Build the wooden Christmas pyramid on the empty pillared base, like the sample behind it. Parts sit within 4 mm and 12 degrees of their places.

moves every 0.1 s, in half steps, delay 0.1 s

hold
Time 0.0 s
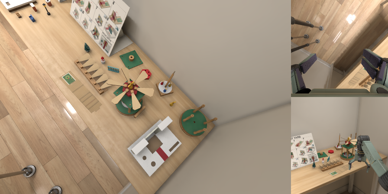C567 R354635301498600503520497598120e275598266

Re499510508
Re500524520
Re500524520
hold
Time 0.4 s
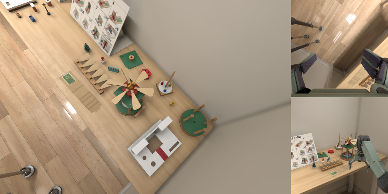C567 R354635301498600503520497598120e275601268

hold
hold
B504497499
B511491497
B521482495
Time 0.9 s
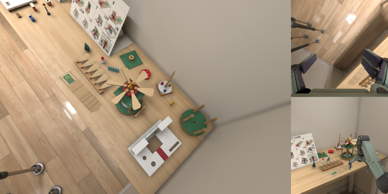C567 R355635301498600503520497598120e276602270

B530474492
B537468490
B543464489
B546461488
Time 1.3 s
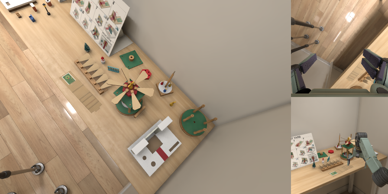C567 R372635304498600504522497597120e292602274

B546461488
B545461488
B542464489
B538468490
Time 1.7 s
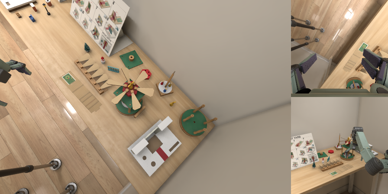C567 R402635309498600504526497597120e321602282

B530475492
B522482494
B512490497
hold
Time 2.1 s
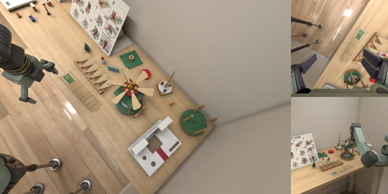C567 R422635312498600504528497596120e341602287

hold
R498498500500526500460e499488490 B500500500
R502500500498556502460
R502502500499582504460e500504504
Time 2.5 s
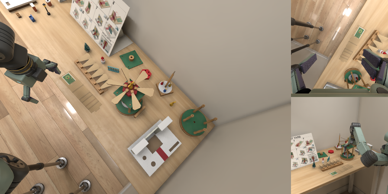C567 R423635312498600504535497594120e342601286

R500500500498598502460e500500500
R498500500499606504460e500500500
R500500500497610504460e500506504
R500500500497610504460e500500500
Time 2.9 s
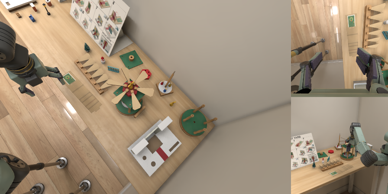C567 R424635312498600504586500551092e342602287

R500500500499604504460e499488490
R500500500498590502466e500498498
R502498504498570502500e502500504
R513490521498540500500e515478504
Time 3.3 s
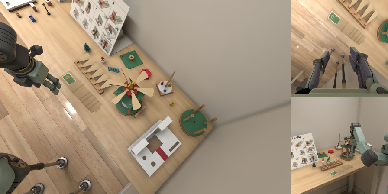C567 R424635312498600504598503479055e342602287

R523480539498516500500
R527470553494512499500
R526464559487520496500
R527464557481526494500
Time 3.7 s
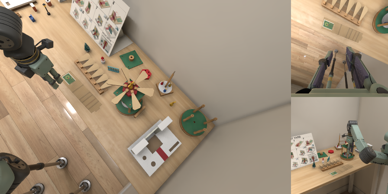C567 R428631319498600501591502458039e348598291

R533464556479528491500
R541468551481528490500
R546470547480530488500e564494544
R556472543482530486500e567484536
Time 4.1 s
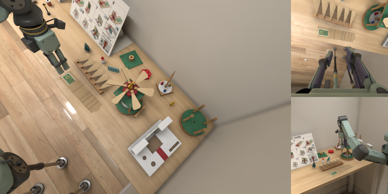C567 R435624331503599486581489442039e359599302

R562474543484528484500e571492538
R569478540484528482500e579494539
R575482537483528480500e583490532
R583484534485526478500e584488526
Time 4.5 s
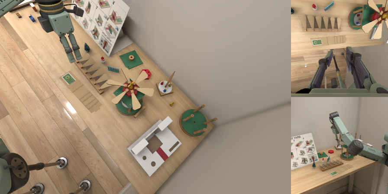C567 R448618340509595470564472429039e375597311

R589486531487526475500e588492523
R594490529491526475500e591500521
R600494526493524473500e595506518
R601500522494522470500e593512517
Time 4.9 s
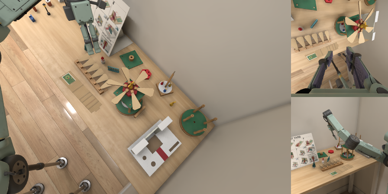C567 R467615347518589458542454422039e395596316

R601502520496522470500e594518512
R601506518498522468500e596522508
R603510515500522468500e597524500
R598514514504520467500
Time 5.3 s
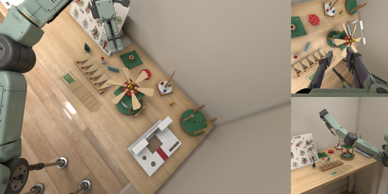C567 R488615351528582450517444419039e417599318

R598516512506520467500
R590520511510518467500
R584524508512518468500
R577526507514516470500
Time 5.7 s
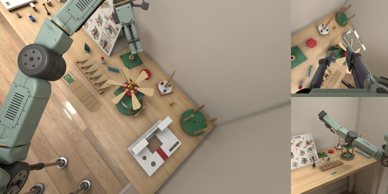C567 R508618353539575447491446416039e436604316

R573526505516516470500
R565530506518518470500
R557532503519518471500
R552536500521516473500
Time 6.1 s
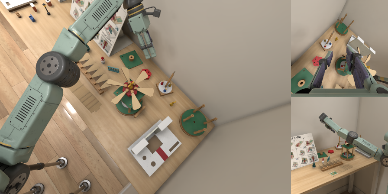C567 R524624354549571449469460414039e446608314

R548538496523516473500
R543542493525514475500
R543548489525514477500
R542552485524514479500
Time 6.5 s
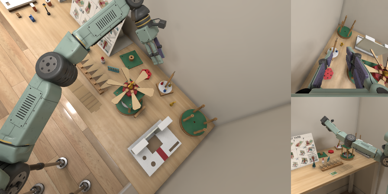C567 R534632353556569454452482414039e440615318

R544554478522512481500
R536544479513508490500
R528534482
R515518490
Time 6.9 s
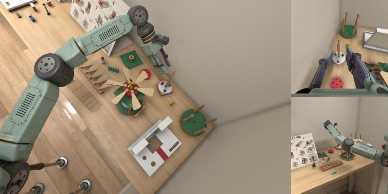C567 R543643349561568459444500417039e435622321

hold
hold
hold
R509510495500498500500
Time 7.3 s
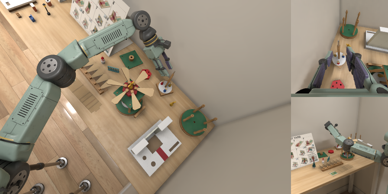C567 R545645347561568459444500417039e436623321

R519522492500496500500
R525530489500496500500
R525530489500496500500
R524528485
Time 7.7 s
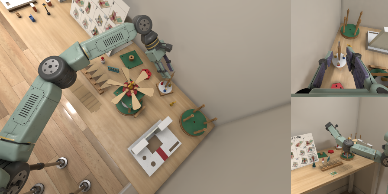C567 R548649346561568460445500416039e437625321

R522524485
R521522487
R517520490
hold
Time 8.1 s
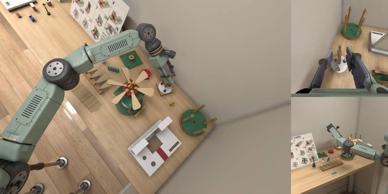C567 R553654343562568461446500416039e439628321

R504504498
hold
hold
R500500500500500500461
hold
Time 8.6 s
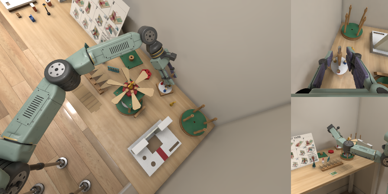C567 R554656342562568461446500416039e440629320

hold
hold
hold
hold
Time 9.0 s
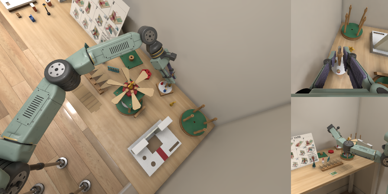C567 R554656342562568461446500416016e440629320

hold
hold
R500492500
R500480500
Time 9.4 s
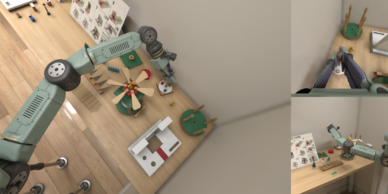C567 R554656342562568461446500416008e440629320

R500472500
R500472500
R500480500
hold
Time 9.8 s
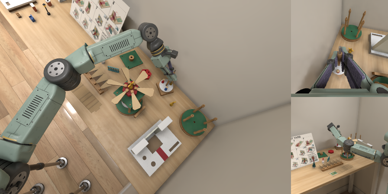C567 R554651342562568461446500416008e441626320

R500498500
hold
hold
R510484487500492502500
R523466471499482504500
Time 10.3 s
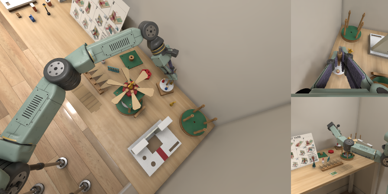C567 R554650342562568461447500415008e441625320

R536448451499474506500
R547440440499472508500
R554432431499470506500e514430480
R554432433499470506500e519426471
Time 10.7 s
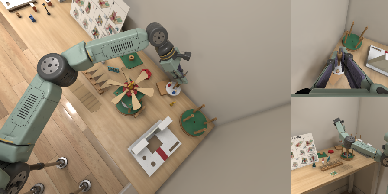C567 R563638331564571472464497407008e440617319

R552434435500468504500
R554434433500468502500
R556440431502466500500e536450461
R557446426502464498500e546474464
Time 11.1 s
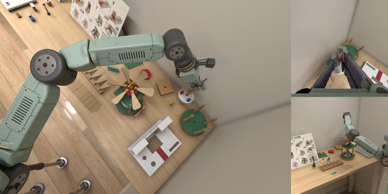C567 R574625317567573488486496401008e445602312

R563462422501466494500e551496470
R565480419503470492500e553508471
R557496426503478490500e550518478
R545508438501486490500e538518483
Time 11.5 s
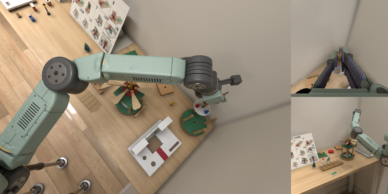C567 R587618299571570505509498400008e456599304

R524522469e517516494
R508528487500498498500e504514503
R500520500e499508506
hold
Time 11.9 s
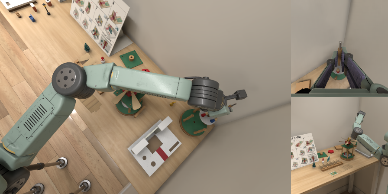C567 R592622293573568509514498401008e461603302

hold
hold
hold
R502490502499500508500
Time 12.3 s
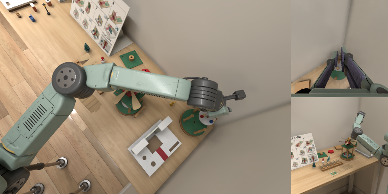C567 R592622293573568509514498401008e461603303

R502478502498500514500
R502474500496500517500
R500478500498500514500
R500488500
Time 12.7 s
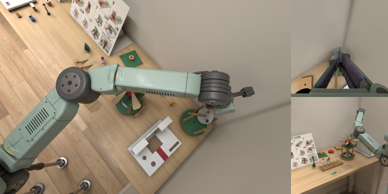C567 R592618294566575507514497401000e465601298

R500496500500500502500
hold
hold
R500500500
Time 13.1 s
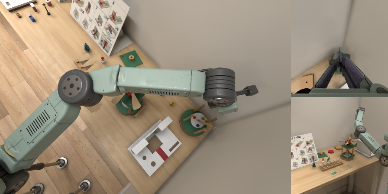C567 R592617294564576507514498401000e467600295

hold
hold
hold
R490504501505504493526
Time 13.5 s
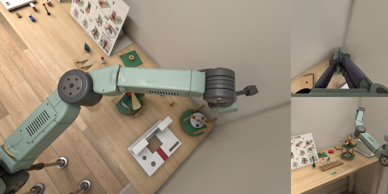C567 R592617294565576507514498401000e467600295

R480508502508508487500
R469512508513512478500
R463512507517514474500
R456516505521516475500
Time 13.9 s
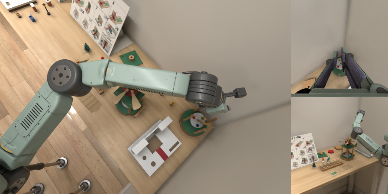C567 R587619295574567509508504400015e458601303

R454518504523518475500
R456520501524518479500
R460522499524518481500
R465524492526520485500
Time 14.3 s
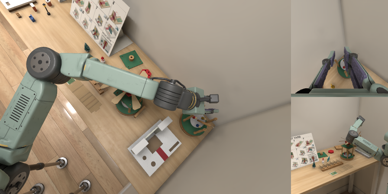C567 R578623295585552509497521402026e441604314

R467526490529522488500
R476526485528524495500
R484528482526524501500
R496526480525524509500
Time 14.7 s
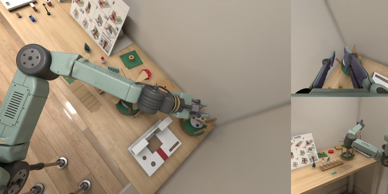C567 R571628293590544504484541410026e431607319

R504522481524524515500e515490492
R512520480521524520500e531502492
R518518482515524524500e545504488
R520514485512522529500e552500483
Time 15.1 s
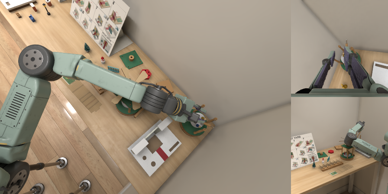C567 R572633289584553497464552423026e433606318

R523510487510522529500e558500479
R521506491506522530500
R522504495504522532500
R518504496502520530500
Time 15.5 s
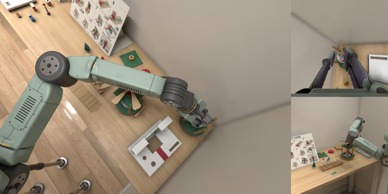C567 R577635286569571487441546433026e445607313

R516504496501516526500
R516508496500510516500
R516514496499504508500
R508512499500502504500
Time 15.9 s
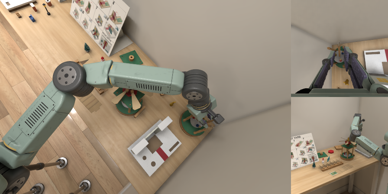C567 R581637285555581481428535441026e458608306

hold
R500500500
hold
hold
R504498501500508502500
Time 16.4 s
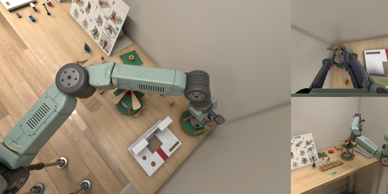C567 R581638285554582481427535441026e460608305

R509498505499516506500
R513500504499524508500
R516506502499526508500
R519520494499518506500
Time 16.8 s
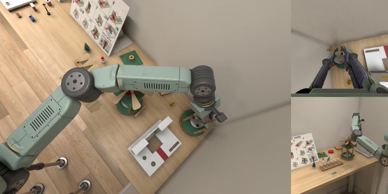C567 R583637286549583475420531449026e466610301

R523534487500510504500
R525544487
R523542487
R517534488
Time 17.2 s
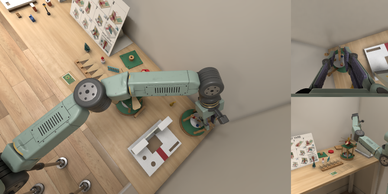C567 R587644284544585470414529457026e473614295

R511524493
R506512497
hold
hold
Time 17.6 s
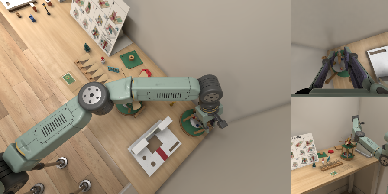C567 R590649282544585470415529457026e475616294

R500498500500500500474
hold
hold
hold
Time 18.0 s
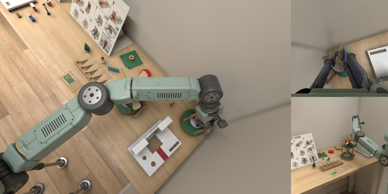C567 R590649282544585470415529457015e475616294

hold
hold
R500500500498498500500
R502494502496492500500
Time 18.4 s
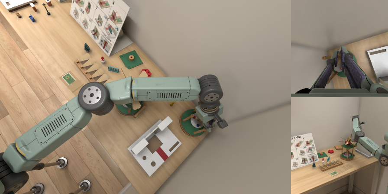C567 R590649282544585470415529457008e475616294

R503488506492484499500
R501484510488474498500
R499484512483468496500
R499488512481468496500
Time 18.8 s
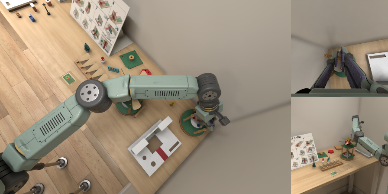C567 R590646284549582471422526443008e473616296

R500490514481468496500
R500492514483468496500
R500494514483468496500
R502496516482466498500
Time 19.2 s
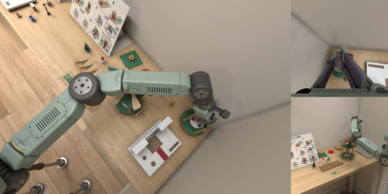C567 R590644286557577473439519423008e467616302

R502496520482466498500
R502496520483468496500
R500498520483468496500
R498500516486472498500
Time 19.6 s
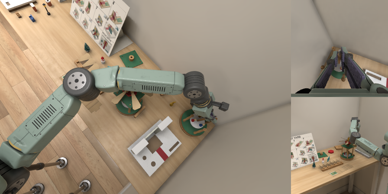C567 R591644290565573479460509409008e463615305

R498500514488476498500
R499500510492482499500
R499500506494488501500
hold
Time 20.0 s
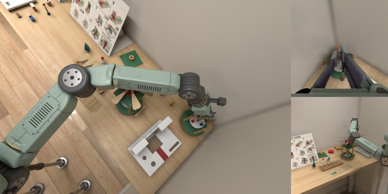C567 R591644293569571483476501403008e459614308

hold
hold
R500500500498502500500
R498502502498504502500
R498508502
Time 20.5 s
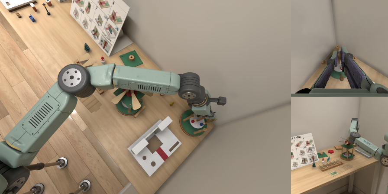C567 R591644293569571483477500403008e459613308

R500512500
R500516500
R500518500
R500520500
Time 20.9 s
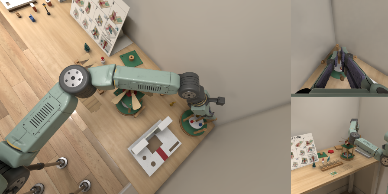C567 R590646293568571482475499403008e459615308

R500518500
R500512500
hold
hold
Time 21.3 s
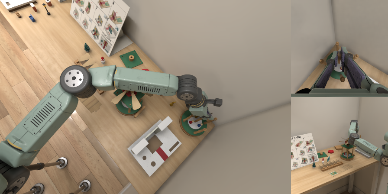C567 R590650294568571482475499403008e459616308

R500500500500500500531
hold
hold
hold
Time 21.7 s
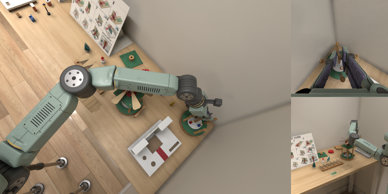C567 R590650294568571482475499403018e459616308

hold
hold
hold
hold
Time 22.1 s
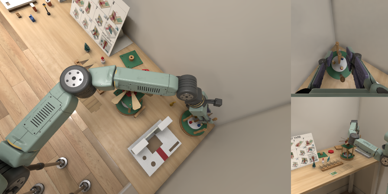C567 R590650293568571482475499403040e459616308

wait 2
R484484504500500500510
R469468508
R452458520498500502500
R443462531497498504500
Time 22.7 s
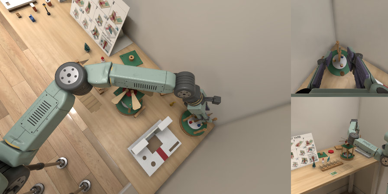C567 R586645295568571482475499403048e456614310

R436474550495496507500
R428482567493494509500
R427492578491494511500
R430496585493492511500
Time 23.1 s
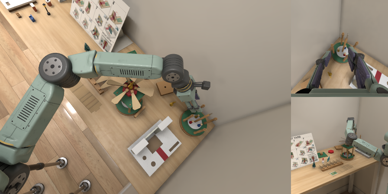C567 R572640306565574482479494402050e445611315

R432502587493492511500
R436502587495490511500
R437504592495488511500
R441504590497486510500
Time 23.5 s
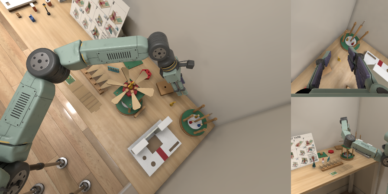C567 R558640325560578483486489402050e435612319

R443508592499482508500
R441510592501480508500
R439518590503476506500
R440524584506474501500
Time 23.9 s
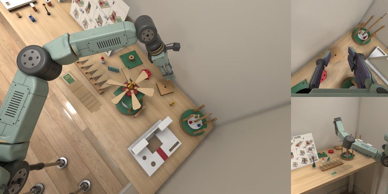C567 R545642345557581490500488401050e428612321

R435532581508472499500
R433540577508472497500e430500507
R432544571509474495500
R430548567509476493500
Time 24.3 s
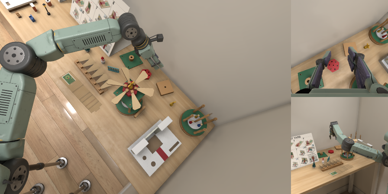C567 R532649362559581506520493402050e415612323

R429550563509478491500
R429552561509478491500
R427554561509478491500
R427554559509480491500
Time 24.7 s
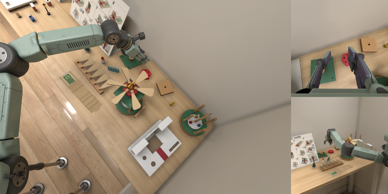C567 R517660376562576522536497407050e399615323

R432554555509480491500
R443548545509480489500
R463542529505486493500
R482534514502494498500
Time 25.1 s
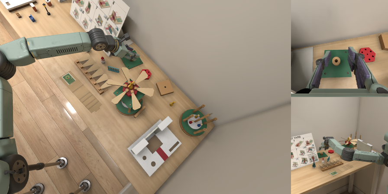C567 R503671387563569535549500413050e387620322

R495520505
hold
hold
hold
R500516498502500500500
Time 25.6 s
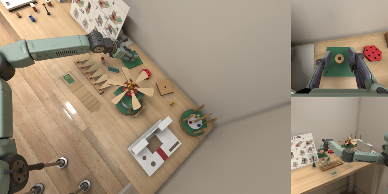C567 R502674388563569536550500413050e385622322

R498530498
R498534498
R498528500
R500516498
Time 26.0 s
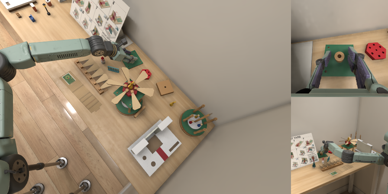C567 R502680388563568537550500413050e385624322

R500506500
R500500500
hold
R500500500500500500460
R500500500500500500460
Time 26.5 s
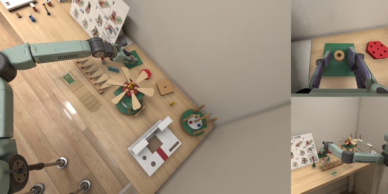C567 R502681387563568537550500413050e385625322

R500500500500500500460
R500500500500500500460
R500500500500500500465
hold
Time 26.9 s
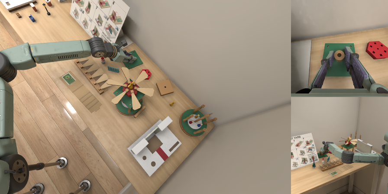C567 R502681387563568537550500413029e385625322

R500498500
R500486500
R500474500
R500470500
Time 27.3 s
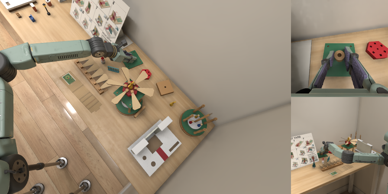C567 R502680387563568537550500413029e385624322

R500474500
R500484500
hold
hold
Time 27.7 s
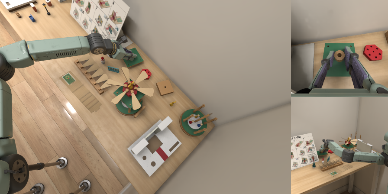C567 R502675387563568537550500413029e385622322

R515480488494498501500
R531456476490496503500
R548436462489494505500
R557426455489494507500
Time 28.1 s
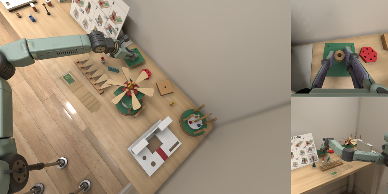C567 R505671385562570535551498414029e387619322

R560424450489494507500
R564422446491494505500
R564424444494494503500
R562426444496494502500e552472496
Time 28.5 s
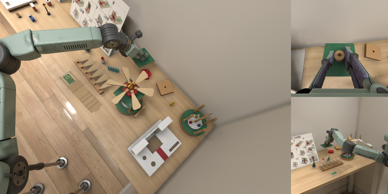C567 R517655374557576532555494417029e399607321

R565428440e553494502
R565434440500496500500e555498501
R567438435502494500500e558500499
R566444431e558492493
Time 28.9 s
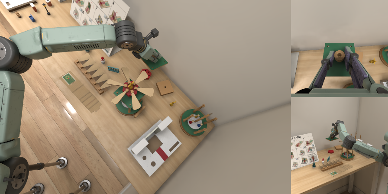C567 R531640361555577533558493419029e410603320

R570452427504496498500e564496492
R571456425508496497500e567496490
R571464421508496497500e569504489
R571468419507498495500e568496483
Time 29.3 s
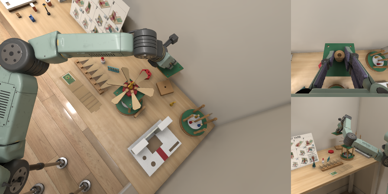C567 R545629346554576537561495421029e424602319

R569478421509498495500e570500481
R572480416509498495500e576504476
R574486414509498495500e579500470
R574492412508498497500
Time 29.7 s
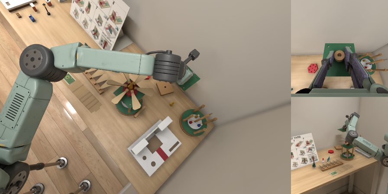C567 R560623329556571542562498422029e439603314

R572496412506500497500
R570498417504500498500e579514458
R572502414e585524453
R570510417
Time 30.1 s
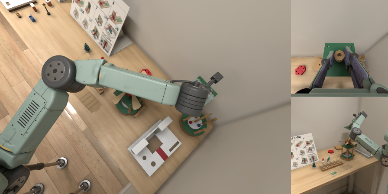C567 R575622310557568546563500422029e456602305

R561512424
R549514438
R530524464
R511530489
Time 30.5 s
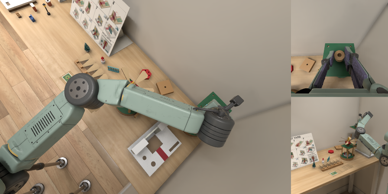C567 R588625294556568546563500423029e471605294

R500522500
hold
R500500500
hold
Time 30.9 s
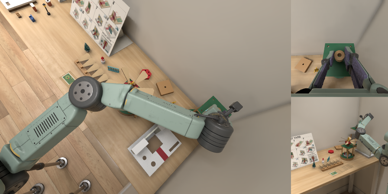C567 R590629292557568546563500422029e472607294

R500502500
R498506500
R498512500502500500500
R498518500
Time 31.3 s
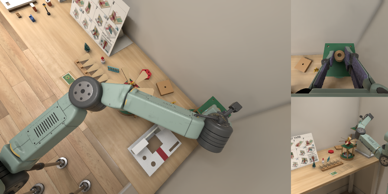C567 R590630292557568546563500422029e472607294

R500520500
R500522502
R500522502
R500522500
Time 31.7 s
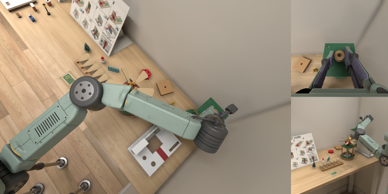C567 R590634292557568547563500422029e472609295

R500522500
R500522500
R500520500
R500512498
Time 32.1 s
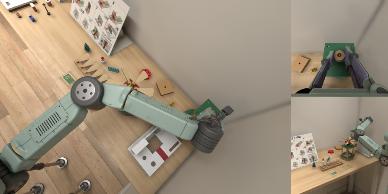C567 R590639292557568547563501422029e471611296

hold
R500500500
hold
R500504500
R500516500
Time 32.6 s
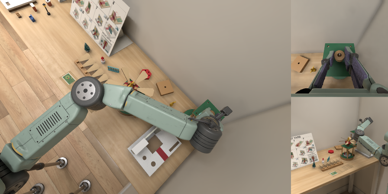C567 R590640292557568547563500422029e471611296

R498530500498500502500
R500532500
R500526500500500500500
R500520500
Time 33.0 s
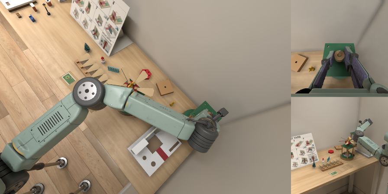C567 R590646292556569546563500422029e472614297

R500516500
R500510500
hold
hold
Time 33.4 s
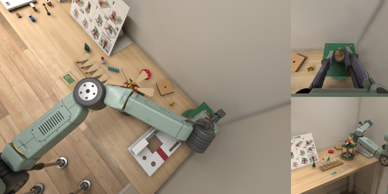C567 R590649292556568546563500422029e472615298

R500502500500500500521
hold
hold
hold
hold
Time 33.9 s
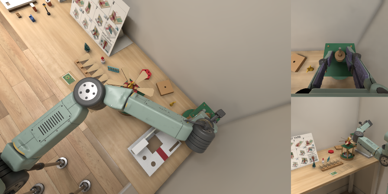C567 R589649292556568546563500423042e471615298

hold
hold
hold
R500476500500500500530
R498450500498502500500
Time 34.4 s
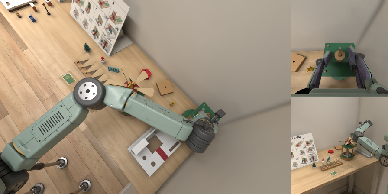C567 R589649292556568546563500422050e471615298

R484424502490510503500
R467414512483518508500
R450422534479524509500
R440436556481526506500
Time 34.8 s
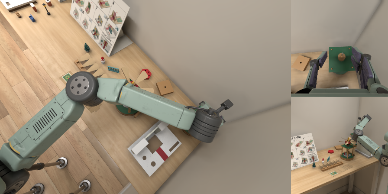C567 R585633294558574535556496417075e468610299

R435462577482524504500
R434480587486520504500
R437498590490518503500
R439510592492516503500
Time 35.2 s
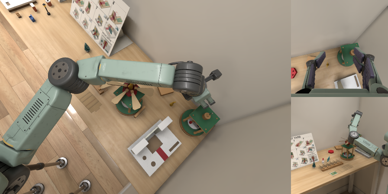C567 R571625310559579517542488410080e453610310

R439520596494514501500
R441526596494514501500
R443532592496512500500
R443538590498512500500e457544524
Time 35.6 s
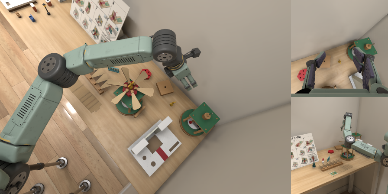C567 R559630330560580506531484407080e441616318

R442546588500512498500
R444552586502510498500
R445556579504510500500
R443560574504510500500
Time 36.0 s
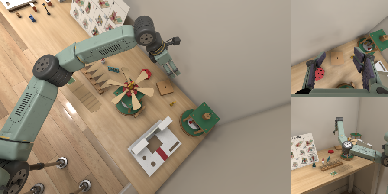C567 R547639349562579502523484404080e431626323

R442568566506510497500
R441576560508508497500
R441584546512508497500
R443588531513510494500
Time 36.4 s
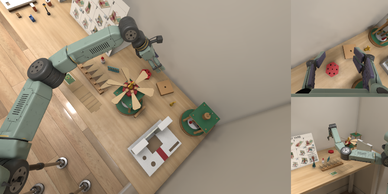C567 R535654363563578501516488402080e421636325

R449590510515510494500
R459584493516508496500
R476566489512504499500
R489546493506502499500
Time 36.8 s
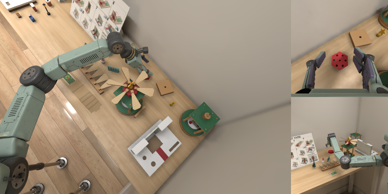C567 R525673364566575505510499400080e406650325

R498526498
hold
hold
hold
R498512498
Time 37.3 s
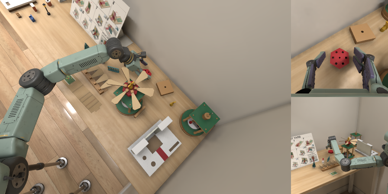C567 R524677364567574506509500400080e404654324

R498524498
R498528498
R500522500
R500512500
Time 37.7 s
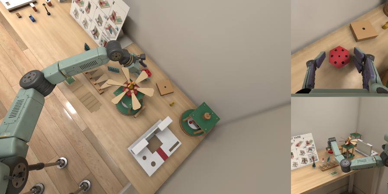C567 R524682363567574506509500400080e403656323

R500504500
hold
hold
R500500500500500500460
R500500500500500500460
R500500500500500500460
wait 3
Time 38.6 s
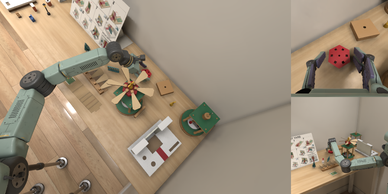C567 R524683363567574506509500400080e403657323

R500500500500500500460
R500500500500500500460
R500500500500500500460
R500500500500500500490
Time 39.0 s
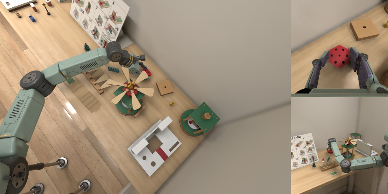C567 R524683364567574506509500400061e403657323

R500500500500500500490
R500500500500500500490
R500492500
R500480500
R500472500
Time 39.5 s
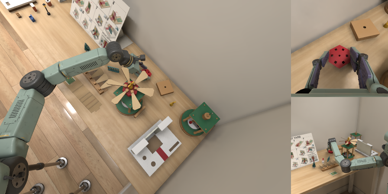C567 R524683364566574506509500400061e403657323

R500472500
R500480500
R500490500
hold
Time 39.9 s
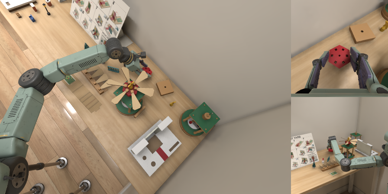C567 R524677364566575506509500400061e403654324

hold
R516484500496508502500
R536464498493514505500
R553442491491516507500
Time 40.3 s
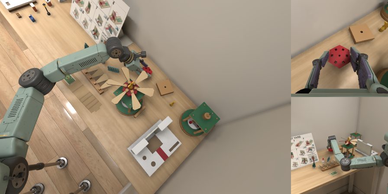C567 R525676364566575504507499400061e405653324

R562426482491514507500
R561414474495510505500
R556414465498506502500
R553416457
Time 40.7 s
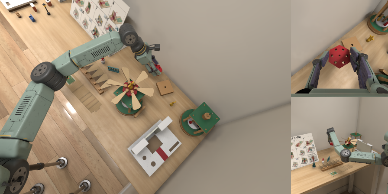C567 R537661360562578492497493400061e422640325

R552418449500498500500e545454490
R551422443502494500500e541460489
R552426435502492498500e533462488
R554434429504490498500
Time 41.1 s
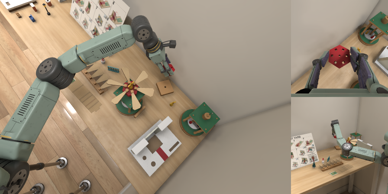C567 R548644349562578493497493400061e432630323

R553442425506488497500
R557450420505488495500
R557458420505488495500
R560464414505488495500
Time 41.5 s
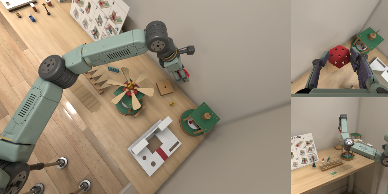C567 R560631334564577501506496400061e439621320

R562472412505488495500
R564482413503490496500
R566490413503492496500
R568500413
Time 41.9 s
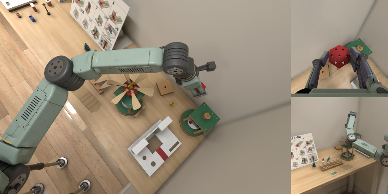C567 R572625315566575509514500401061e449614314

R566506415
R559512426
R549518441
R528524468
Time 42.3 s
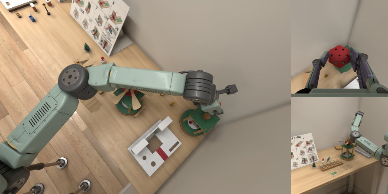C567 R586626297566574511516500401061e462611305

R509530489
R500522500
hold
hold
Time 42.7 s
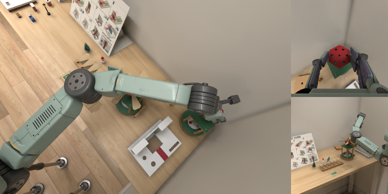C567 R590631293566574511516500401061e465614303

hold
R498504498500498502500
R498508498
R500512498
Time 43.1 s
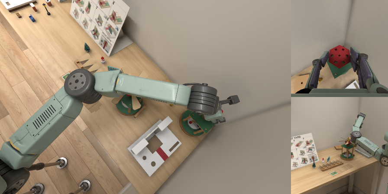C567 R589632293566574512517500401061e465614303

R500514502
R500514502
R500512500
R500508500
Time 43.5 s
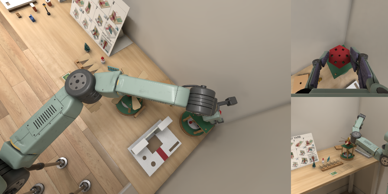C567 R590634293566575512517501401061e465615304

hold
hold
hold
R498508500
R498516500
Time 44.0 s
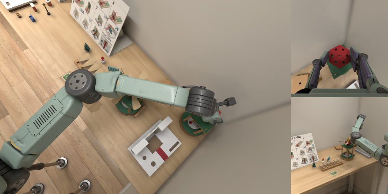C567 R589635293566575512517501401061e465615304

R500520500
R500516500
R500510500
hold
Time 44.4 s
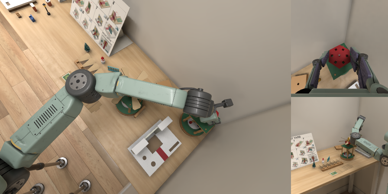C567 R589639293566575512517501401061e464617305

hold
R500500500
R500500500500500500519
hold
hold
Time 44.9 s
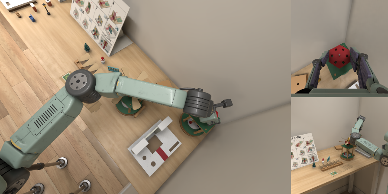C567 R589639293566575512517501401063e464617305

hold
hold
hold
R500498500
R500486500
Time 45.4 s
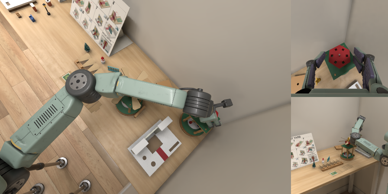C567 R589639293566575512517501401080e464617305

R500474500e503496496
R500472500
R500478500
R500486500
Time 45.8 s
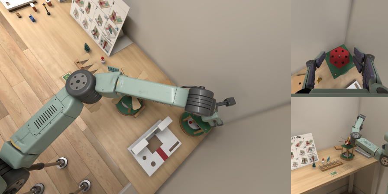C567 R589635293566575512517501401080e465616304

R500494500
hold
hold
R478488517500500500460
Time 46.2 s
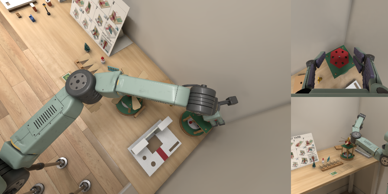C567 R589633293566575512517501401080e465615304

R454476536500500500460
R430466555500500500460
R419468558500500500460
R411470561500500500460
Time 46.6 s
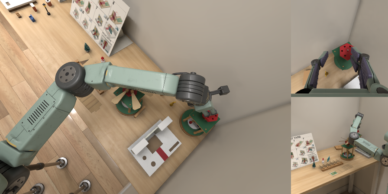C567 R579628301566574512517501401061e457614309

R407474560500500500463
R405476560
R404478558
R400482559498500502500
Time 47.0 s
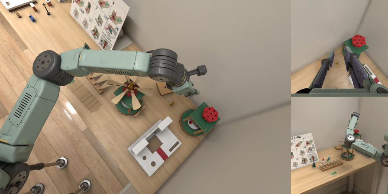C567 R559622314566574512517501401025e439613318

R400486557498496502500
R400488555498490500500e413514517
R400490553496486499500
R396494553494482499500
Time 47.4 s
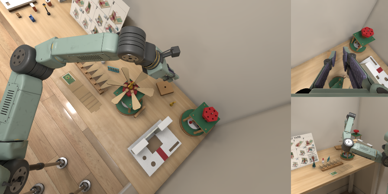C567 R538619326566574515522500402020e420615323

R395498549494480499500
R393502548496478499500
R395506545496478499500
R394510541496478500500
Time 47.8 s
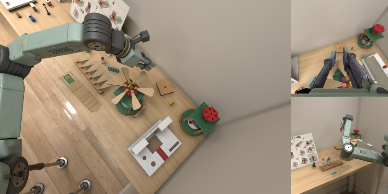C567 R516619337565573522536496407020e400618324

R392516538494478501500e415524484
R393522531494478501500e417528480
R391530530496478500500e414534474
R392540523496480502500
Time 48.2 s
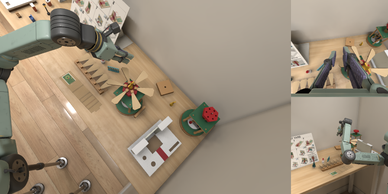C567 R493622345561574530550493414020e381623321

R395548517497482504500
R402558506499484506500
R411568495501486506500
R427582481501492508500
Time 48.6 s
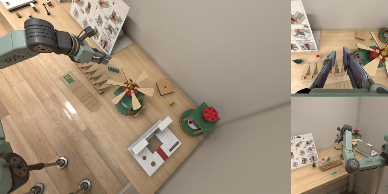C567 R471633347555575536561493421020e363632313

R444590471501496508500
R465598458501498506500
R486600451500498504500
R504594453
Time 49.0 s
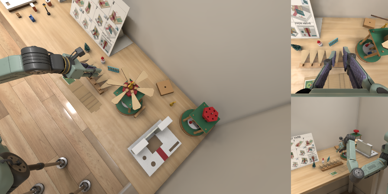C567 R460653340551577539564497423020e350644304

R513586458
R511570472
R506550487
R502524498
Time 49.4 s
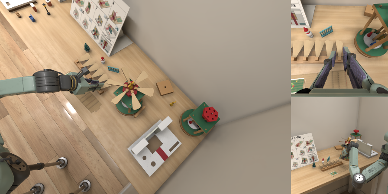C567 R462670333550577540564497424020e348655300

R500508500
R500500500
hold
R500502500
R500514502500502500500
R498526502
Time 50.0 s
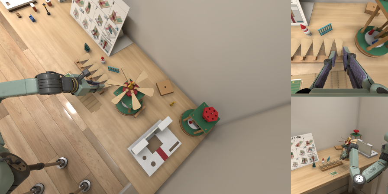C567 R463672333550577539564497423020e348657299

R498528500
R500524500
hold
R500504500
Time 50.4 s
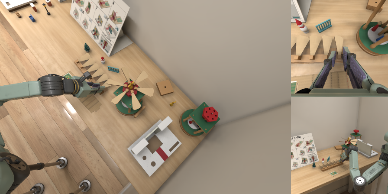C567 R462678333550577539564497423020e347660297

hold
hold
R500500500500500500480
hold
hold
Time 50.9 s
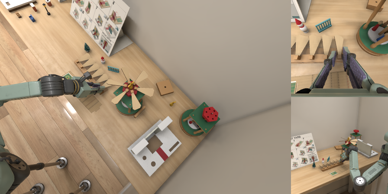C567 R462678333550577539564497423017e347661297

hold
hold
hold
hold
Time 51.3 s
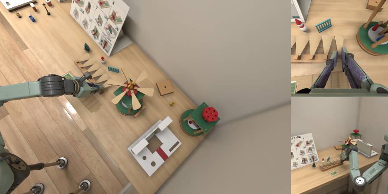C567 R462678333550577539564497423011e347661297

R500488500
R500476500
R500472500
R500476500
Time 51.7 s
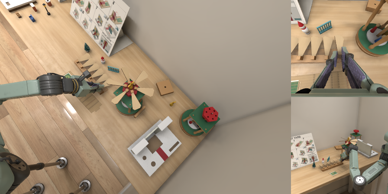C567 R462674333550577539564497423011e347659298

R500484500
hold
hold
hold
R500476504
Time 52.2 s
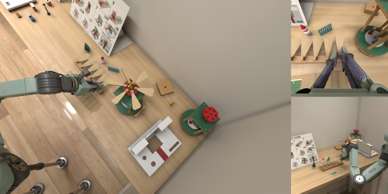C567 R462672333550577539564497423011e348657299

R503448506
R505420511
R510406517
R515396524502496500500
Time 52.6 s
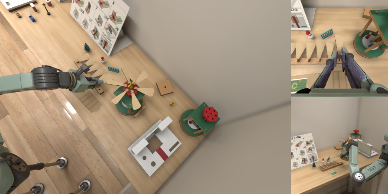C567 R463662334550577539564497423011e349651302

R523394525506494497500
R533398522506494497500
R542398517506492497500
R557410507506494499500e563426537
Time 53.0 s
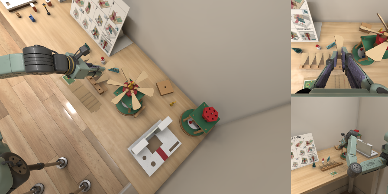C567 R468640339550576542566498425011e357634310

R570418497506494497500
R583432488504496498500
R592444478504498498500
R599460470
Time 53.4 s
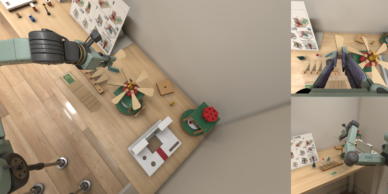C567 R482622339548574546569500428011e372618317

R602470463502502498500
R602480461
R602486459500504498500
R602492459
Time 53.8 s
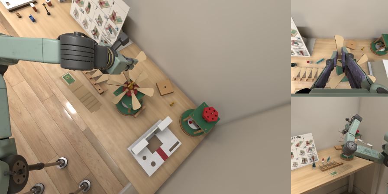C567 R503615331549573547569500427011e392607320

R604496459498504498500e601480500
R602500459498504500500e598486496
R602504459500506500500
R604506459500506498500
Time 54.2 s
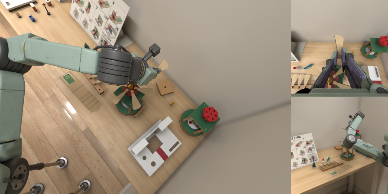C567 R525614323550574545567499426011e413601319

R604508459498504498500e601512485
R602512461498504498500e607524483
R602516461498504498500e602520475
R600516461500504498500e595508466
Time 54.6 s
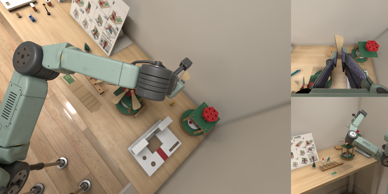C567 R547616313551575542565498424011e436602315

R602516463500504500500e590506459
R602518465e591508452
R602522465
R602524465
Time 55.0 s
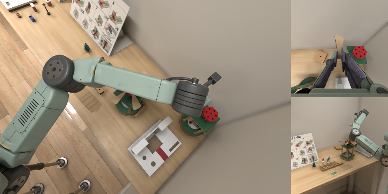C567 R569619305552576540563498422011e456603306

R603526467
R589528473
R570530479
R539534491
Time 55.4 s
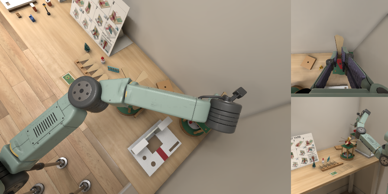C567 R590624297552576540563498422011e474606291

R514536498
R500524504
hold
hold
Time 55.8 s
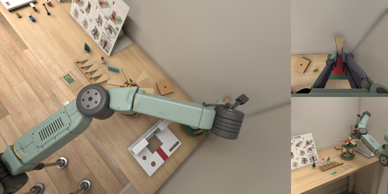C567 R595630296553575540563498422011e477609289

hold
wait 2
R498502502
R499504504500500498500
R499506504
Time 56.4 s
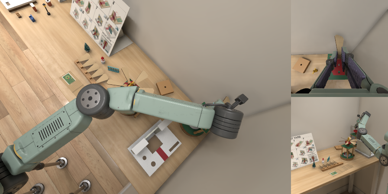C567 R594631296553575540563498422011e477609289

R500510500
R500514498
R500518500
R500518500
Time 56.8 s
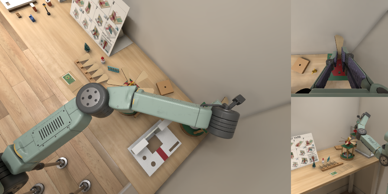C567 R594633297553575540563497422011e476610290

R500516500
R500510500
R500504500
hold
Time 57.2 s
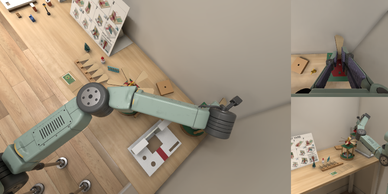C567 R594636297553575540563497422011e476612291

hold
R500500500500500500510
R500500500500500500509
hold
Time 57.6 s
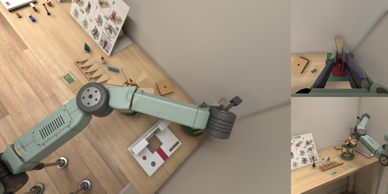C567 R594636297553575540563497422015e476612291

hold
hold
hold
R492478503
R479458509
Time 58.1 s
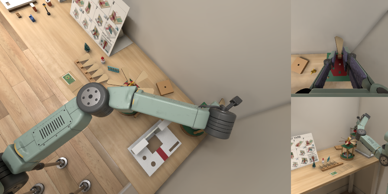C567 R594636297553575540563497422020e476612291

R450452522509500493500
R424460536520498485500
R409466544524498483500
R403466544526498481500
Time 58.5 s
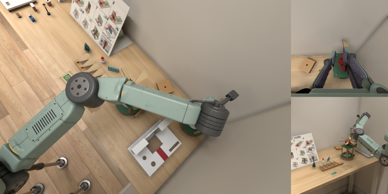C567 R585627301557569546563499422020e466607300

R401470545524498483500
R401472545522498483500
R399470547522498485500
R401472547520498485500
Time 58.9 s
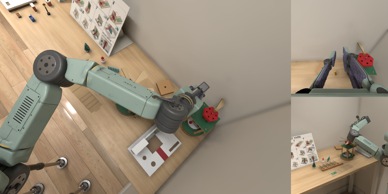C567 R564620311565551557564504424020e443603313

R399476549519498488500
R397478549519498488500
R399480547517498488500
R399482547515498488500
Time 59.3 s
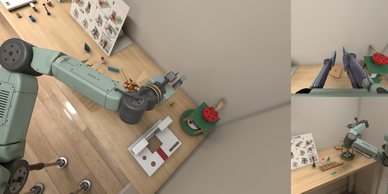C567 R542615321569535564566508425020e419603320

R395486549513498490500
R397490547511498493500
R395498547509498493500e377534485
R395504545507498495500e378536475
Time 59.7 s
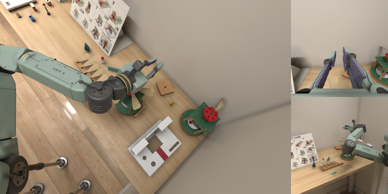C567 R521612331570524567567510427020e394609321

R395514543e379540467
R396522539498500502500e384538456
R399536533491500505500e391532447
R404548526487500510500
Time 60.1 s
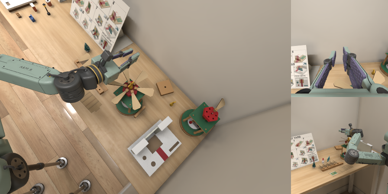C567 R498614340570521568568511427020e368617314

R408560522482500514500
R413572515478502517500
R422584506472502520500e436498439
R430592501470500522500e449486446
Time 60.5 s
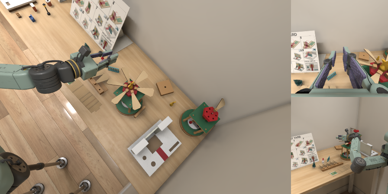C567 R479627345568535564566508426020e348622302

R435594496469500524500e467484458
R443594493469502524500e478492470
R448596490467502524500e490490481
R458592487469502524500
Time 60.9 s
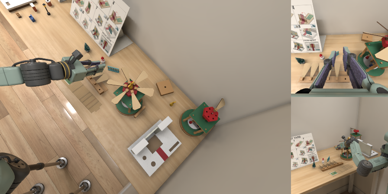C567 R465647344561559553565503424020e340621292

R464588486474502521500
R472582489482502514500
R483566492489500507500
R494546497
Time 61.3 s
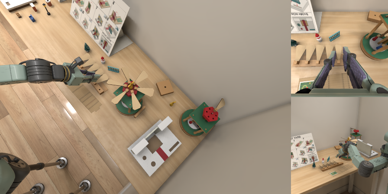C567 R457666342552576540563497423020e338622291

R498526498
hold
R500500500
hold
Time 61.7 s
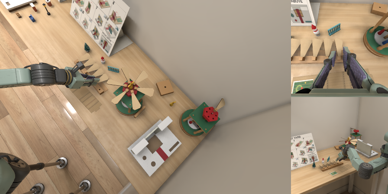C567 R456672341551577539564497423020e338625291

R500502500
R500512500
R500524502500500502500
R500526502
R500522500
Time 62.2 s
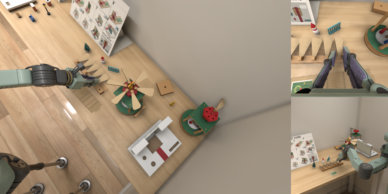C567 R456675341550577539564497423020e338626291

R500514498
hold
hold
hold
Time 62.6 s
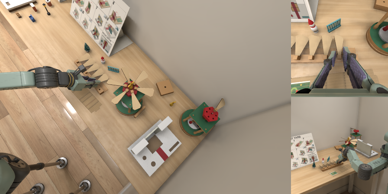C567 R456678341550577539564497423020e338627292

R500500500500500500480
hold
hold
hold
hold
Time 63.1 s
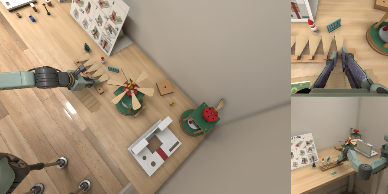C567 R456678341550577539564497423012e338627292

hold
R498492500
R498480502
R500472502
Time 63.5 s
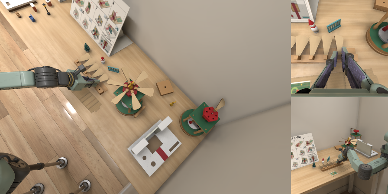C567 R456677341550577539564497423011e338627292

R500472500
R500480498
hold
R502498500
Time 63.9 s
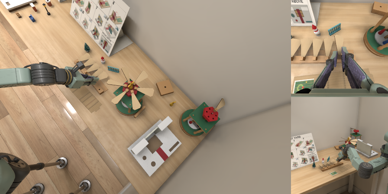C567 R455672341550577539564497423011e338624291

hold
hold
R507476505498506500500
R516452512496512500500
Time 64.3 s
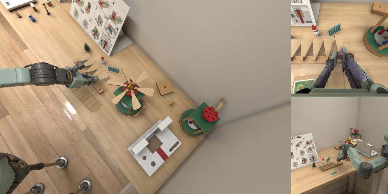C567 R456671341550578538563497423011e338624291

R535436524492522501500
R555430538490532501500
R572430543488536501500
R580430544488536501500
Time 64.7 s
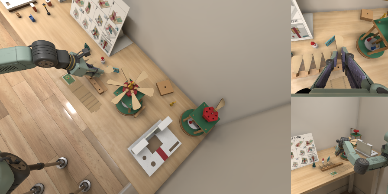C567 R465657347555580524548493413011e345620298

R584434542490534499500
R587438538490536499500
R591440531490536499500
R594440523490534499500
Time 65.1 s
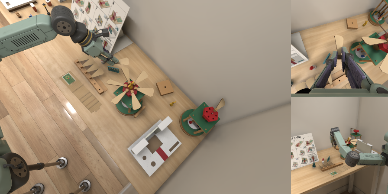C567 R483644355558582501523484404011e367618314

R596440510492534497500
R599440500492534497500
R595446486494532497500
R595448472494530497500
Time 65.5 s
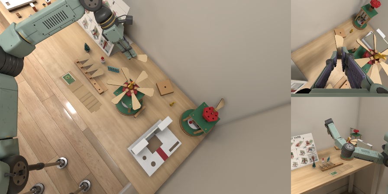C567 R503631356556580479497477403011e395615323

R594456460496526497500
R593462450498522496500
R593468440497520494500
R591472434499518494500
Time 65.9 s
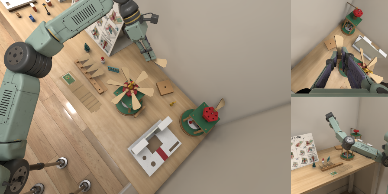C567 R524621347553578466478474406011e420610322

R586480433501514496500
R588484429501510496500
R590488426501508496500
R590492426503508496500
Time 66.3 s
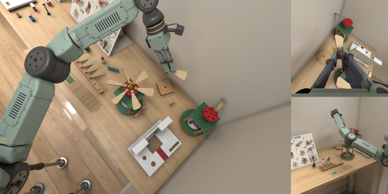C567 R542617332551576461468475409011e436608317

R588498429503506496500
R590502430505504495500
R590506432505502495500
R590508432505502495500
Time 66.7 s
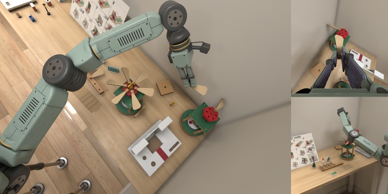C567 R561617316551576461463478410011e451607310

R591512436507500495500
R595516436508498497500
R593520440510496497500
R594526444510496497500
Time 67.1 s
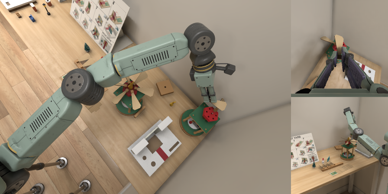C567 R580620302553577464462483409011e466606299

R585532453510496497500
R568538465510494497500
R538540481508496497500
R512534497
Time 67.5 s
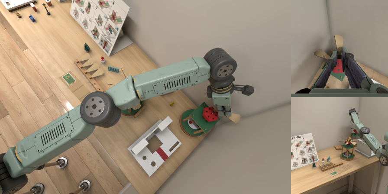C567 R597627292555578471464490407011e481608283

R499522504
hold
hold
hold
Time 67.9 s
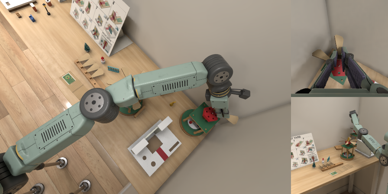C567 R597631292556578471465491407011e479610286

R498500502
R497502504498500498500
R496504502
R498508502
R500512498
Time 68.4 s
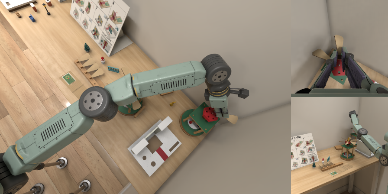C567 R596631293556577471465491407011e478611288

R500516498
R500518500
R498518500
hold
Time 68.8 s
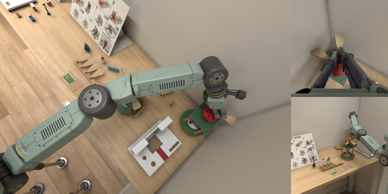C567 R596635292556577471465490407011e477612290

R500504500
hold
hold
R500500502500494502500
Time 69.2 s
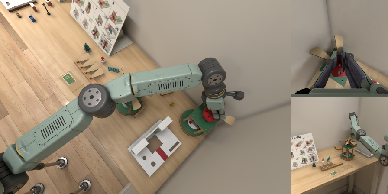C567 R596636292556577471465490407011e477613291

R500500502500484504500
R502500504501476508500
R505500505503470512500
R505500507503464512500
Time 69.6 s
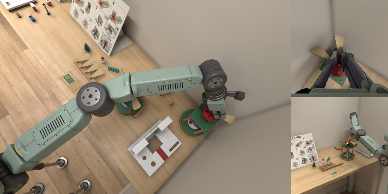C567 R596636293557579476474490404011e476612291

R501500508501462508500
R499500508500462502500
R497500510500462500500
R497500508500460500500
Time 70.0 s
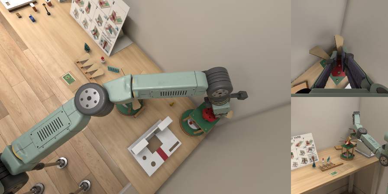C567 R597636294556582493502490400011e475608290

R497500508500462500500
R497500506500462500500
R497500506500460500500
R495500507500460500500
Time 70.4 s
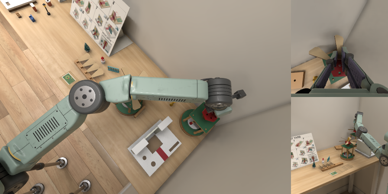C567 R596636296556582509530490405011e473603290

R495500507500462500500
R495500507500466500500
R497500504500470500500e512500484
R496500502500478500500
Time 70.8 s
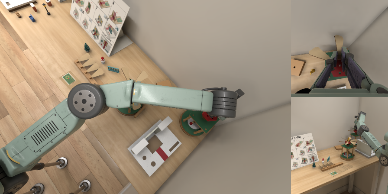C567 R595636298552582524555490417011e475600287

R498500500500488500500
hold
R500500502500498500500
hold
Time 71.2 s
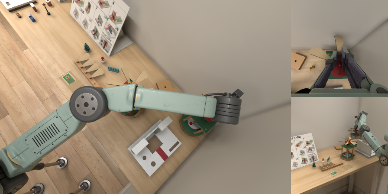C567 R595636298549582530563490423011e476600285

R500500500
hold
R500500500500500500510
R500500500500500500509
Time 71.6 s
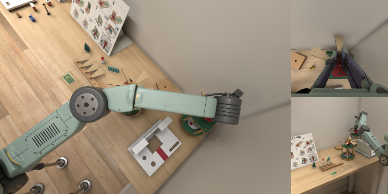C567 R595636298548582530564490424011e476600285

hold
hold
hold
hold
R494478503
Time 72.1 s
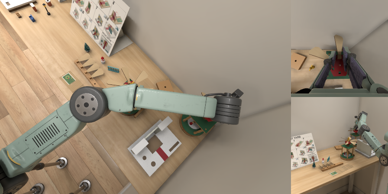C567 R595636298548582530564490424020e476600285

R483458510498502498500e484490514
R453458526497504494500e449498559
R425474542497506492500e417516595
R408482554497508490500e398522603
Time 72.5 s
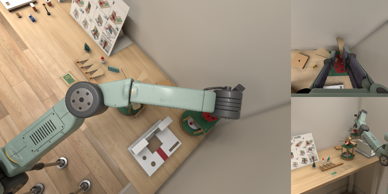C567 R590630300550582528562488423020e471599290

R404484556497508490500e392518590
R406488554497506492500e392510572
R406492554497504494500
R404494556497504494500
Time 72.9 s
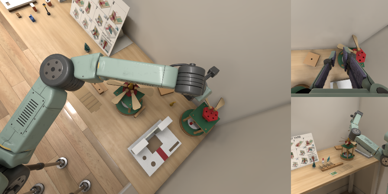C567 R571626312558578524557483420020e449602310

R406494558497504494500
R403496560497504494500
R406496558498504496500
R405496560498504496500
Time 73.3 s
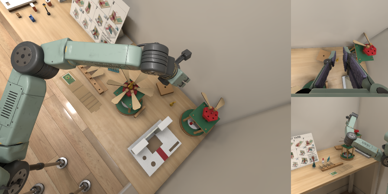C567 R551624324562575522554479419020e427605319

R406494558500504496500
R405496560
R407498560500502498500
R405500560502502498500
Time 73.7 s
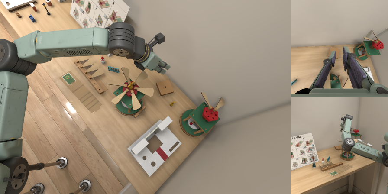C567 R531623337565573520552477418020e406610322

R406502556502500500500e416514490
R404510552504498501500
R403516546506496503500
R402528536507494507500
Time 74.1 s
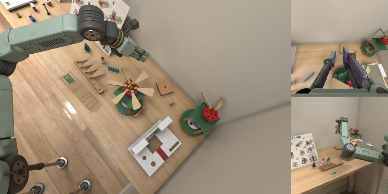C567 R510624350566572522551478417020e388614321

R401542526507492509500
R403554512509490511500
R410562503509490511500
R413566495508492513500
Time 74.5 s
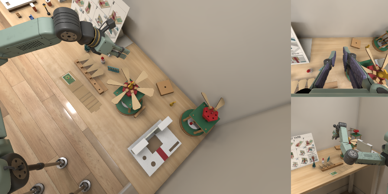C567 R489632356560574530557486419020e370619316

R414572489508492513500
R417574484505492509500
R419574484503494508500
R419574484
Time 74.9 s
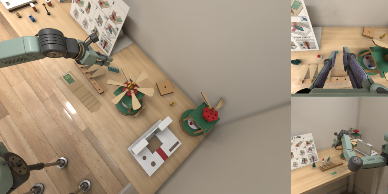C567 R471647354553576538563496422020e355624307

R423574483500500502500
R427576483
R440568485
R463556491
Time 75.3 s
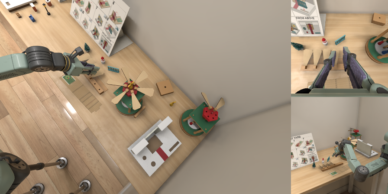C567 R454663350551576539563497423020e341636295

R481544496
R494524499
R498508500
hold
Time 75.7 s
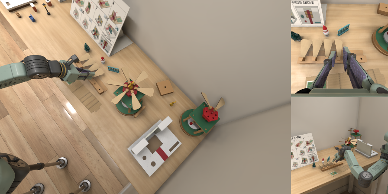C567 R449672349551577539563497423020e336642289

hold
R498512500
R498524500
R498528500
R500524500
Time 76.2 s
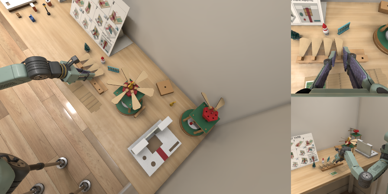C567 R449674349551577539563497423020e336643289

R500512500
hold
hold
R500500500500500500480
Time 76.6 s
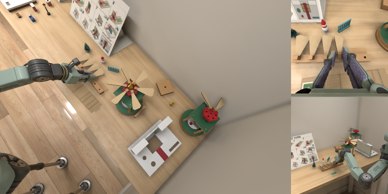C567 R449678349551577539563497423020e336645288

hold
hold
hold
hold
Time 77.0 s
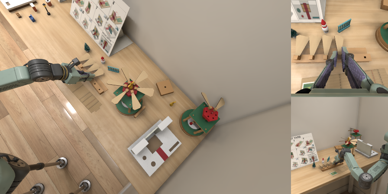C567 R448678349551577539563497423011e336645288

hold
R500498500
R500488500
R500476500
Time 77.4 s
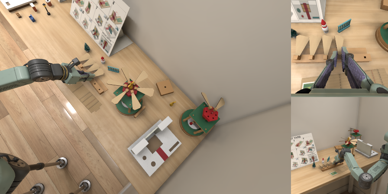C567 R449677349551577539563497423011e336645288

R500472500
R500476500
R500484500
hold
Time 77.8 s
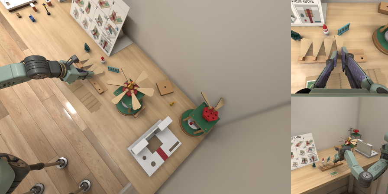C567 R448672349551577539563497423011e336642289

hold
hold
R502480500500506498500
R506458497500516496500
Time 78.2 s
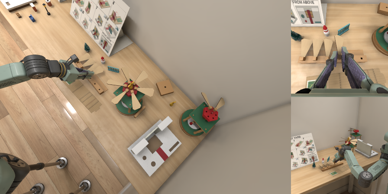C567 R449671349551577539563497422011e336642289

R511436493497526492500
R519424488497532490500
R526416485499536490500
R532412480499538490500
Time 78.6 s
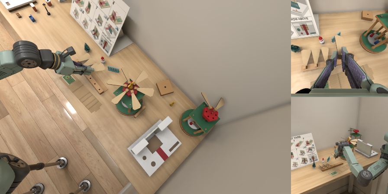C567 R451657347561574527547493412011e337640290

R537410475499540490500
R541410473499538490500
R547410470499536490500
R554408467499538490500
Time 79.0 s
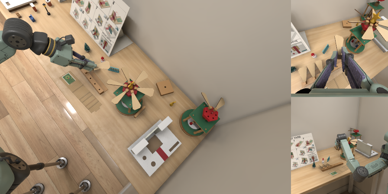C567 R459638342571570507520490402011e343637298

R560414462501538490500
R566418460501536490500
R571424459501534492500
R579428456501532494500
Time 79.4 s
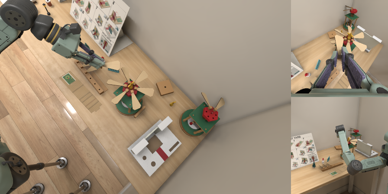C567 R472620334575565487492490401011e356631309

R585438453501530494500
R587448453499526494500
R591456454500522496500
R595464456502518498500
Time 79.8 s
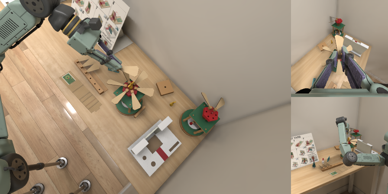C567 R490607324573562471471490405011e374623318

R599474455504516498500
R603482457502514500500
R604492459502510502500
R606500461502508502500
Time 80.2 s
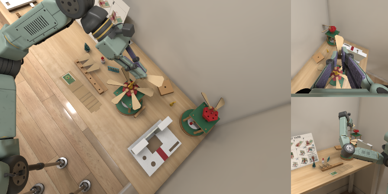C567 R511602314568563464459492409011e394615323

R606504465502504502500
R609510466502502502500
R607518469502500504500
R607522471502498504500
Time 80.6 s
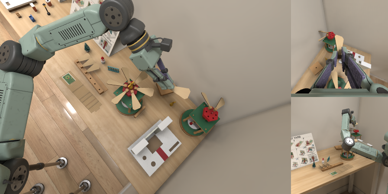C567 R534603306566565462456492411011e414610322

R606526475501496506500
R606530477501494506500
R604534479503494506500
R604536481503492506500
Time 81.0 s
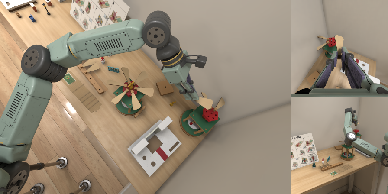C567 R556608300563569463458491410011e435607317

R605540483501490508500
R603542485501490508500
R601546489501490506500
R600548492503490506500
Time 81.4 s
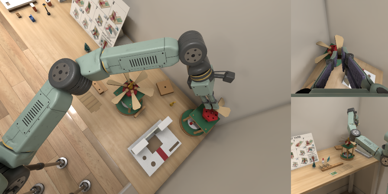C567 R579617295560573467463489408011e456606307

R590550493502492504500
R570546493
R540544499
R512540502
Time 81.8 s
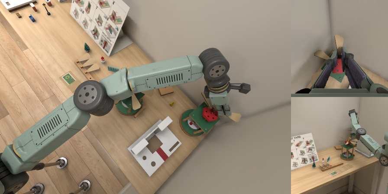C567 R596626293560574470467488406011e475609292

R500524504
hold
R500502500
hold
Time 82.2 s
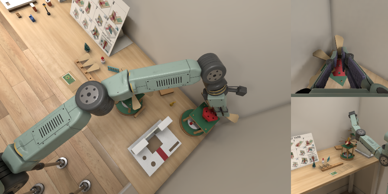C567 R596630293560574470467489406011e475612293

hold
hold
R496500500
R494502501500498498500
R496504502
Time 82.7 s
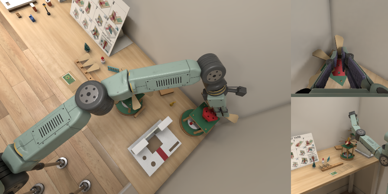C567 R596631293560574470467489406011e475612293

R498508502
R500512498
R500516498
R500518500
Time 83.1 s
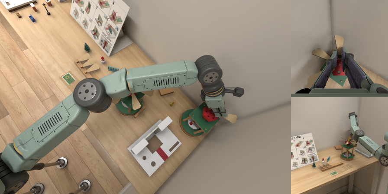C567 R596633293561574471468489406011e473613296

R500518500
R500510500
R500504500
hold
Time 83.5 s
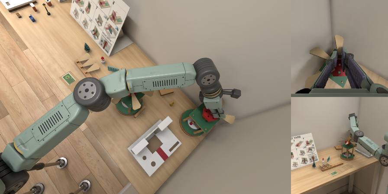C567 R596636293561574471468489406011e472614297

hold
R500500500
R500500500500498500500
R500500502500490502500
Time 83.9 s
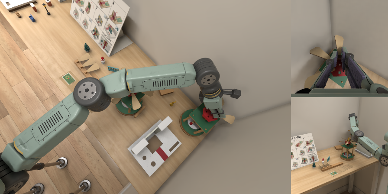C567 R596636293561574471468489406011e472615297

R500500504503482506500
R503500506503474510500
R503498506501468512500
R503498506501464510500
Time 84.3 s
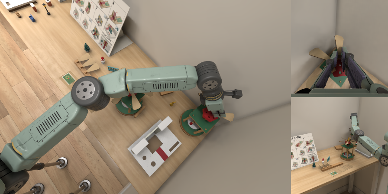C567 R596636294561577481483489402011e471612297

R501500506500464504500
R499500506500462502500
R497500508500462500500
R497500506500462500500
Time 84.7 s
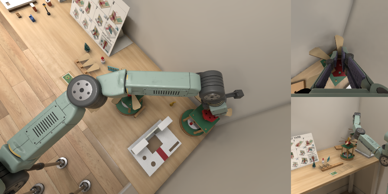C567 R596636295561579498510489401011e470607296

R497500506500462500500
R497500504500462500500
R495500505500462500500e506488487
R495498505500462500500
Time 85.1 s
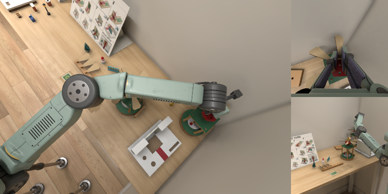C567 R595636297560579515537489408011e469601294

R495500507500464500500e516504486
R497500504500468500500
R496502502500476500500
R498498502500484500500
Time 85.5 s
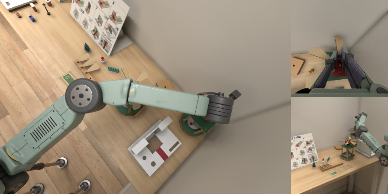C567 R594636298554579529559489420011e472601291

R498498500500492502500
hold
hold
R500502500500500500510
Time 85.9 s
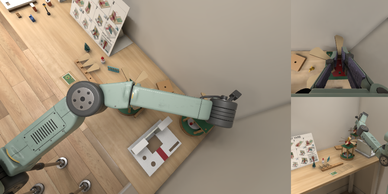C567 R594635298552579532563490423011e473600289

R500502500500500500509
hold
hold
hold
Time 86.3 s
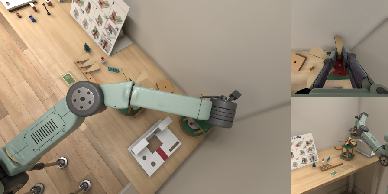C567 R594636298552579532563490423020e473600289

hold
R495478505500500498500e495504509
R481456512501498496500e484504520
R454454532507498493500e452508552
R427464547511498489500e425516580
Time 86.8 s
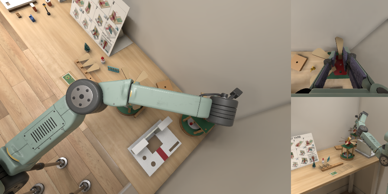C567 R592631299553578533564489424020e472601291

R409470562510496487500e404508585
R405476564508496487500
R407482562509498491500e399508563
R405486562509498491500e403526560
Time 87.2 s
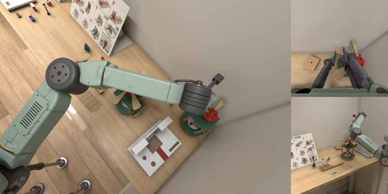C567 R575625311559570539564488424020e453602307

R405490562507496491500
R403492564507496493500
R401494565507498493500
R403496562507498493500
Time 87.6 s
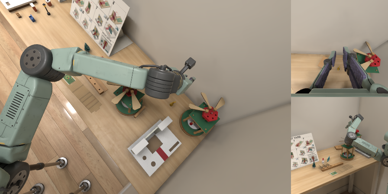C567 R555622324563564545565489425020e432606318

R405500562505498493500
R403504562505498493500
R405506560505498493500
R401510561505496495500
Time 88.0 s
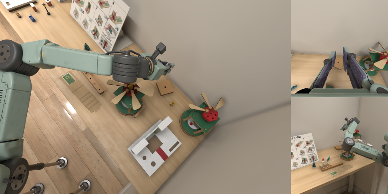C567 R535621337566558548565488425020e409610323

R404514558505498495500
R404520556505498495500
R404526552506498497500
R401532551
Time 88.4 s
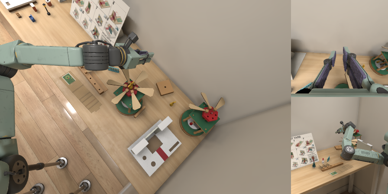C567 R514624350567553552566489426020e387619322

R406540542
R406552536500500504500
R406562526499500508500
R411568515495500511500e430526458
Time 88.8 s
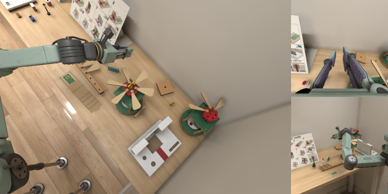C567 R493633359567552553566490426020e367629316

R416572504492502515500e436518458
R415574494490504517500
R412576489488504520500
R409574485487504522500
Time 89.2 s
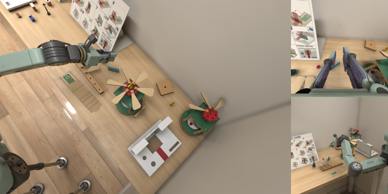C567 R475648361562560550566494425020e353635307

R407568485487506522500
R408560487487506522500
R408554489490504517500
R416546492493502509500
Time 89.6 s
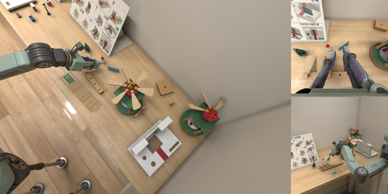C567 R455662358554573542564497423020e342638296

R441540495
R468536498
R490520501
hold
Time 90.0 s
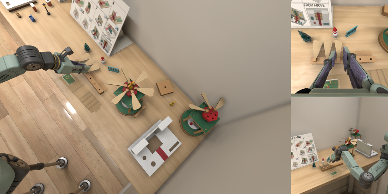C567 R442671357552576539563497422020e335643287

R500500500
hold
R500502500
R500512502
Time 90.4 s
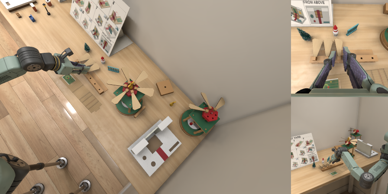C567 R442672357551576539563497422020e335643287

R500524500500498502500
R500528500
R500524500
R500514500
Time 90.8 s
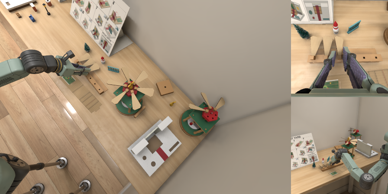C567 R442677357550577539564498423020e335645287

hold
hold
R500500500500500500480
hold
hold
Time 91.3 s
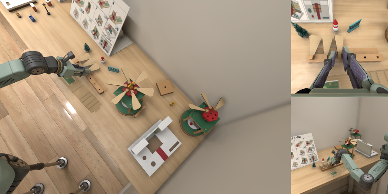C567 R442678357550577539564498423019e335646286

hold
hold
hold
R500494500
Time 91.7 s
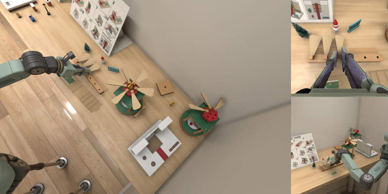C567 R442678357551577539564498423011e335646286

R500482500
R500472500
R500470500
R500478500
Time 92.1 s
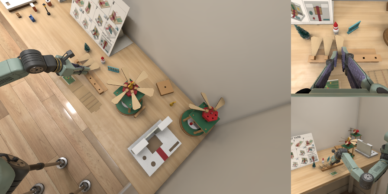C567 R442675357550577539564498423011e335644287

hold
hold
hold
R502476498500506498500
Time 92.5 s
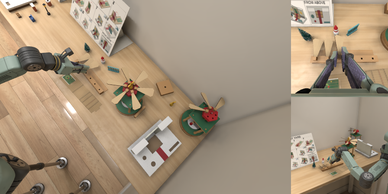C567 R442672357550577539564498423011e335642287

R505448493500512498500
R512422484500524498500
R521408477500532496500
R529404470499536494500
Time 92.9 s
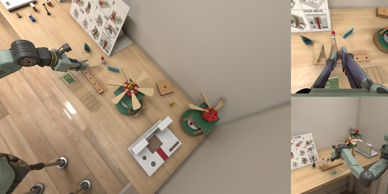C567 R443662356555576534556497417011e335639288

R536406463499540492500
R541410459499540494500
R547410454499538494500
R552414449499538494500
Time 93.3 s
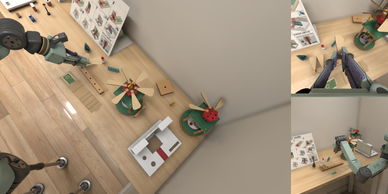C567 R450642348565574517531495405011e340634294

R556420447499538494500
R566426445499536494500
R572432447499534494500
R580438446500532496500
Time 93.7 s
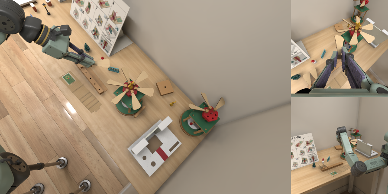C567 R462625337570571498504494400011e349628303

R584446445500528496500
R588458449501524496500
R593466452501522496500
R597472456500520496500
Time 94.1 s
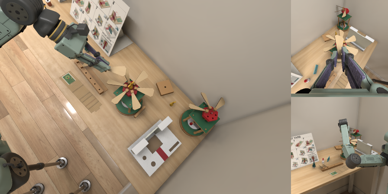C567 R479613325570570483483494402011e365620313

R601478457500516498500
R604484459500514498500
R606490461500512498500
R606496465500508498500
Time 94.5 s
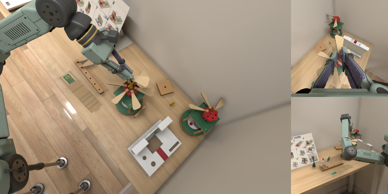C567 R501608315568569474470494405011e383614320

R605502469500506500500
R607504471500506500500
R608506475500504498500
R608510477500502498500
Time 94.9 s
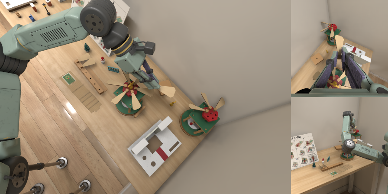C567 R523608308565569469463493407011e404609322

R606514477
R606518479502500500500
R608520480
R608522480500498500500
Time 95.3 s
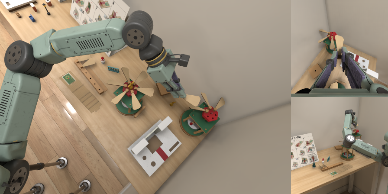C567 R546610302565569468461493408011e425607320

R609524482
R609528484500496500500
R605532487500494502500
R607536487500494502500
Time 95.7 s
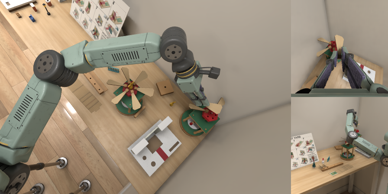C567 R569615298564570468462492408011e446607313

R603540487500494500500
R588546491500492500500
R566550494
R538546499502494500500
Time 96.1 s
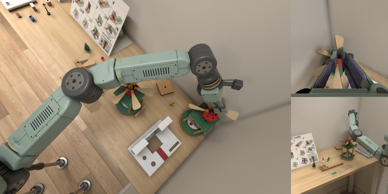C567 R590623294564570469465491407011e466610301

R512540502
R500524504500498500500
hold
hold
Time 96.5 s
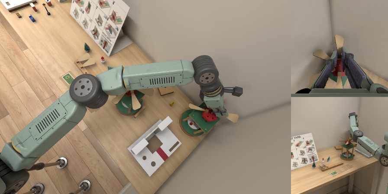C567 R595631293565571471468492406011e469613299

hold
R498502500
R496504499500500498500
R498504498
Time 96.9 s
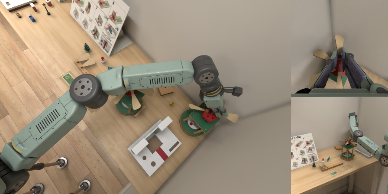C567 R595631293565571471467491406011e469613299

R500506500
R500512500
R500518498
R500518498
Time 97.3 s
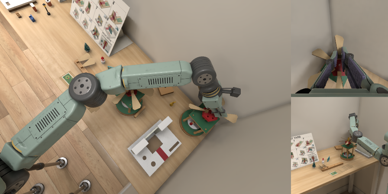C567 R595632293565570471467492406011e468614300

R500516500
R500510500
hold
hold
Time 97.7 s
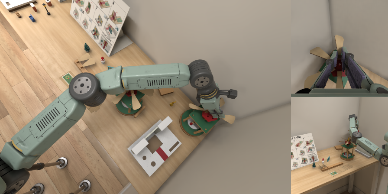C567 R595636293565570471467492406011e468616302

R500500500502494502500
R502500502502484504500
R502500504501474508500
R503500506501470512500
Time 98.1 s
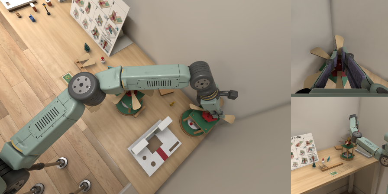C567 R595636293566571475472492404011e467614302

R503500506501466510500
R501500506501464506500
R499498506500464502500
R499498506500468502500
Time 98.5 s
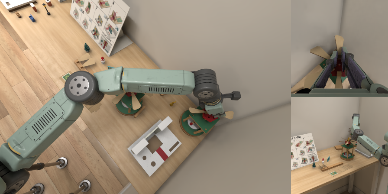C567 R595636294565575492497492400011e467608299

R500500502500476500500
R500500500500484500500
R498500502500492500500
hold
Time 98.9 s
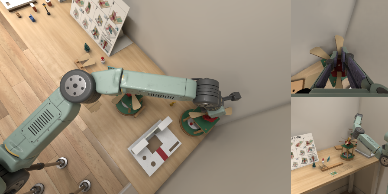C567 R595636295565576504515492402011e466604298

hold
hold
R500500500500500500510
R500500500500500500509
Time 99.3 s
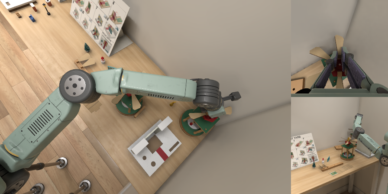C567 R595636295565576505516492402011e466603298

hold
hold
hold
hold
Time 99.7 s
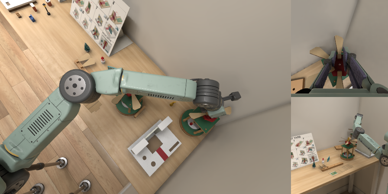C567 R595636295565576505516492402020e466603298

R497476504
R487454512
R464446535
R441454560e452494536
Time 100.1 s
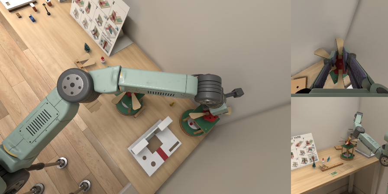C567 R593629297565576504516492402020e465601298

R427458574e437498546
R423466576e433498545
R420472572e433508545
R418480573e433516543
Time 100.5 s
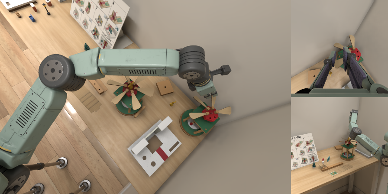C567 R578621312565575505516492402020e453600306

R416486573e428510537
R414490571e428508533
R410492570
R410498568
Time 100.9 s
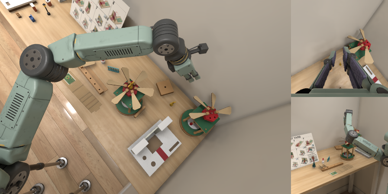C567 R560618328566575505516492402020e437602315

R407506566500496502500
R405510562500490500500
R404514556502484498500
R400520557504478498500
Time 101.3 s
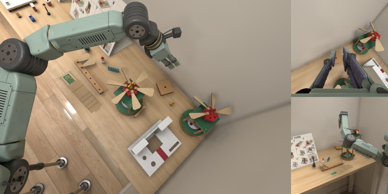C567 R540619341566575508521492403020e420605320

R401526551504474500500
R403530546502472500500
R402536540502472500500
R402540536502474500500
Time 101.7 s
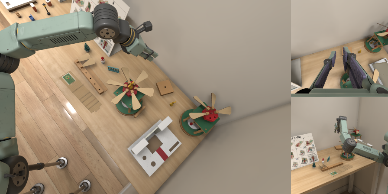C567 R519624352564574523540494408020e398606320

R399544533502476500500
R399546529500478500500
R402550524500482502500
R400554521499484504500
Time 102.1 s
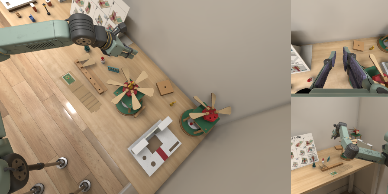C567 R498634359559573534555495416020e378608316

R403552516499488504500
R403552514499490504500
R403556510499492506500
R402558508499496506500
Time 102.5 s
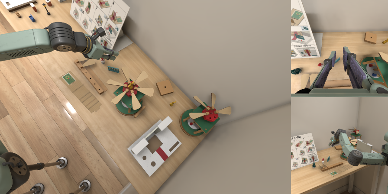C567 R477645363554574539562496422020e361613309

R404556506499498506500
R402554506497500504500
R400556504
R402554504498500502500
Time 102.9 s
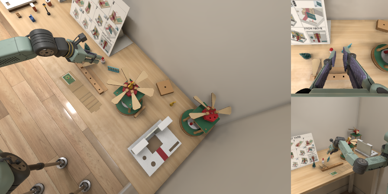C567 R455657364551577539563497422020e347621300

R410550503
R418548504
R444544503
R472536501
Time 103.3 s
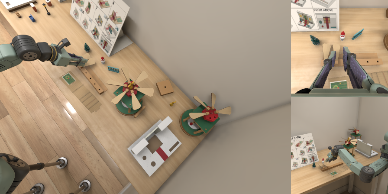C567 R437668365551577539563498422020e335630288

R492520501
R498508500
hold
hold
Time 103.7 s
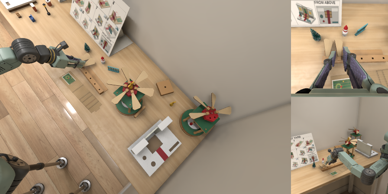C567 R435672365551577539563497422020e333634286

R498512500
R498524500
R498528500
R500524498
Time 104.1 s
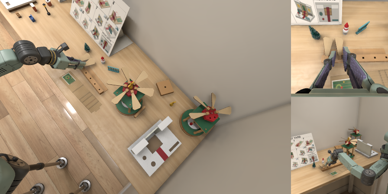C567 R435675365551577539563498422020e333635285

R500514498
hold
hold
R500500500500500500480
hold
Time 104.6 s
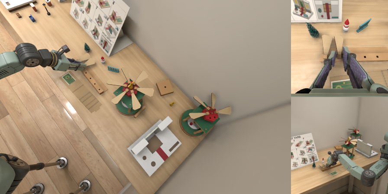C567 R435678365550577539563498422020e333636285

hold
hold
hold
hold
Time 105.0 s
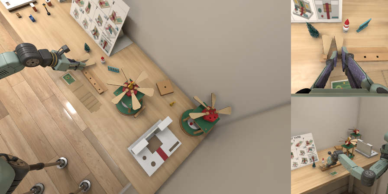C567 R435678365551577539563498423011e333636285

R500492500
R500480500
R500472500
R500472500
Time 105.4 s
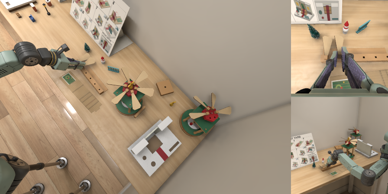C567 R435675365551577539563498423011e333636285

R500480500
hold
hold
hold
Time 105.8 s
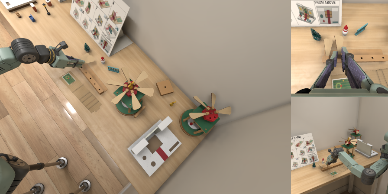C567 R435672365550577539563498422011e333633285

R503474496
R511446489502500500500
R536426483
R563428484
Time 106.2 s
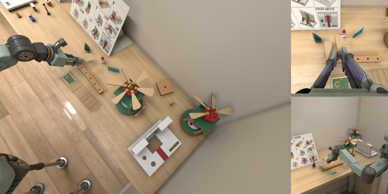C567 R436664363551577539563498423011e333630285

R583440486
R587456485
R575474487
R555490487
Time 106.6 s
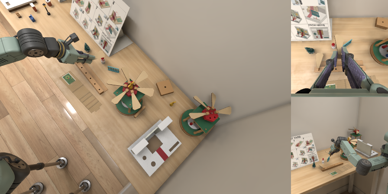C567 R454652360550577539563498422011e342620294

R529498492
hold
hold
hold
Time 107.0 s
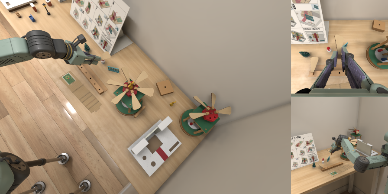C567 R459652359551577539563498422011e346617298

B501500499
B508503494
B521509484
R500504504498500500500 B536515474
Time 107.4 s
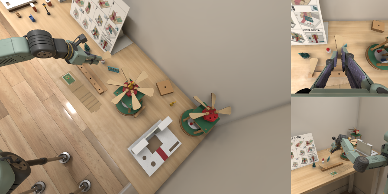C567 R461651359551576539562498422011e347617299

B547519466
R502502502 B552521462
B550521463
B544518467
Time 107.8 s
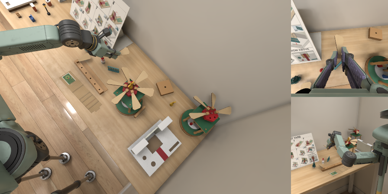C567 R485652371555577533554497416011e363617320

B534514474
B520508485
hold
hold
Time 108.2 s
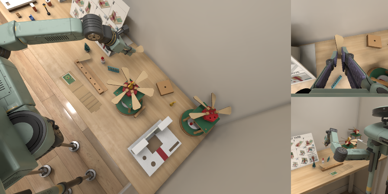C567 R500652376556577529548498412011e378617336

hold
hold
hold
hold
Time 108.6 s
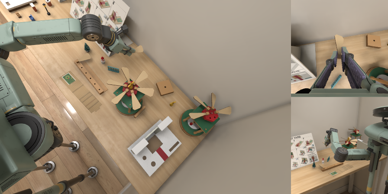C567 R499652376557577529549498413011e378617336

R507496495508504497500
R517492490514510496500
R521488489521516493500
R519488492527520493500
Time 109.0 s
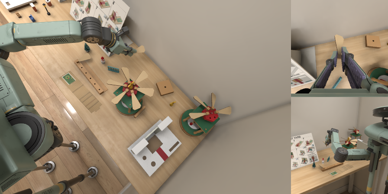C567 R502651374560574532544503410011e378617336

R518490496531524492500
R516490496532524494500
R516490496530524494500
R516488496530524496500
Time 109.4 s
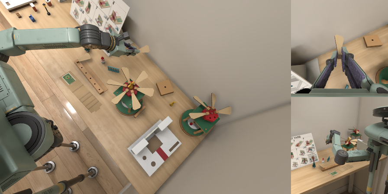C567 R505648373569563536529522407011e375621335

R516488496528526499500
R514488496528526501500
R514488496529528503500
R515486494525528505500
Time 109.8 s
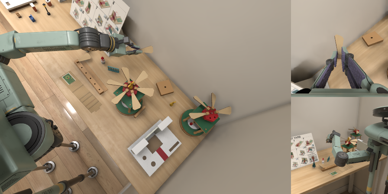C567 R509646372576555535512541410011e374625335

R519484490523528507500
R520482485521528509500
R524480481518530514500
R527478476514532518500
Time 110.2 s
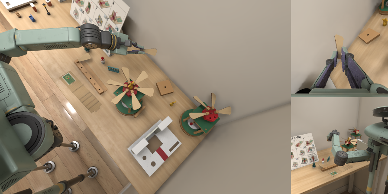C567 R513642370580554527490556418011e375624336

R531478470507532521500
R537474461499532522500
R545474454493528523500
R548474450487526524500
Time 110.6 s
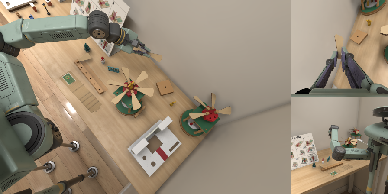C567 R520637363575565511463555425011e385618341

R552472445481526523500
R555472443476524521500
R559474438474520519500
R564474434474520517500
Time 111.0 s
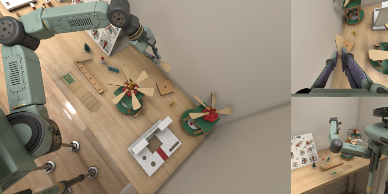C567 R531631351563577488442536427011e404611347

R568476431472518516500
R572478429469516514500
R574476428467516512500
R579476424467514510500
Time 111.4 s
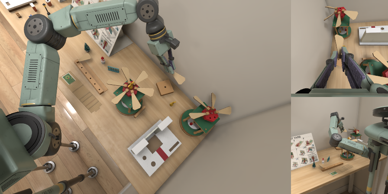C567 R545626336550578463429513431011e427609350

R583480423471512510500
R581482425477510507500
R583484423484506504500
R583488425e579486470
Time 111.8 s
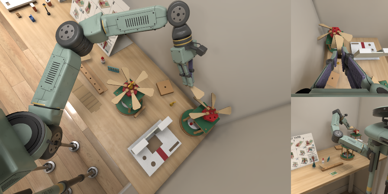C567 R562621319540572444423494437011e451610347

R584490427e574480465
R586492427e576484460
R588502429e577492456
R584512431
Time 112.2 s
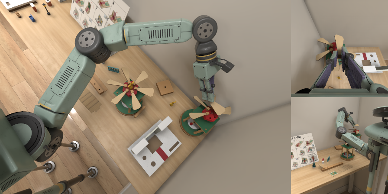C567 R580620303540572443423493437011e469607339

R568528443
R553540455
R530544478500498498500
R507538493
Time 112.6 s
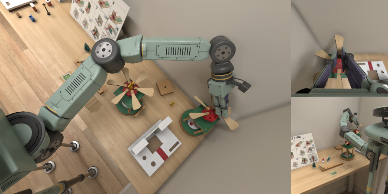C567 R594626291540572443423493437011e482608331

R498524502
hold
hold
hold
R500500498
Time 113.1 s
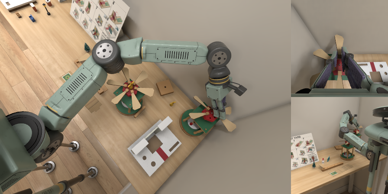C567 R594630291541571443423493436011e482611332

R498502498
R498506498
R500510500
R500514500
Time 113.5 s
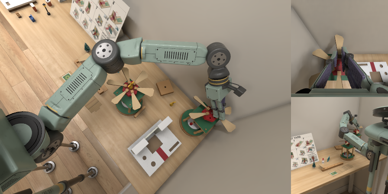C567 R594631291541571443423493436011e482611333

R500518500
R500518498
R500518498
hold
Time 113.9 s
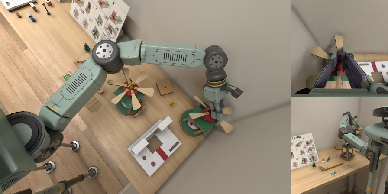C567 R594635291541571443423493437011e481613333

hold
hold
hold
hold
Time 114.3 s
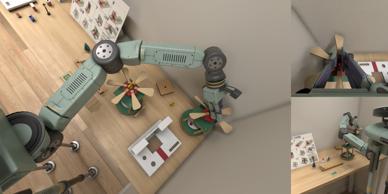C567 R594635291541571443423493436011e481613334

R500500500500500500510
R500500500500500500509
hold
hold
hold
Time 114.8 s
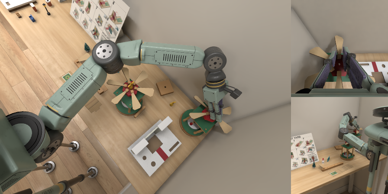C567 R594635291541571443423493436020e481613334

hold
R494478503500500500519
R483458508500502500500
R454448522506508499500
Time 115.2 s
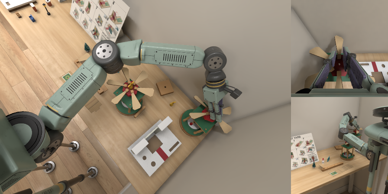C567 R593634291541571443423493437020e481613334

R426456535510514499500
R411462545512516501500
R407468550514518502500
R404474552516522502500e438476522
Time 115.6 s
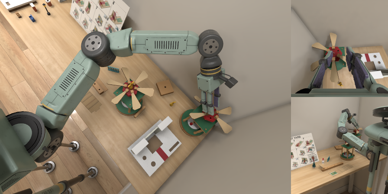C567 R580624298537574444418497442039e472608338

R402478554516522502500e438478520
R402484558515522504500e442482517
R405488560517522506500
R405492560517524506500
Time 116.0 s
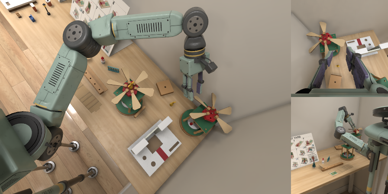C567 R560619310529581449411503455039e458603343

R403496560517524506500
R407500562517524508500
R405506564519524510500
R407510562519524510500
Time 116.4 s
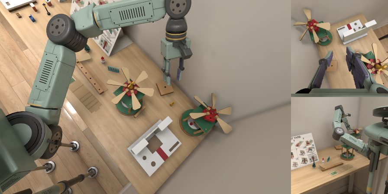C567 R540618323518588456405504471039e447601345

R407516564521526509500e450492504
R407520564522526511500e450492502
R407524562520526514500e450498502
R407530562520528514500e448504502
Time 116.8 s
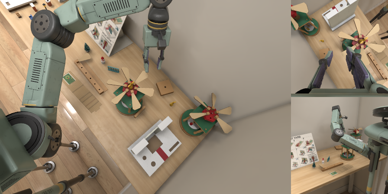C567 R520621336505594467401502488039e435600347

R409536560520528514500e443490495
R410540557520528516500e438482490
R410540554520528516500e440490491
R412546551520528516500e443500493
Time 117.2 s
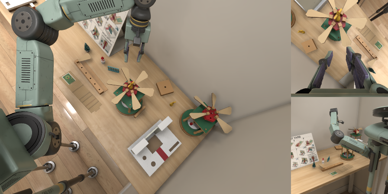C567 R501628349491598482401492508039e423599346

R411550547520528516500e435486482
R413552543518528518500e435486480
R410554541518526518500e436500484
R414558539516526516500
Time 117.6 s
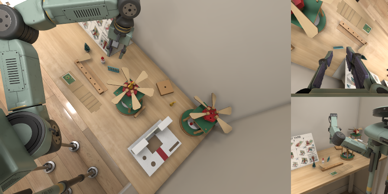C567 R482639360478597499406479526039e409597343

R412562537516526516500
R415560533516526516500
R415564531514526516500
R419568528512526517500
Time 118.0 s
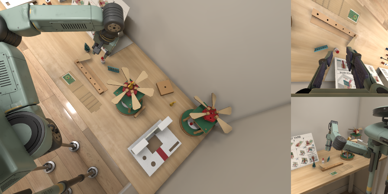C567 R463652368468593516416464540039e394602340

R423570526512524517500
R429572525510518513500
R442566523507512507500
R460556519504506503500
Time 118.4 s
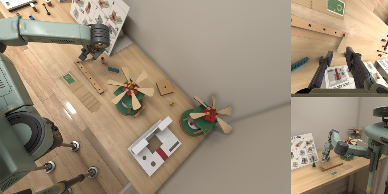C567 R447667374462587530428451550039e382607336

R475542513502502502500
R489522507
hold
hold
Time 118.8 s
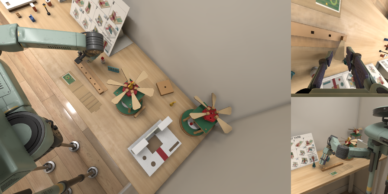C567 R441676377461586533431449551039e378610334

hold
hold
R497510504
R491522511
R489526511498502500500
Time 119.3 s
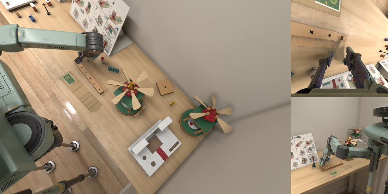C567 R440677378461586533431449551039e378611334

R491522507
R495512505500500500500
R498504502
hold
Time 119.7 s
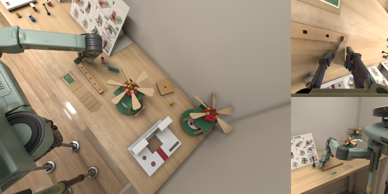C567 R438681379461586532431450552039e377613334

hold
hold
R500500500500500500461
hold
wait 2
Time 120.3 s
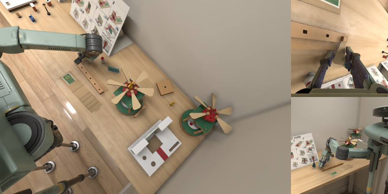C567 R438681379461586533431449552032e377613334

hold
hold
R500498500
R500488500
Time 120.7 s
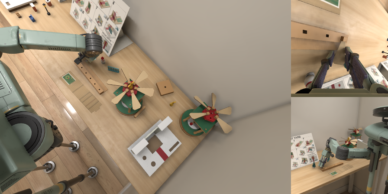C567 R438681379461586533431449552030e377613334

R500476500
R500470500
R500474500
R500486500
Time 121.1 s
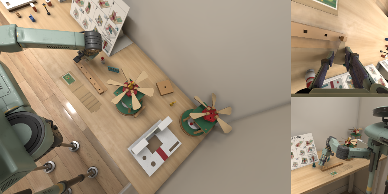C567 R438677379461586533431449552030e377610333

hold
hold
R502496498500490498500
R503490496501478496500
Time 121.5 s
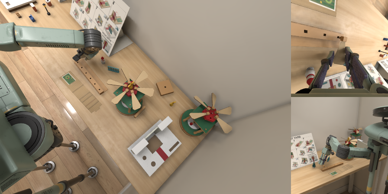C567 R438675379461586533431449552030e377609333

R507486493501468496500
R511482491501464496500e526484511
R515476488500462496500e529466506
R516472486499462494500e529468506
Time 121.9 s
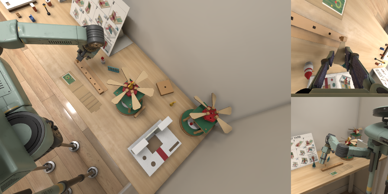C567 R440672378458587525420451535030e380608335

R520468483499460494500
R522468481499460494500
R524464479500462496500
R525462477498462496500
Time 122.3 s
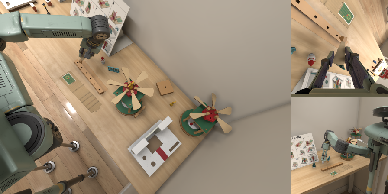C567 R444666374456589512411455511030e386603336

R529460474498462496500
R533460474498460496500
R533458472498460496500
R535458472495462495500
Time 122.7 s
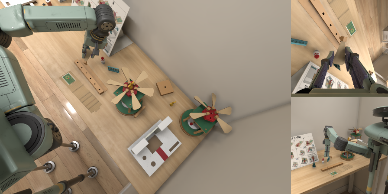C567 R450657369457590498411458485030e392599338

R536456469495462495500
R540456467496462497500
R542456467496462497500e525490505
R544456466496462497500e523492503
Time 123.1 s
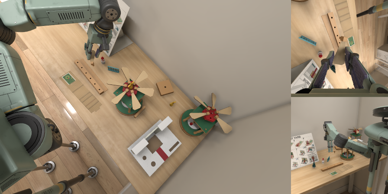C567 R458648362463592484417460462030e397595338

R544456464496460497500e522488501
R546456462494462497500e522484499
R549454460494462497500e523488503
R552456461494462499500e521498507
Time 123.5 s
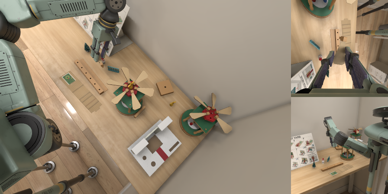C567 R467638354472592472430460441030e402592338

R553456459494460499500e521494503
R553458459494462497500e518486498
R555458457494462497500e519496504
R559458456494460497500e519502506
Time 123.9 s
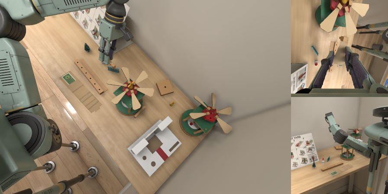C567 R479629346482590461449458425030e406590339

R561462456492460499500e521508509
R561464456492462499500e524516515
R563466454492462499500e524516515
R567466451492460499500e526512513
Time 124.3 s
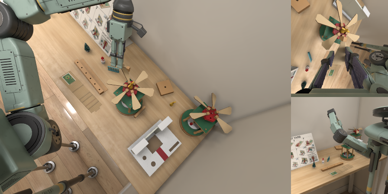C567 R491620336495588454471454416030e411592341

R567468453492462499500e526510511
R570470451492462499500e532512512
R570474451492460501500e534518514
R572478451492460501500e538516513
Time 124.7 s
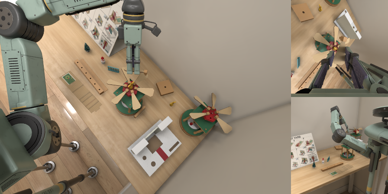C567 R506613325509586449496450414030e417594343

R575480452492462501500e540514511
R576482450492460501500e546514510
R576488450494460503500e552524512
R577492452494462503500e558522509
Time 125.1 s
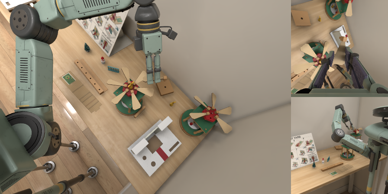C567 R522609315522583449521445419030e426597345

R580496450492462503500e559516505
R580502450492460503500e552502498
R582506449494460503500e556500493
R581510454495462505500e555496489
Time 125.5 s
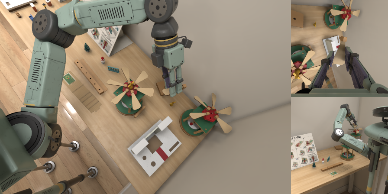C567 R538608304534582453544442431030e439600346

R583518453495462505500e563502488
R583522455495460507500e569508487
R581528458495460507500e568508483
R582534460497460506500e568508479
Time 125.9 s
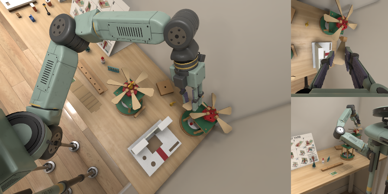C567 R556611293542582460564442449030e453600343

R578540462497462508500e567508475
R574544463497462508500e565498470
R568548467499462510500e565504468
R563550472501462510500e562506466
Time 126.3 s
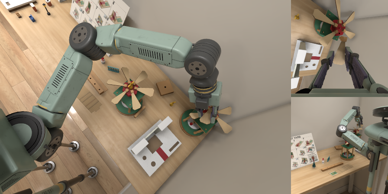C567 R572618284546583470579446471030e468601338

R548544482501466510500
R533538488501470508500
R516534496500482504500
R506534497500494502500
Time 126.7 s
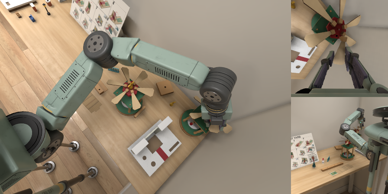C567 R583628279546587482587452492030e478601331

R500524502
hold
hold
hold
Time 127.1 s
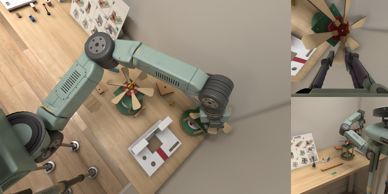C567 R583633279546587483588453494030e479602331

R500504498500500498500
R500510498
R500516498
R500518498
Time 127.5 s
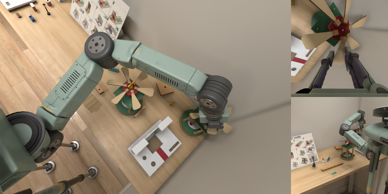C567 R583633279547587483588452494030e478602332

R500518498
R500516500
R500510500
R500504500
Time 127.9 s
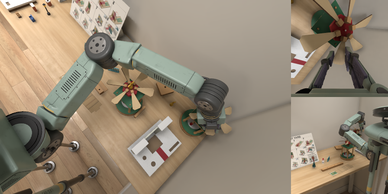C567 R583637278546587483588452494030e478604332

hold
hold
R500500500500500500510
R500500500500500500509
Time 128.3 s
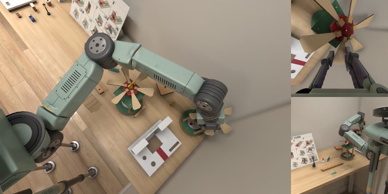C567 R583638278547587483588452494030e478604332

hold
hold
hold
hold
R492482503500502498490
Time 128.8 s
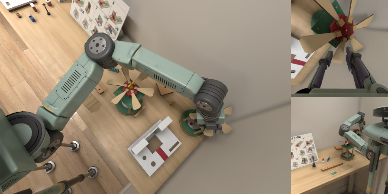C567 R583638278547587483588452494039e478604332

R485464506501504492500
R485456506504508481500
R490458503507512473500
R494458503508516469500
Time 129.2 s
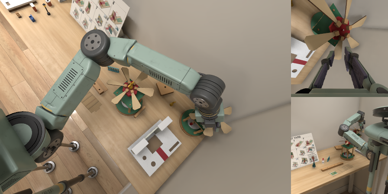C567 R581631279552584483584446491029e474602335

R493456507510516467500
R492454513510516467500
R490458517512516466500
R489464524514514468500
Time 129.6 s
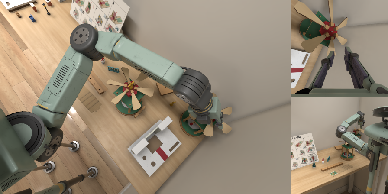C567 R579622281568570481567429478029e465604340

R483468528516514470500
R481474539519514471500
R478482549523514471500
R473496560525512475500
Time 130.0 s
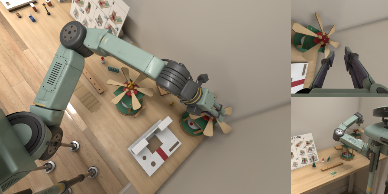C567 R576615287581556480546420463029e454608346

R468508568530512478500
R463524579533512488500
R462542587536510496500
R462556587535508506500
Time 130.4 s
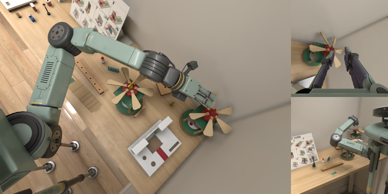C567 R570616301587546483530424442029e440616351

R465562579532506514500
R470564570531506520500
R475566562529506525500
R480562549526506527500
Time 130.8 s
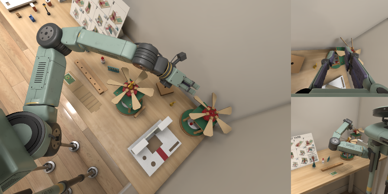C567 R562629319582556491531443424029e429619352

R483558540524506531500
R488554532522506532500
R491550523520506532500
R492550515518506534500
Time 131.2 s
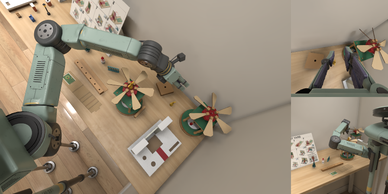C567 R559642328569573499536465414029e431615352

R495544511518506534500
R500542502517506536500
R503540496514506534500
R508540483512506531500
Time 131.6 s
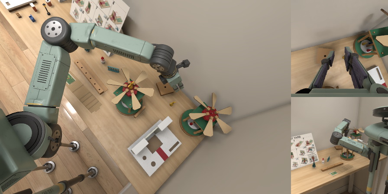C567 R558652330549587507538486409029e441608349

R514544468509506527500
R522550451506504515500
R527552444
R519548459
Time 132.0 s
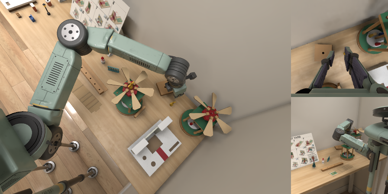C567 R561661324532594512535499407029e455606345

R508540481500500500500
R500524496
R500508500
hold
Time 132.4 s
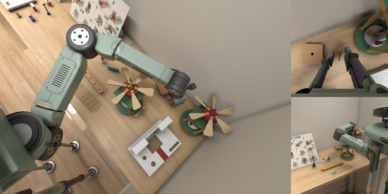C567 R563670318532594512535500407029e460608344

hold
R500514500
R500528502500498500500
R500534500
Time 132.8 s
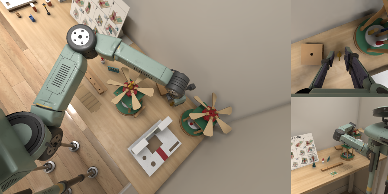C567 R563672319532594512536500407029e460609344

R500532500
R498530500
R498526500
R500514500
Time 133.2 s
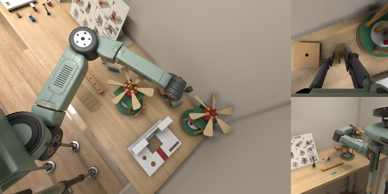C567 R563679319532594512536500407029e460612345

hold
hold
hold
R500500500500500500470
hold
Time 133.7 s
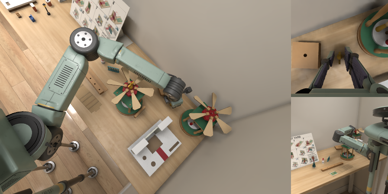C567 R563680319532594512536500407029e460613345

hold
hold
hold
hold
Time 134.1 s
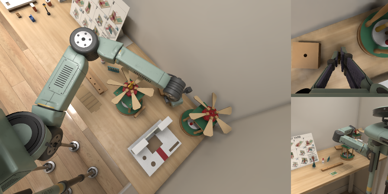C567 R563679319532594512536500407005e460613345

hold
hold
R500496500
R500482500
R500472500
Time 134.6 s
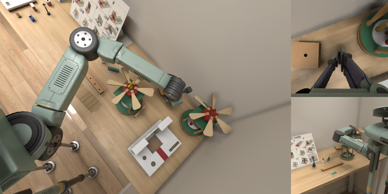C567 R563679319532594512536500407005e460613345

R500472500
R500480500
R500490500
hold
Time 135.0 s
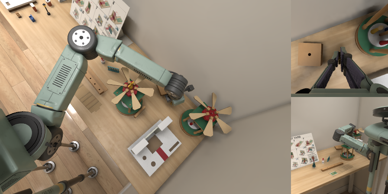C567 R563674319532594512536500407005e460610345

hold
hold
R505488505503506494500
R509474511506510487500
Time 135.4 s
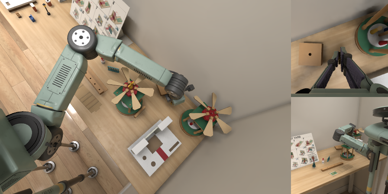C567 R563674319532594512536500407005e460610345

R513464521511516478500
R518460528513520474500
R519456536515524472500
R517452536517524472500
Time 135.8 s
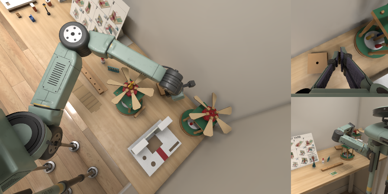C567 R566666324548586514524503403005e453609346

R513450539519524473500
R509448539519524473500
R505450538519524475500
R500448536519522475500
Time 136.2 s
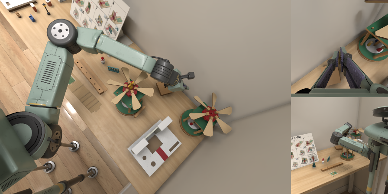C567 R569655332567573515508513401005e443610349

R494444535521524477500
R486444532521524477500
R479442527522524479500
R473440524524526481500
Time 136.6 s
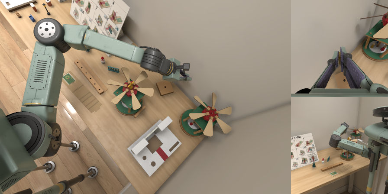C567 R567643339580558512494528404005e431613351

R464440515524526485500
R455438508525526489500
R445436495528526495500
R437436482528528501500
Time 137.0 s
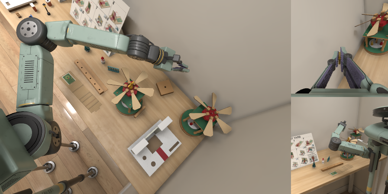C567 R559630342587548506480546413005e418613351

R437442461525526509500
R445450444521526520500
R465462430516522528500
R487476425508518533500
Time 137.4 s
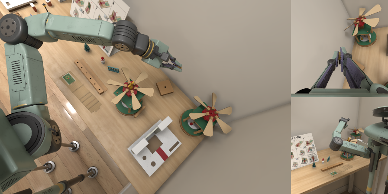C567 R546618333584555499461558428005e408609347

R509486422503514538500e581458500
R525494426499512538500e614482508
R542502432495510539500e636494505
R556504433493510539500e650496493
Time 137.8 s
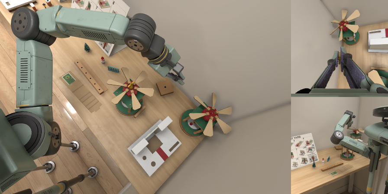C567 R548615317566575492440546434005e423600347

R567506435491508537500e657500479
R577510440490506535500e659500462
R586516447488504536500e650496445
R594516448486504536500
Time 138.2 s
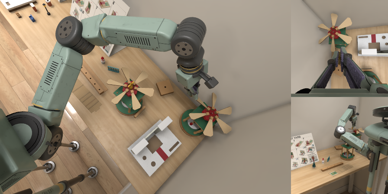C567 R563617304542589482426522436005e455600342

R601518453488504532500
R604520459489502524500
R593526468494500513500
R578530478
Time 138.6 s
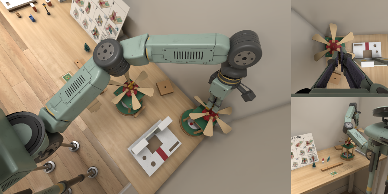C567 R583621294520594473422499437004e486600323

R547532490
R518532500
R503522506
hold
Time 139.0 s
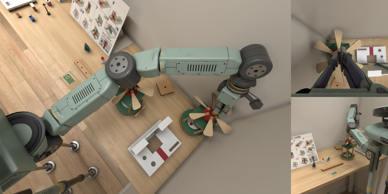C567 R591627292520594473422499437004e496603315

hold
R502500500
hold
R500502502
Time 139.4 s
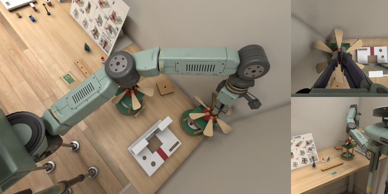C567 R592628292520594473422499437004e495603316

R500502502502502500500
R500506502
R500508500
R500512500
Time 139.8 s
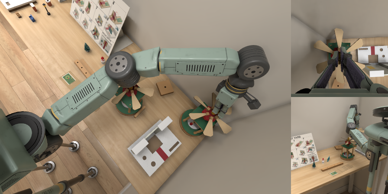C567 R592629292520594474422499438004e495603316

R500514502
R500518502
R500524502
hold
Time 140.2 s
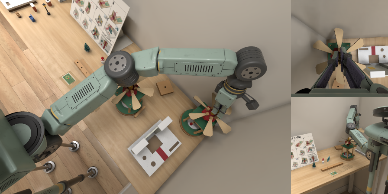C567 R591630292521594474422500438004e495604317

hold
hold
R502514502
R502506502
R502496502
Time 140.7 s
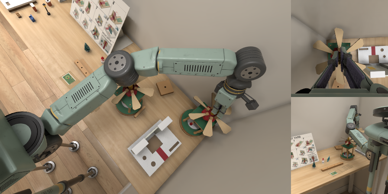C567 R591630292521594474422500438004e495604317

R502488502
R500488500
hold
hold
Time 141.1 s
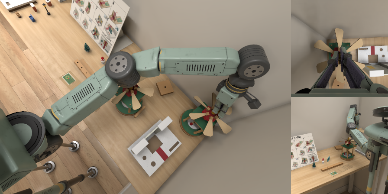C567 R592628293520594474422499437004e495603315

hold
R500500500496500497500
R500500500491500491500
R498500502484500488500
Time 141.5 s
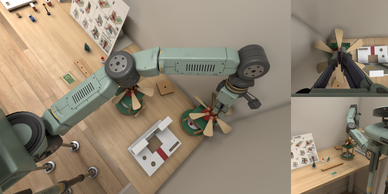C567 R592628292521594473422500438004e495604316

R498498502480500484500
R498498502476500483500
R498498502473500481500
R498498502471500479500
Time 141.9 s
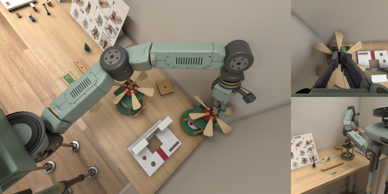C567 R591628293531587461422499438004e489609325

R498498502473500479500
R498498502480500484500
R500498502484500488500
R500498500489500491500
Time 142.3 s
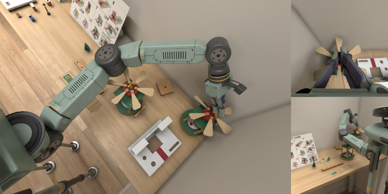C567 R591627293542573446422499438004e483618334

R500500500491500495500
hold
R500500500500500498500
hold
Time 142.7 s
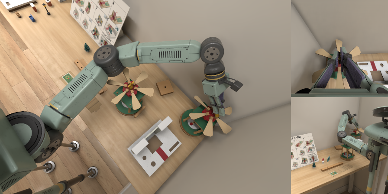C567 R591627293545568442422498438004e481622336

R498500500500500500500
R500500500
R500500500504500503500
R502502498509500509500
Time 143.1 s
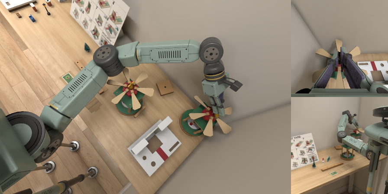C567 R591627293545568442422498438004e481622336

R502502498516500514500
R502502498520500518500
R502500498525500519500
R502502498527500521500
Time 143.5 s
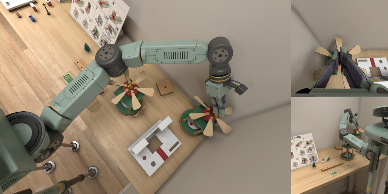C567 R591627293538577449422498438004e485615332

R502502498527500521500
R500500500525500521500
R500500500522500517500
R500500498518502514500
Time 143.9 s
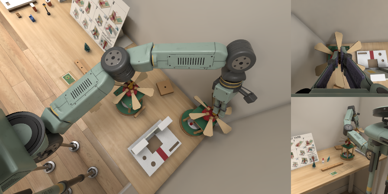C567 R591628293526590465422498437004e492606321

R500500500511500509500
R500500500507500505500
hold
hold
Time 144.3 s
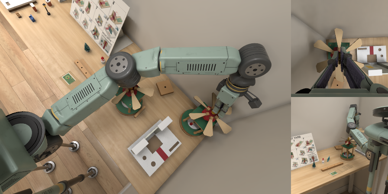C567 R591627293519595473422498437004e496603315

hold
R500502500505498505500
R502504500511498509500
R502504498513500508500
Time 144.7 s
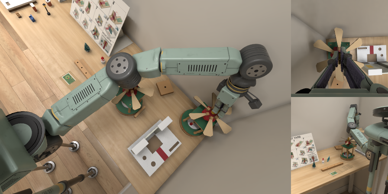C567 R591628293517595475422498437004e497603313

R500502498511500509500
hold
hold
hold
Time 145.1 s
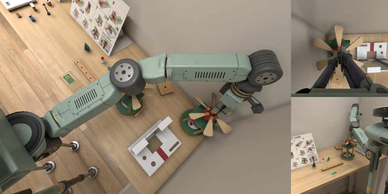C567 R591628292512598482423498437004e500601307

R500506502
R500510502500500498500
R502514502
R500516500
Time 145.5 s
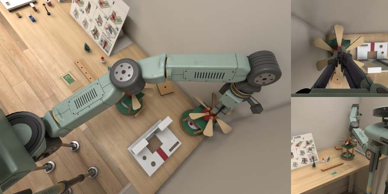C567 R591629293512598482423498437004e499602309

R500520500
R502526500
hold
hold
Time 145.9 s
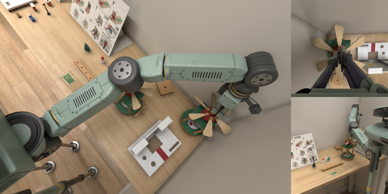C567 R591630292514597482422499437004e499602310

R504518503
R504508501
R502498502
R500490500
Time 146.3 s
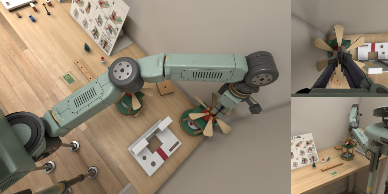C567 R591630292513597482423499437004e499602309

R500490500
hold
hold
hold
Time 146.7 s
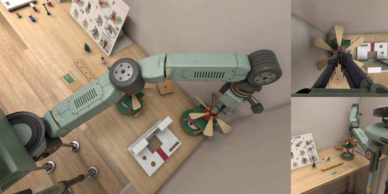C567 R591628293513598482423499437004e499601308

R500504500
R500510500
R500514500
R500516500
R500520500
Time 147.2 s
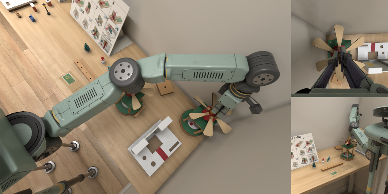C567 R592630293513598482423499437004e499602309

R500524502
R502526504
hold
R504526501
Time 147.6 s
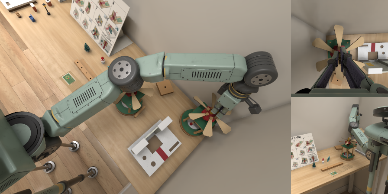C567 R591630292514597482422499437004e499602310

hold
R504524501
R504516501
R504508501
R502498502
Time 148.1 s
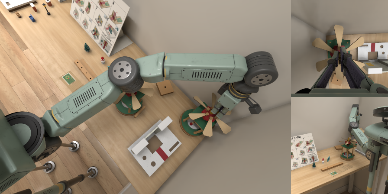C567 R591630292513597482422499437004e499602310

R500490502
R500490500
hold
hold
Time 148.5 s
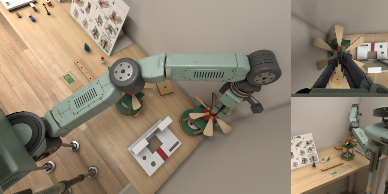C567 R591628293513598482423499437004e499601308

hold
R502504500502500500500
R502510500502502498500
R502514500
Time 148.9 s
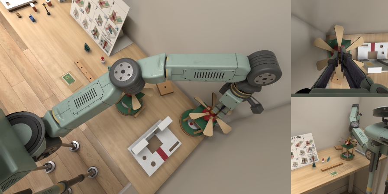C567 R592629292513598483422499437004e499601308

R500516500500500500500
R500520500
R500524502
R502526504
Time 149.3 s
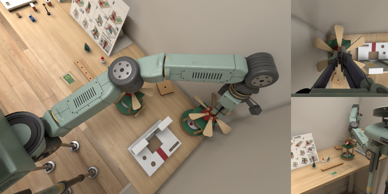C567 R591630292514598483422500437004e499602310

hold
R504526501
hold
R504524501
R504516501
R504506501
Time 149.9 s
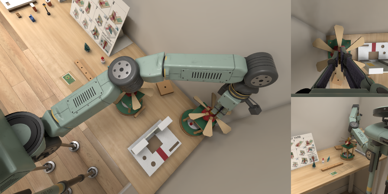C567 R591630292514598483422500437004e499602310

R502498502
R500490502
R500490500
hold
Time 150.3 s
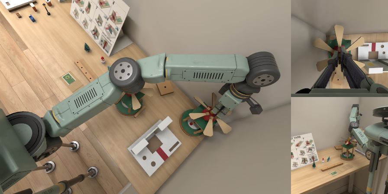C567 R592629293513598483422500437004e499601309

hold
R500500500
R500500500
R500504500
R502510502
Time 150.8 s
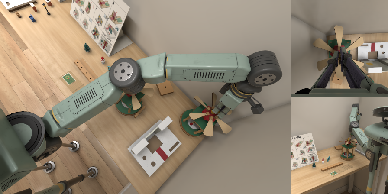C567 R592628292513598483422500437004e499601308

R502516502498500500500
R500516500
R500520500
R502526502
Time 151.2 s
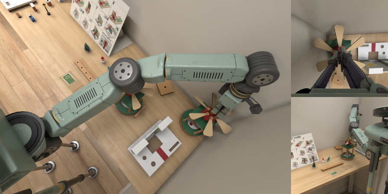C567 R592630292514597482422499437004e499602309

hold
hold
R502516504
R502508504
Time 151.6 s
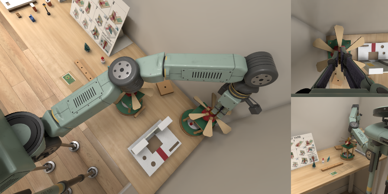C567 R591630292514597482422500437004e499602310

R502498502
R502492500
R502490500
R500494500
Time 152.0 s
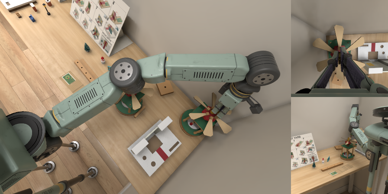C567 R592629293513598482422499437004e499602309

hold
R500500500
hold
R500500500
R498502502502500500500
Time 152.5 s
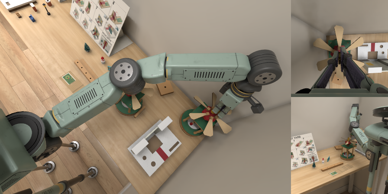C567 R592628293513598482422499437005e499601308

R498506502
R500510500
R500514500
R500516500
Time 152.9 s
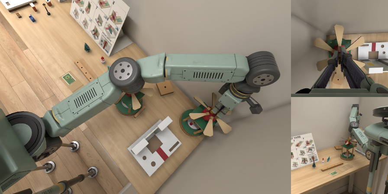C567 R592630293513598483422500437005e499601309

R500520502
R502526502
hold
hold
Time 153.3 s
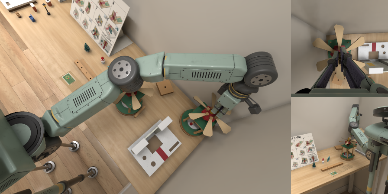C567 R591630292514598483422500437004e498602310

hold
R504518501
R504508501
R504498501
R502492502
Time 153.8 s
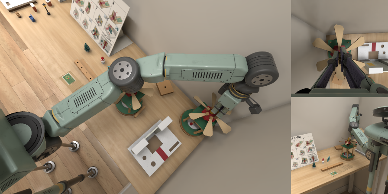C567 R591630293513598483422500437004e499602310

R500490500
hold
hold
hold
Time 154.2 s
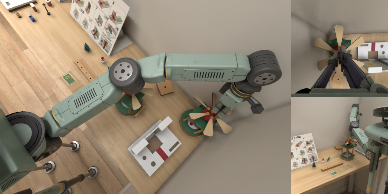C567 R592628293513598483422500437005e499601308

hold
R498502498
R498506498
R500510500
R500514502
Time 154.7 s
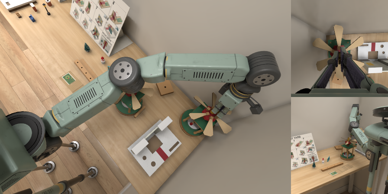C567 R591629292513598483422500437005e499601309

R500516502
R500520500
R502526500
hold
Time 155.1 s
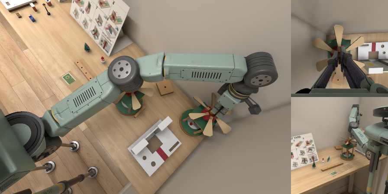C567 R591630292514598483422500437004e498602310

R504526503
hold
hold
R504518501
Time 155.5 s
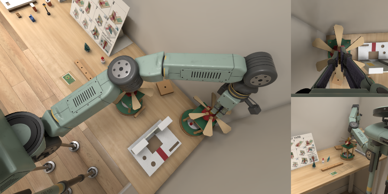C567 R591630292514598483422500437004e498602311

R504508501
R504498501
R502492500
R500490500
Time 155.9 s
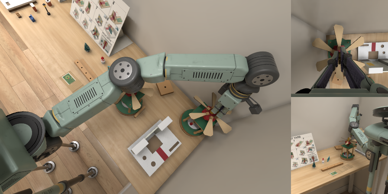C567 R591630293513598483422500437004e499602309

hold
hold
hold
R500500500494500497500
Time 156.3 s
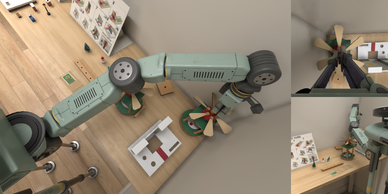C567 R591628293513598483422500437005e499601309

R502500500489500491500
R502500502487498490500
R502498500489498491500
R500498498493500495500
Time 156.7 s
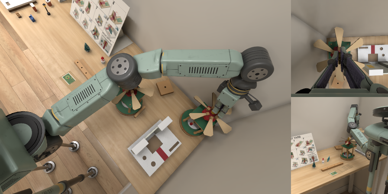C567 R592628293519595476423499437005e497602313

hold
hold
hold
R500504500500500498500
R500508500
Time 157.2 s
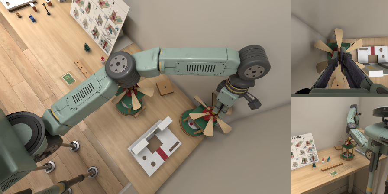C567 R592628292520595474422499437005e495603315

R500512502
R500514502
R500516500
R502516500
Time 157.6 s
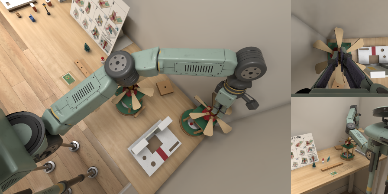C567 R592630293521594474422500437005e495604317

R502510500
hold
hold
R500502500500500500524
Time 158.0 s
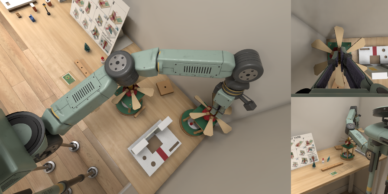C567 R592632293521594474423500437005e495605318

hold
hold
hold
hold
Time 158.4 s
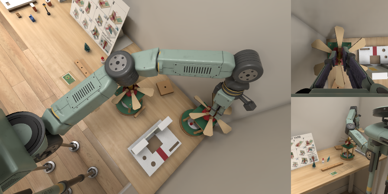C567 R592633293521594474423500437022e495605318

hold
R500496500
R496482502
R492462503
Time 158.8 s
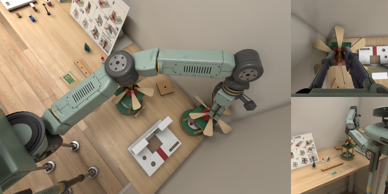C567 R592632293521594474423500437030e495605318

R483444506498500498500
R475434507496500497500
R467442506489500489500
R460452503480500482500
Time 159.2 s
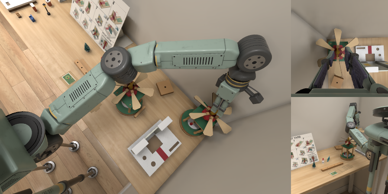C567 R588620294523593472422500437030e492601317

R456468505475500479500
R456478503473500479500
R454484502473500481500
R452490502478500483500
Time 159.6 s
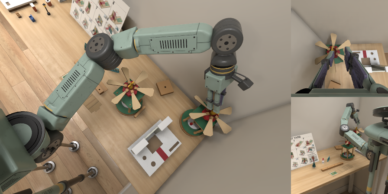C567 R578613295536583457423501436030e479604332

R456494503484500486500
R464496502489502493500
R480500500
hold
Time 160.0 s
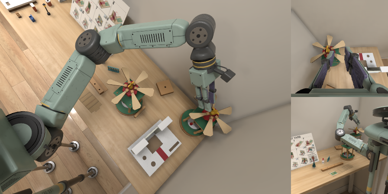C567 R570612295543574448423500437030e467611342

R500502500500500500500
R500500500
hold
hold
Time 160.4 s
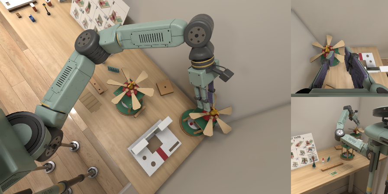C567 R569612295543574448423500437030e466612342

hold
hold
hold
hold
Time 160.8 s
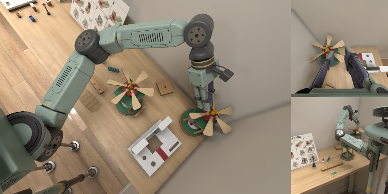C567 R569612295543574448423500437030e466612342

hold
hold
hold
hold
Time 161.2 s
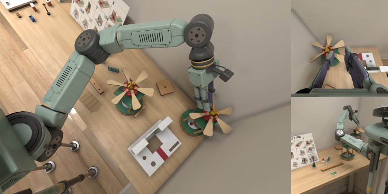C567 R569612295543574448423500437030e466612342

done
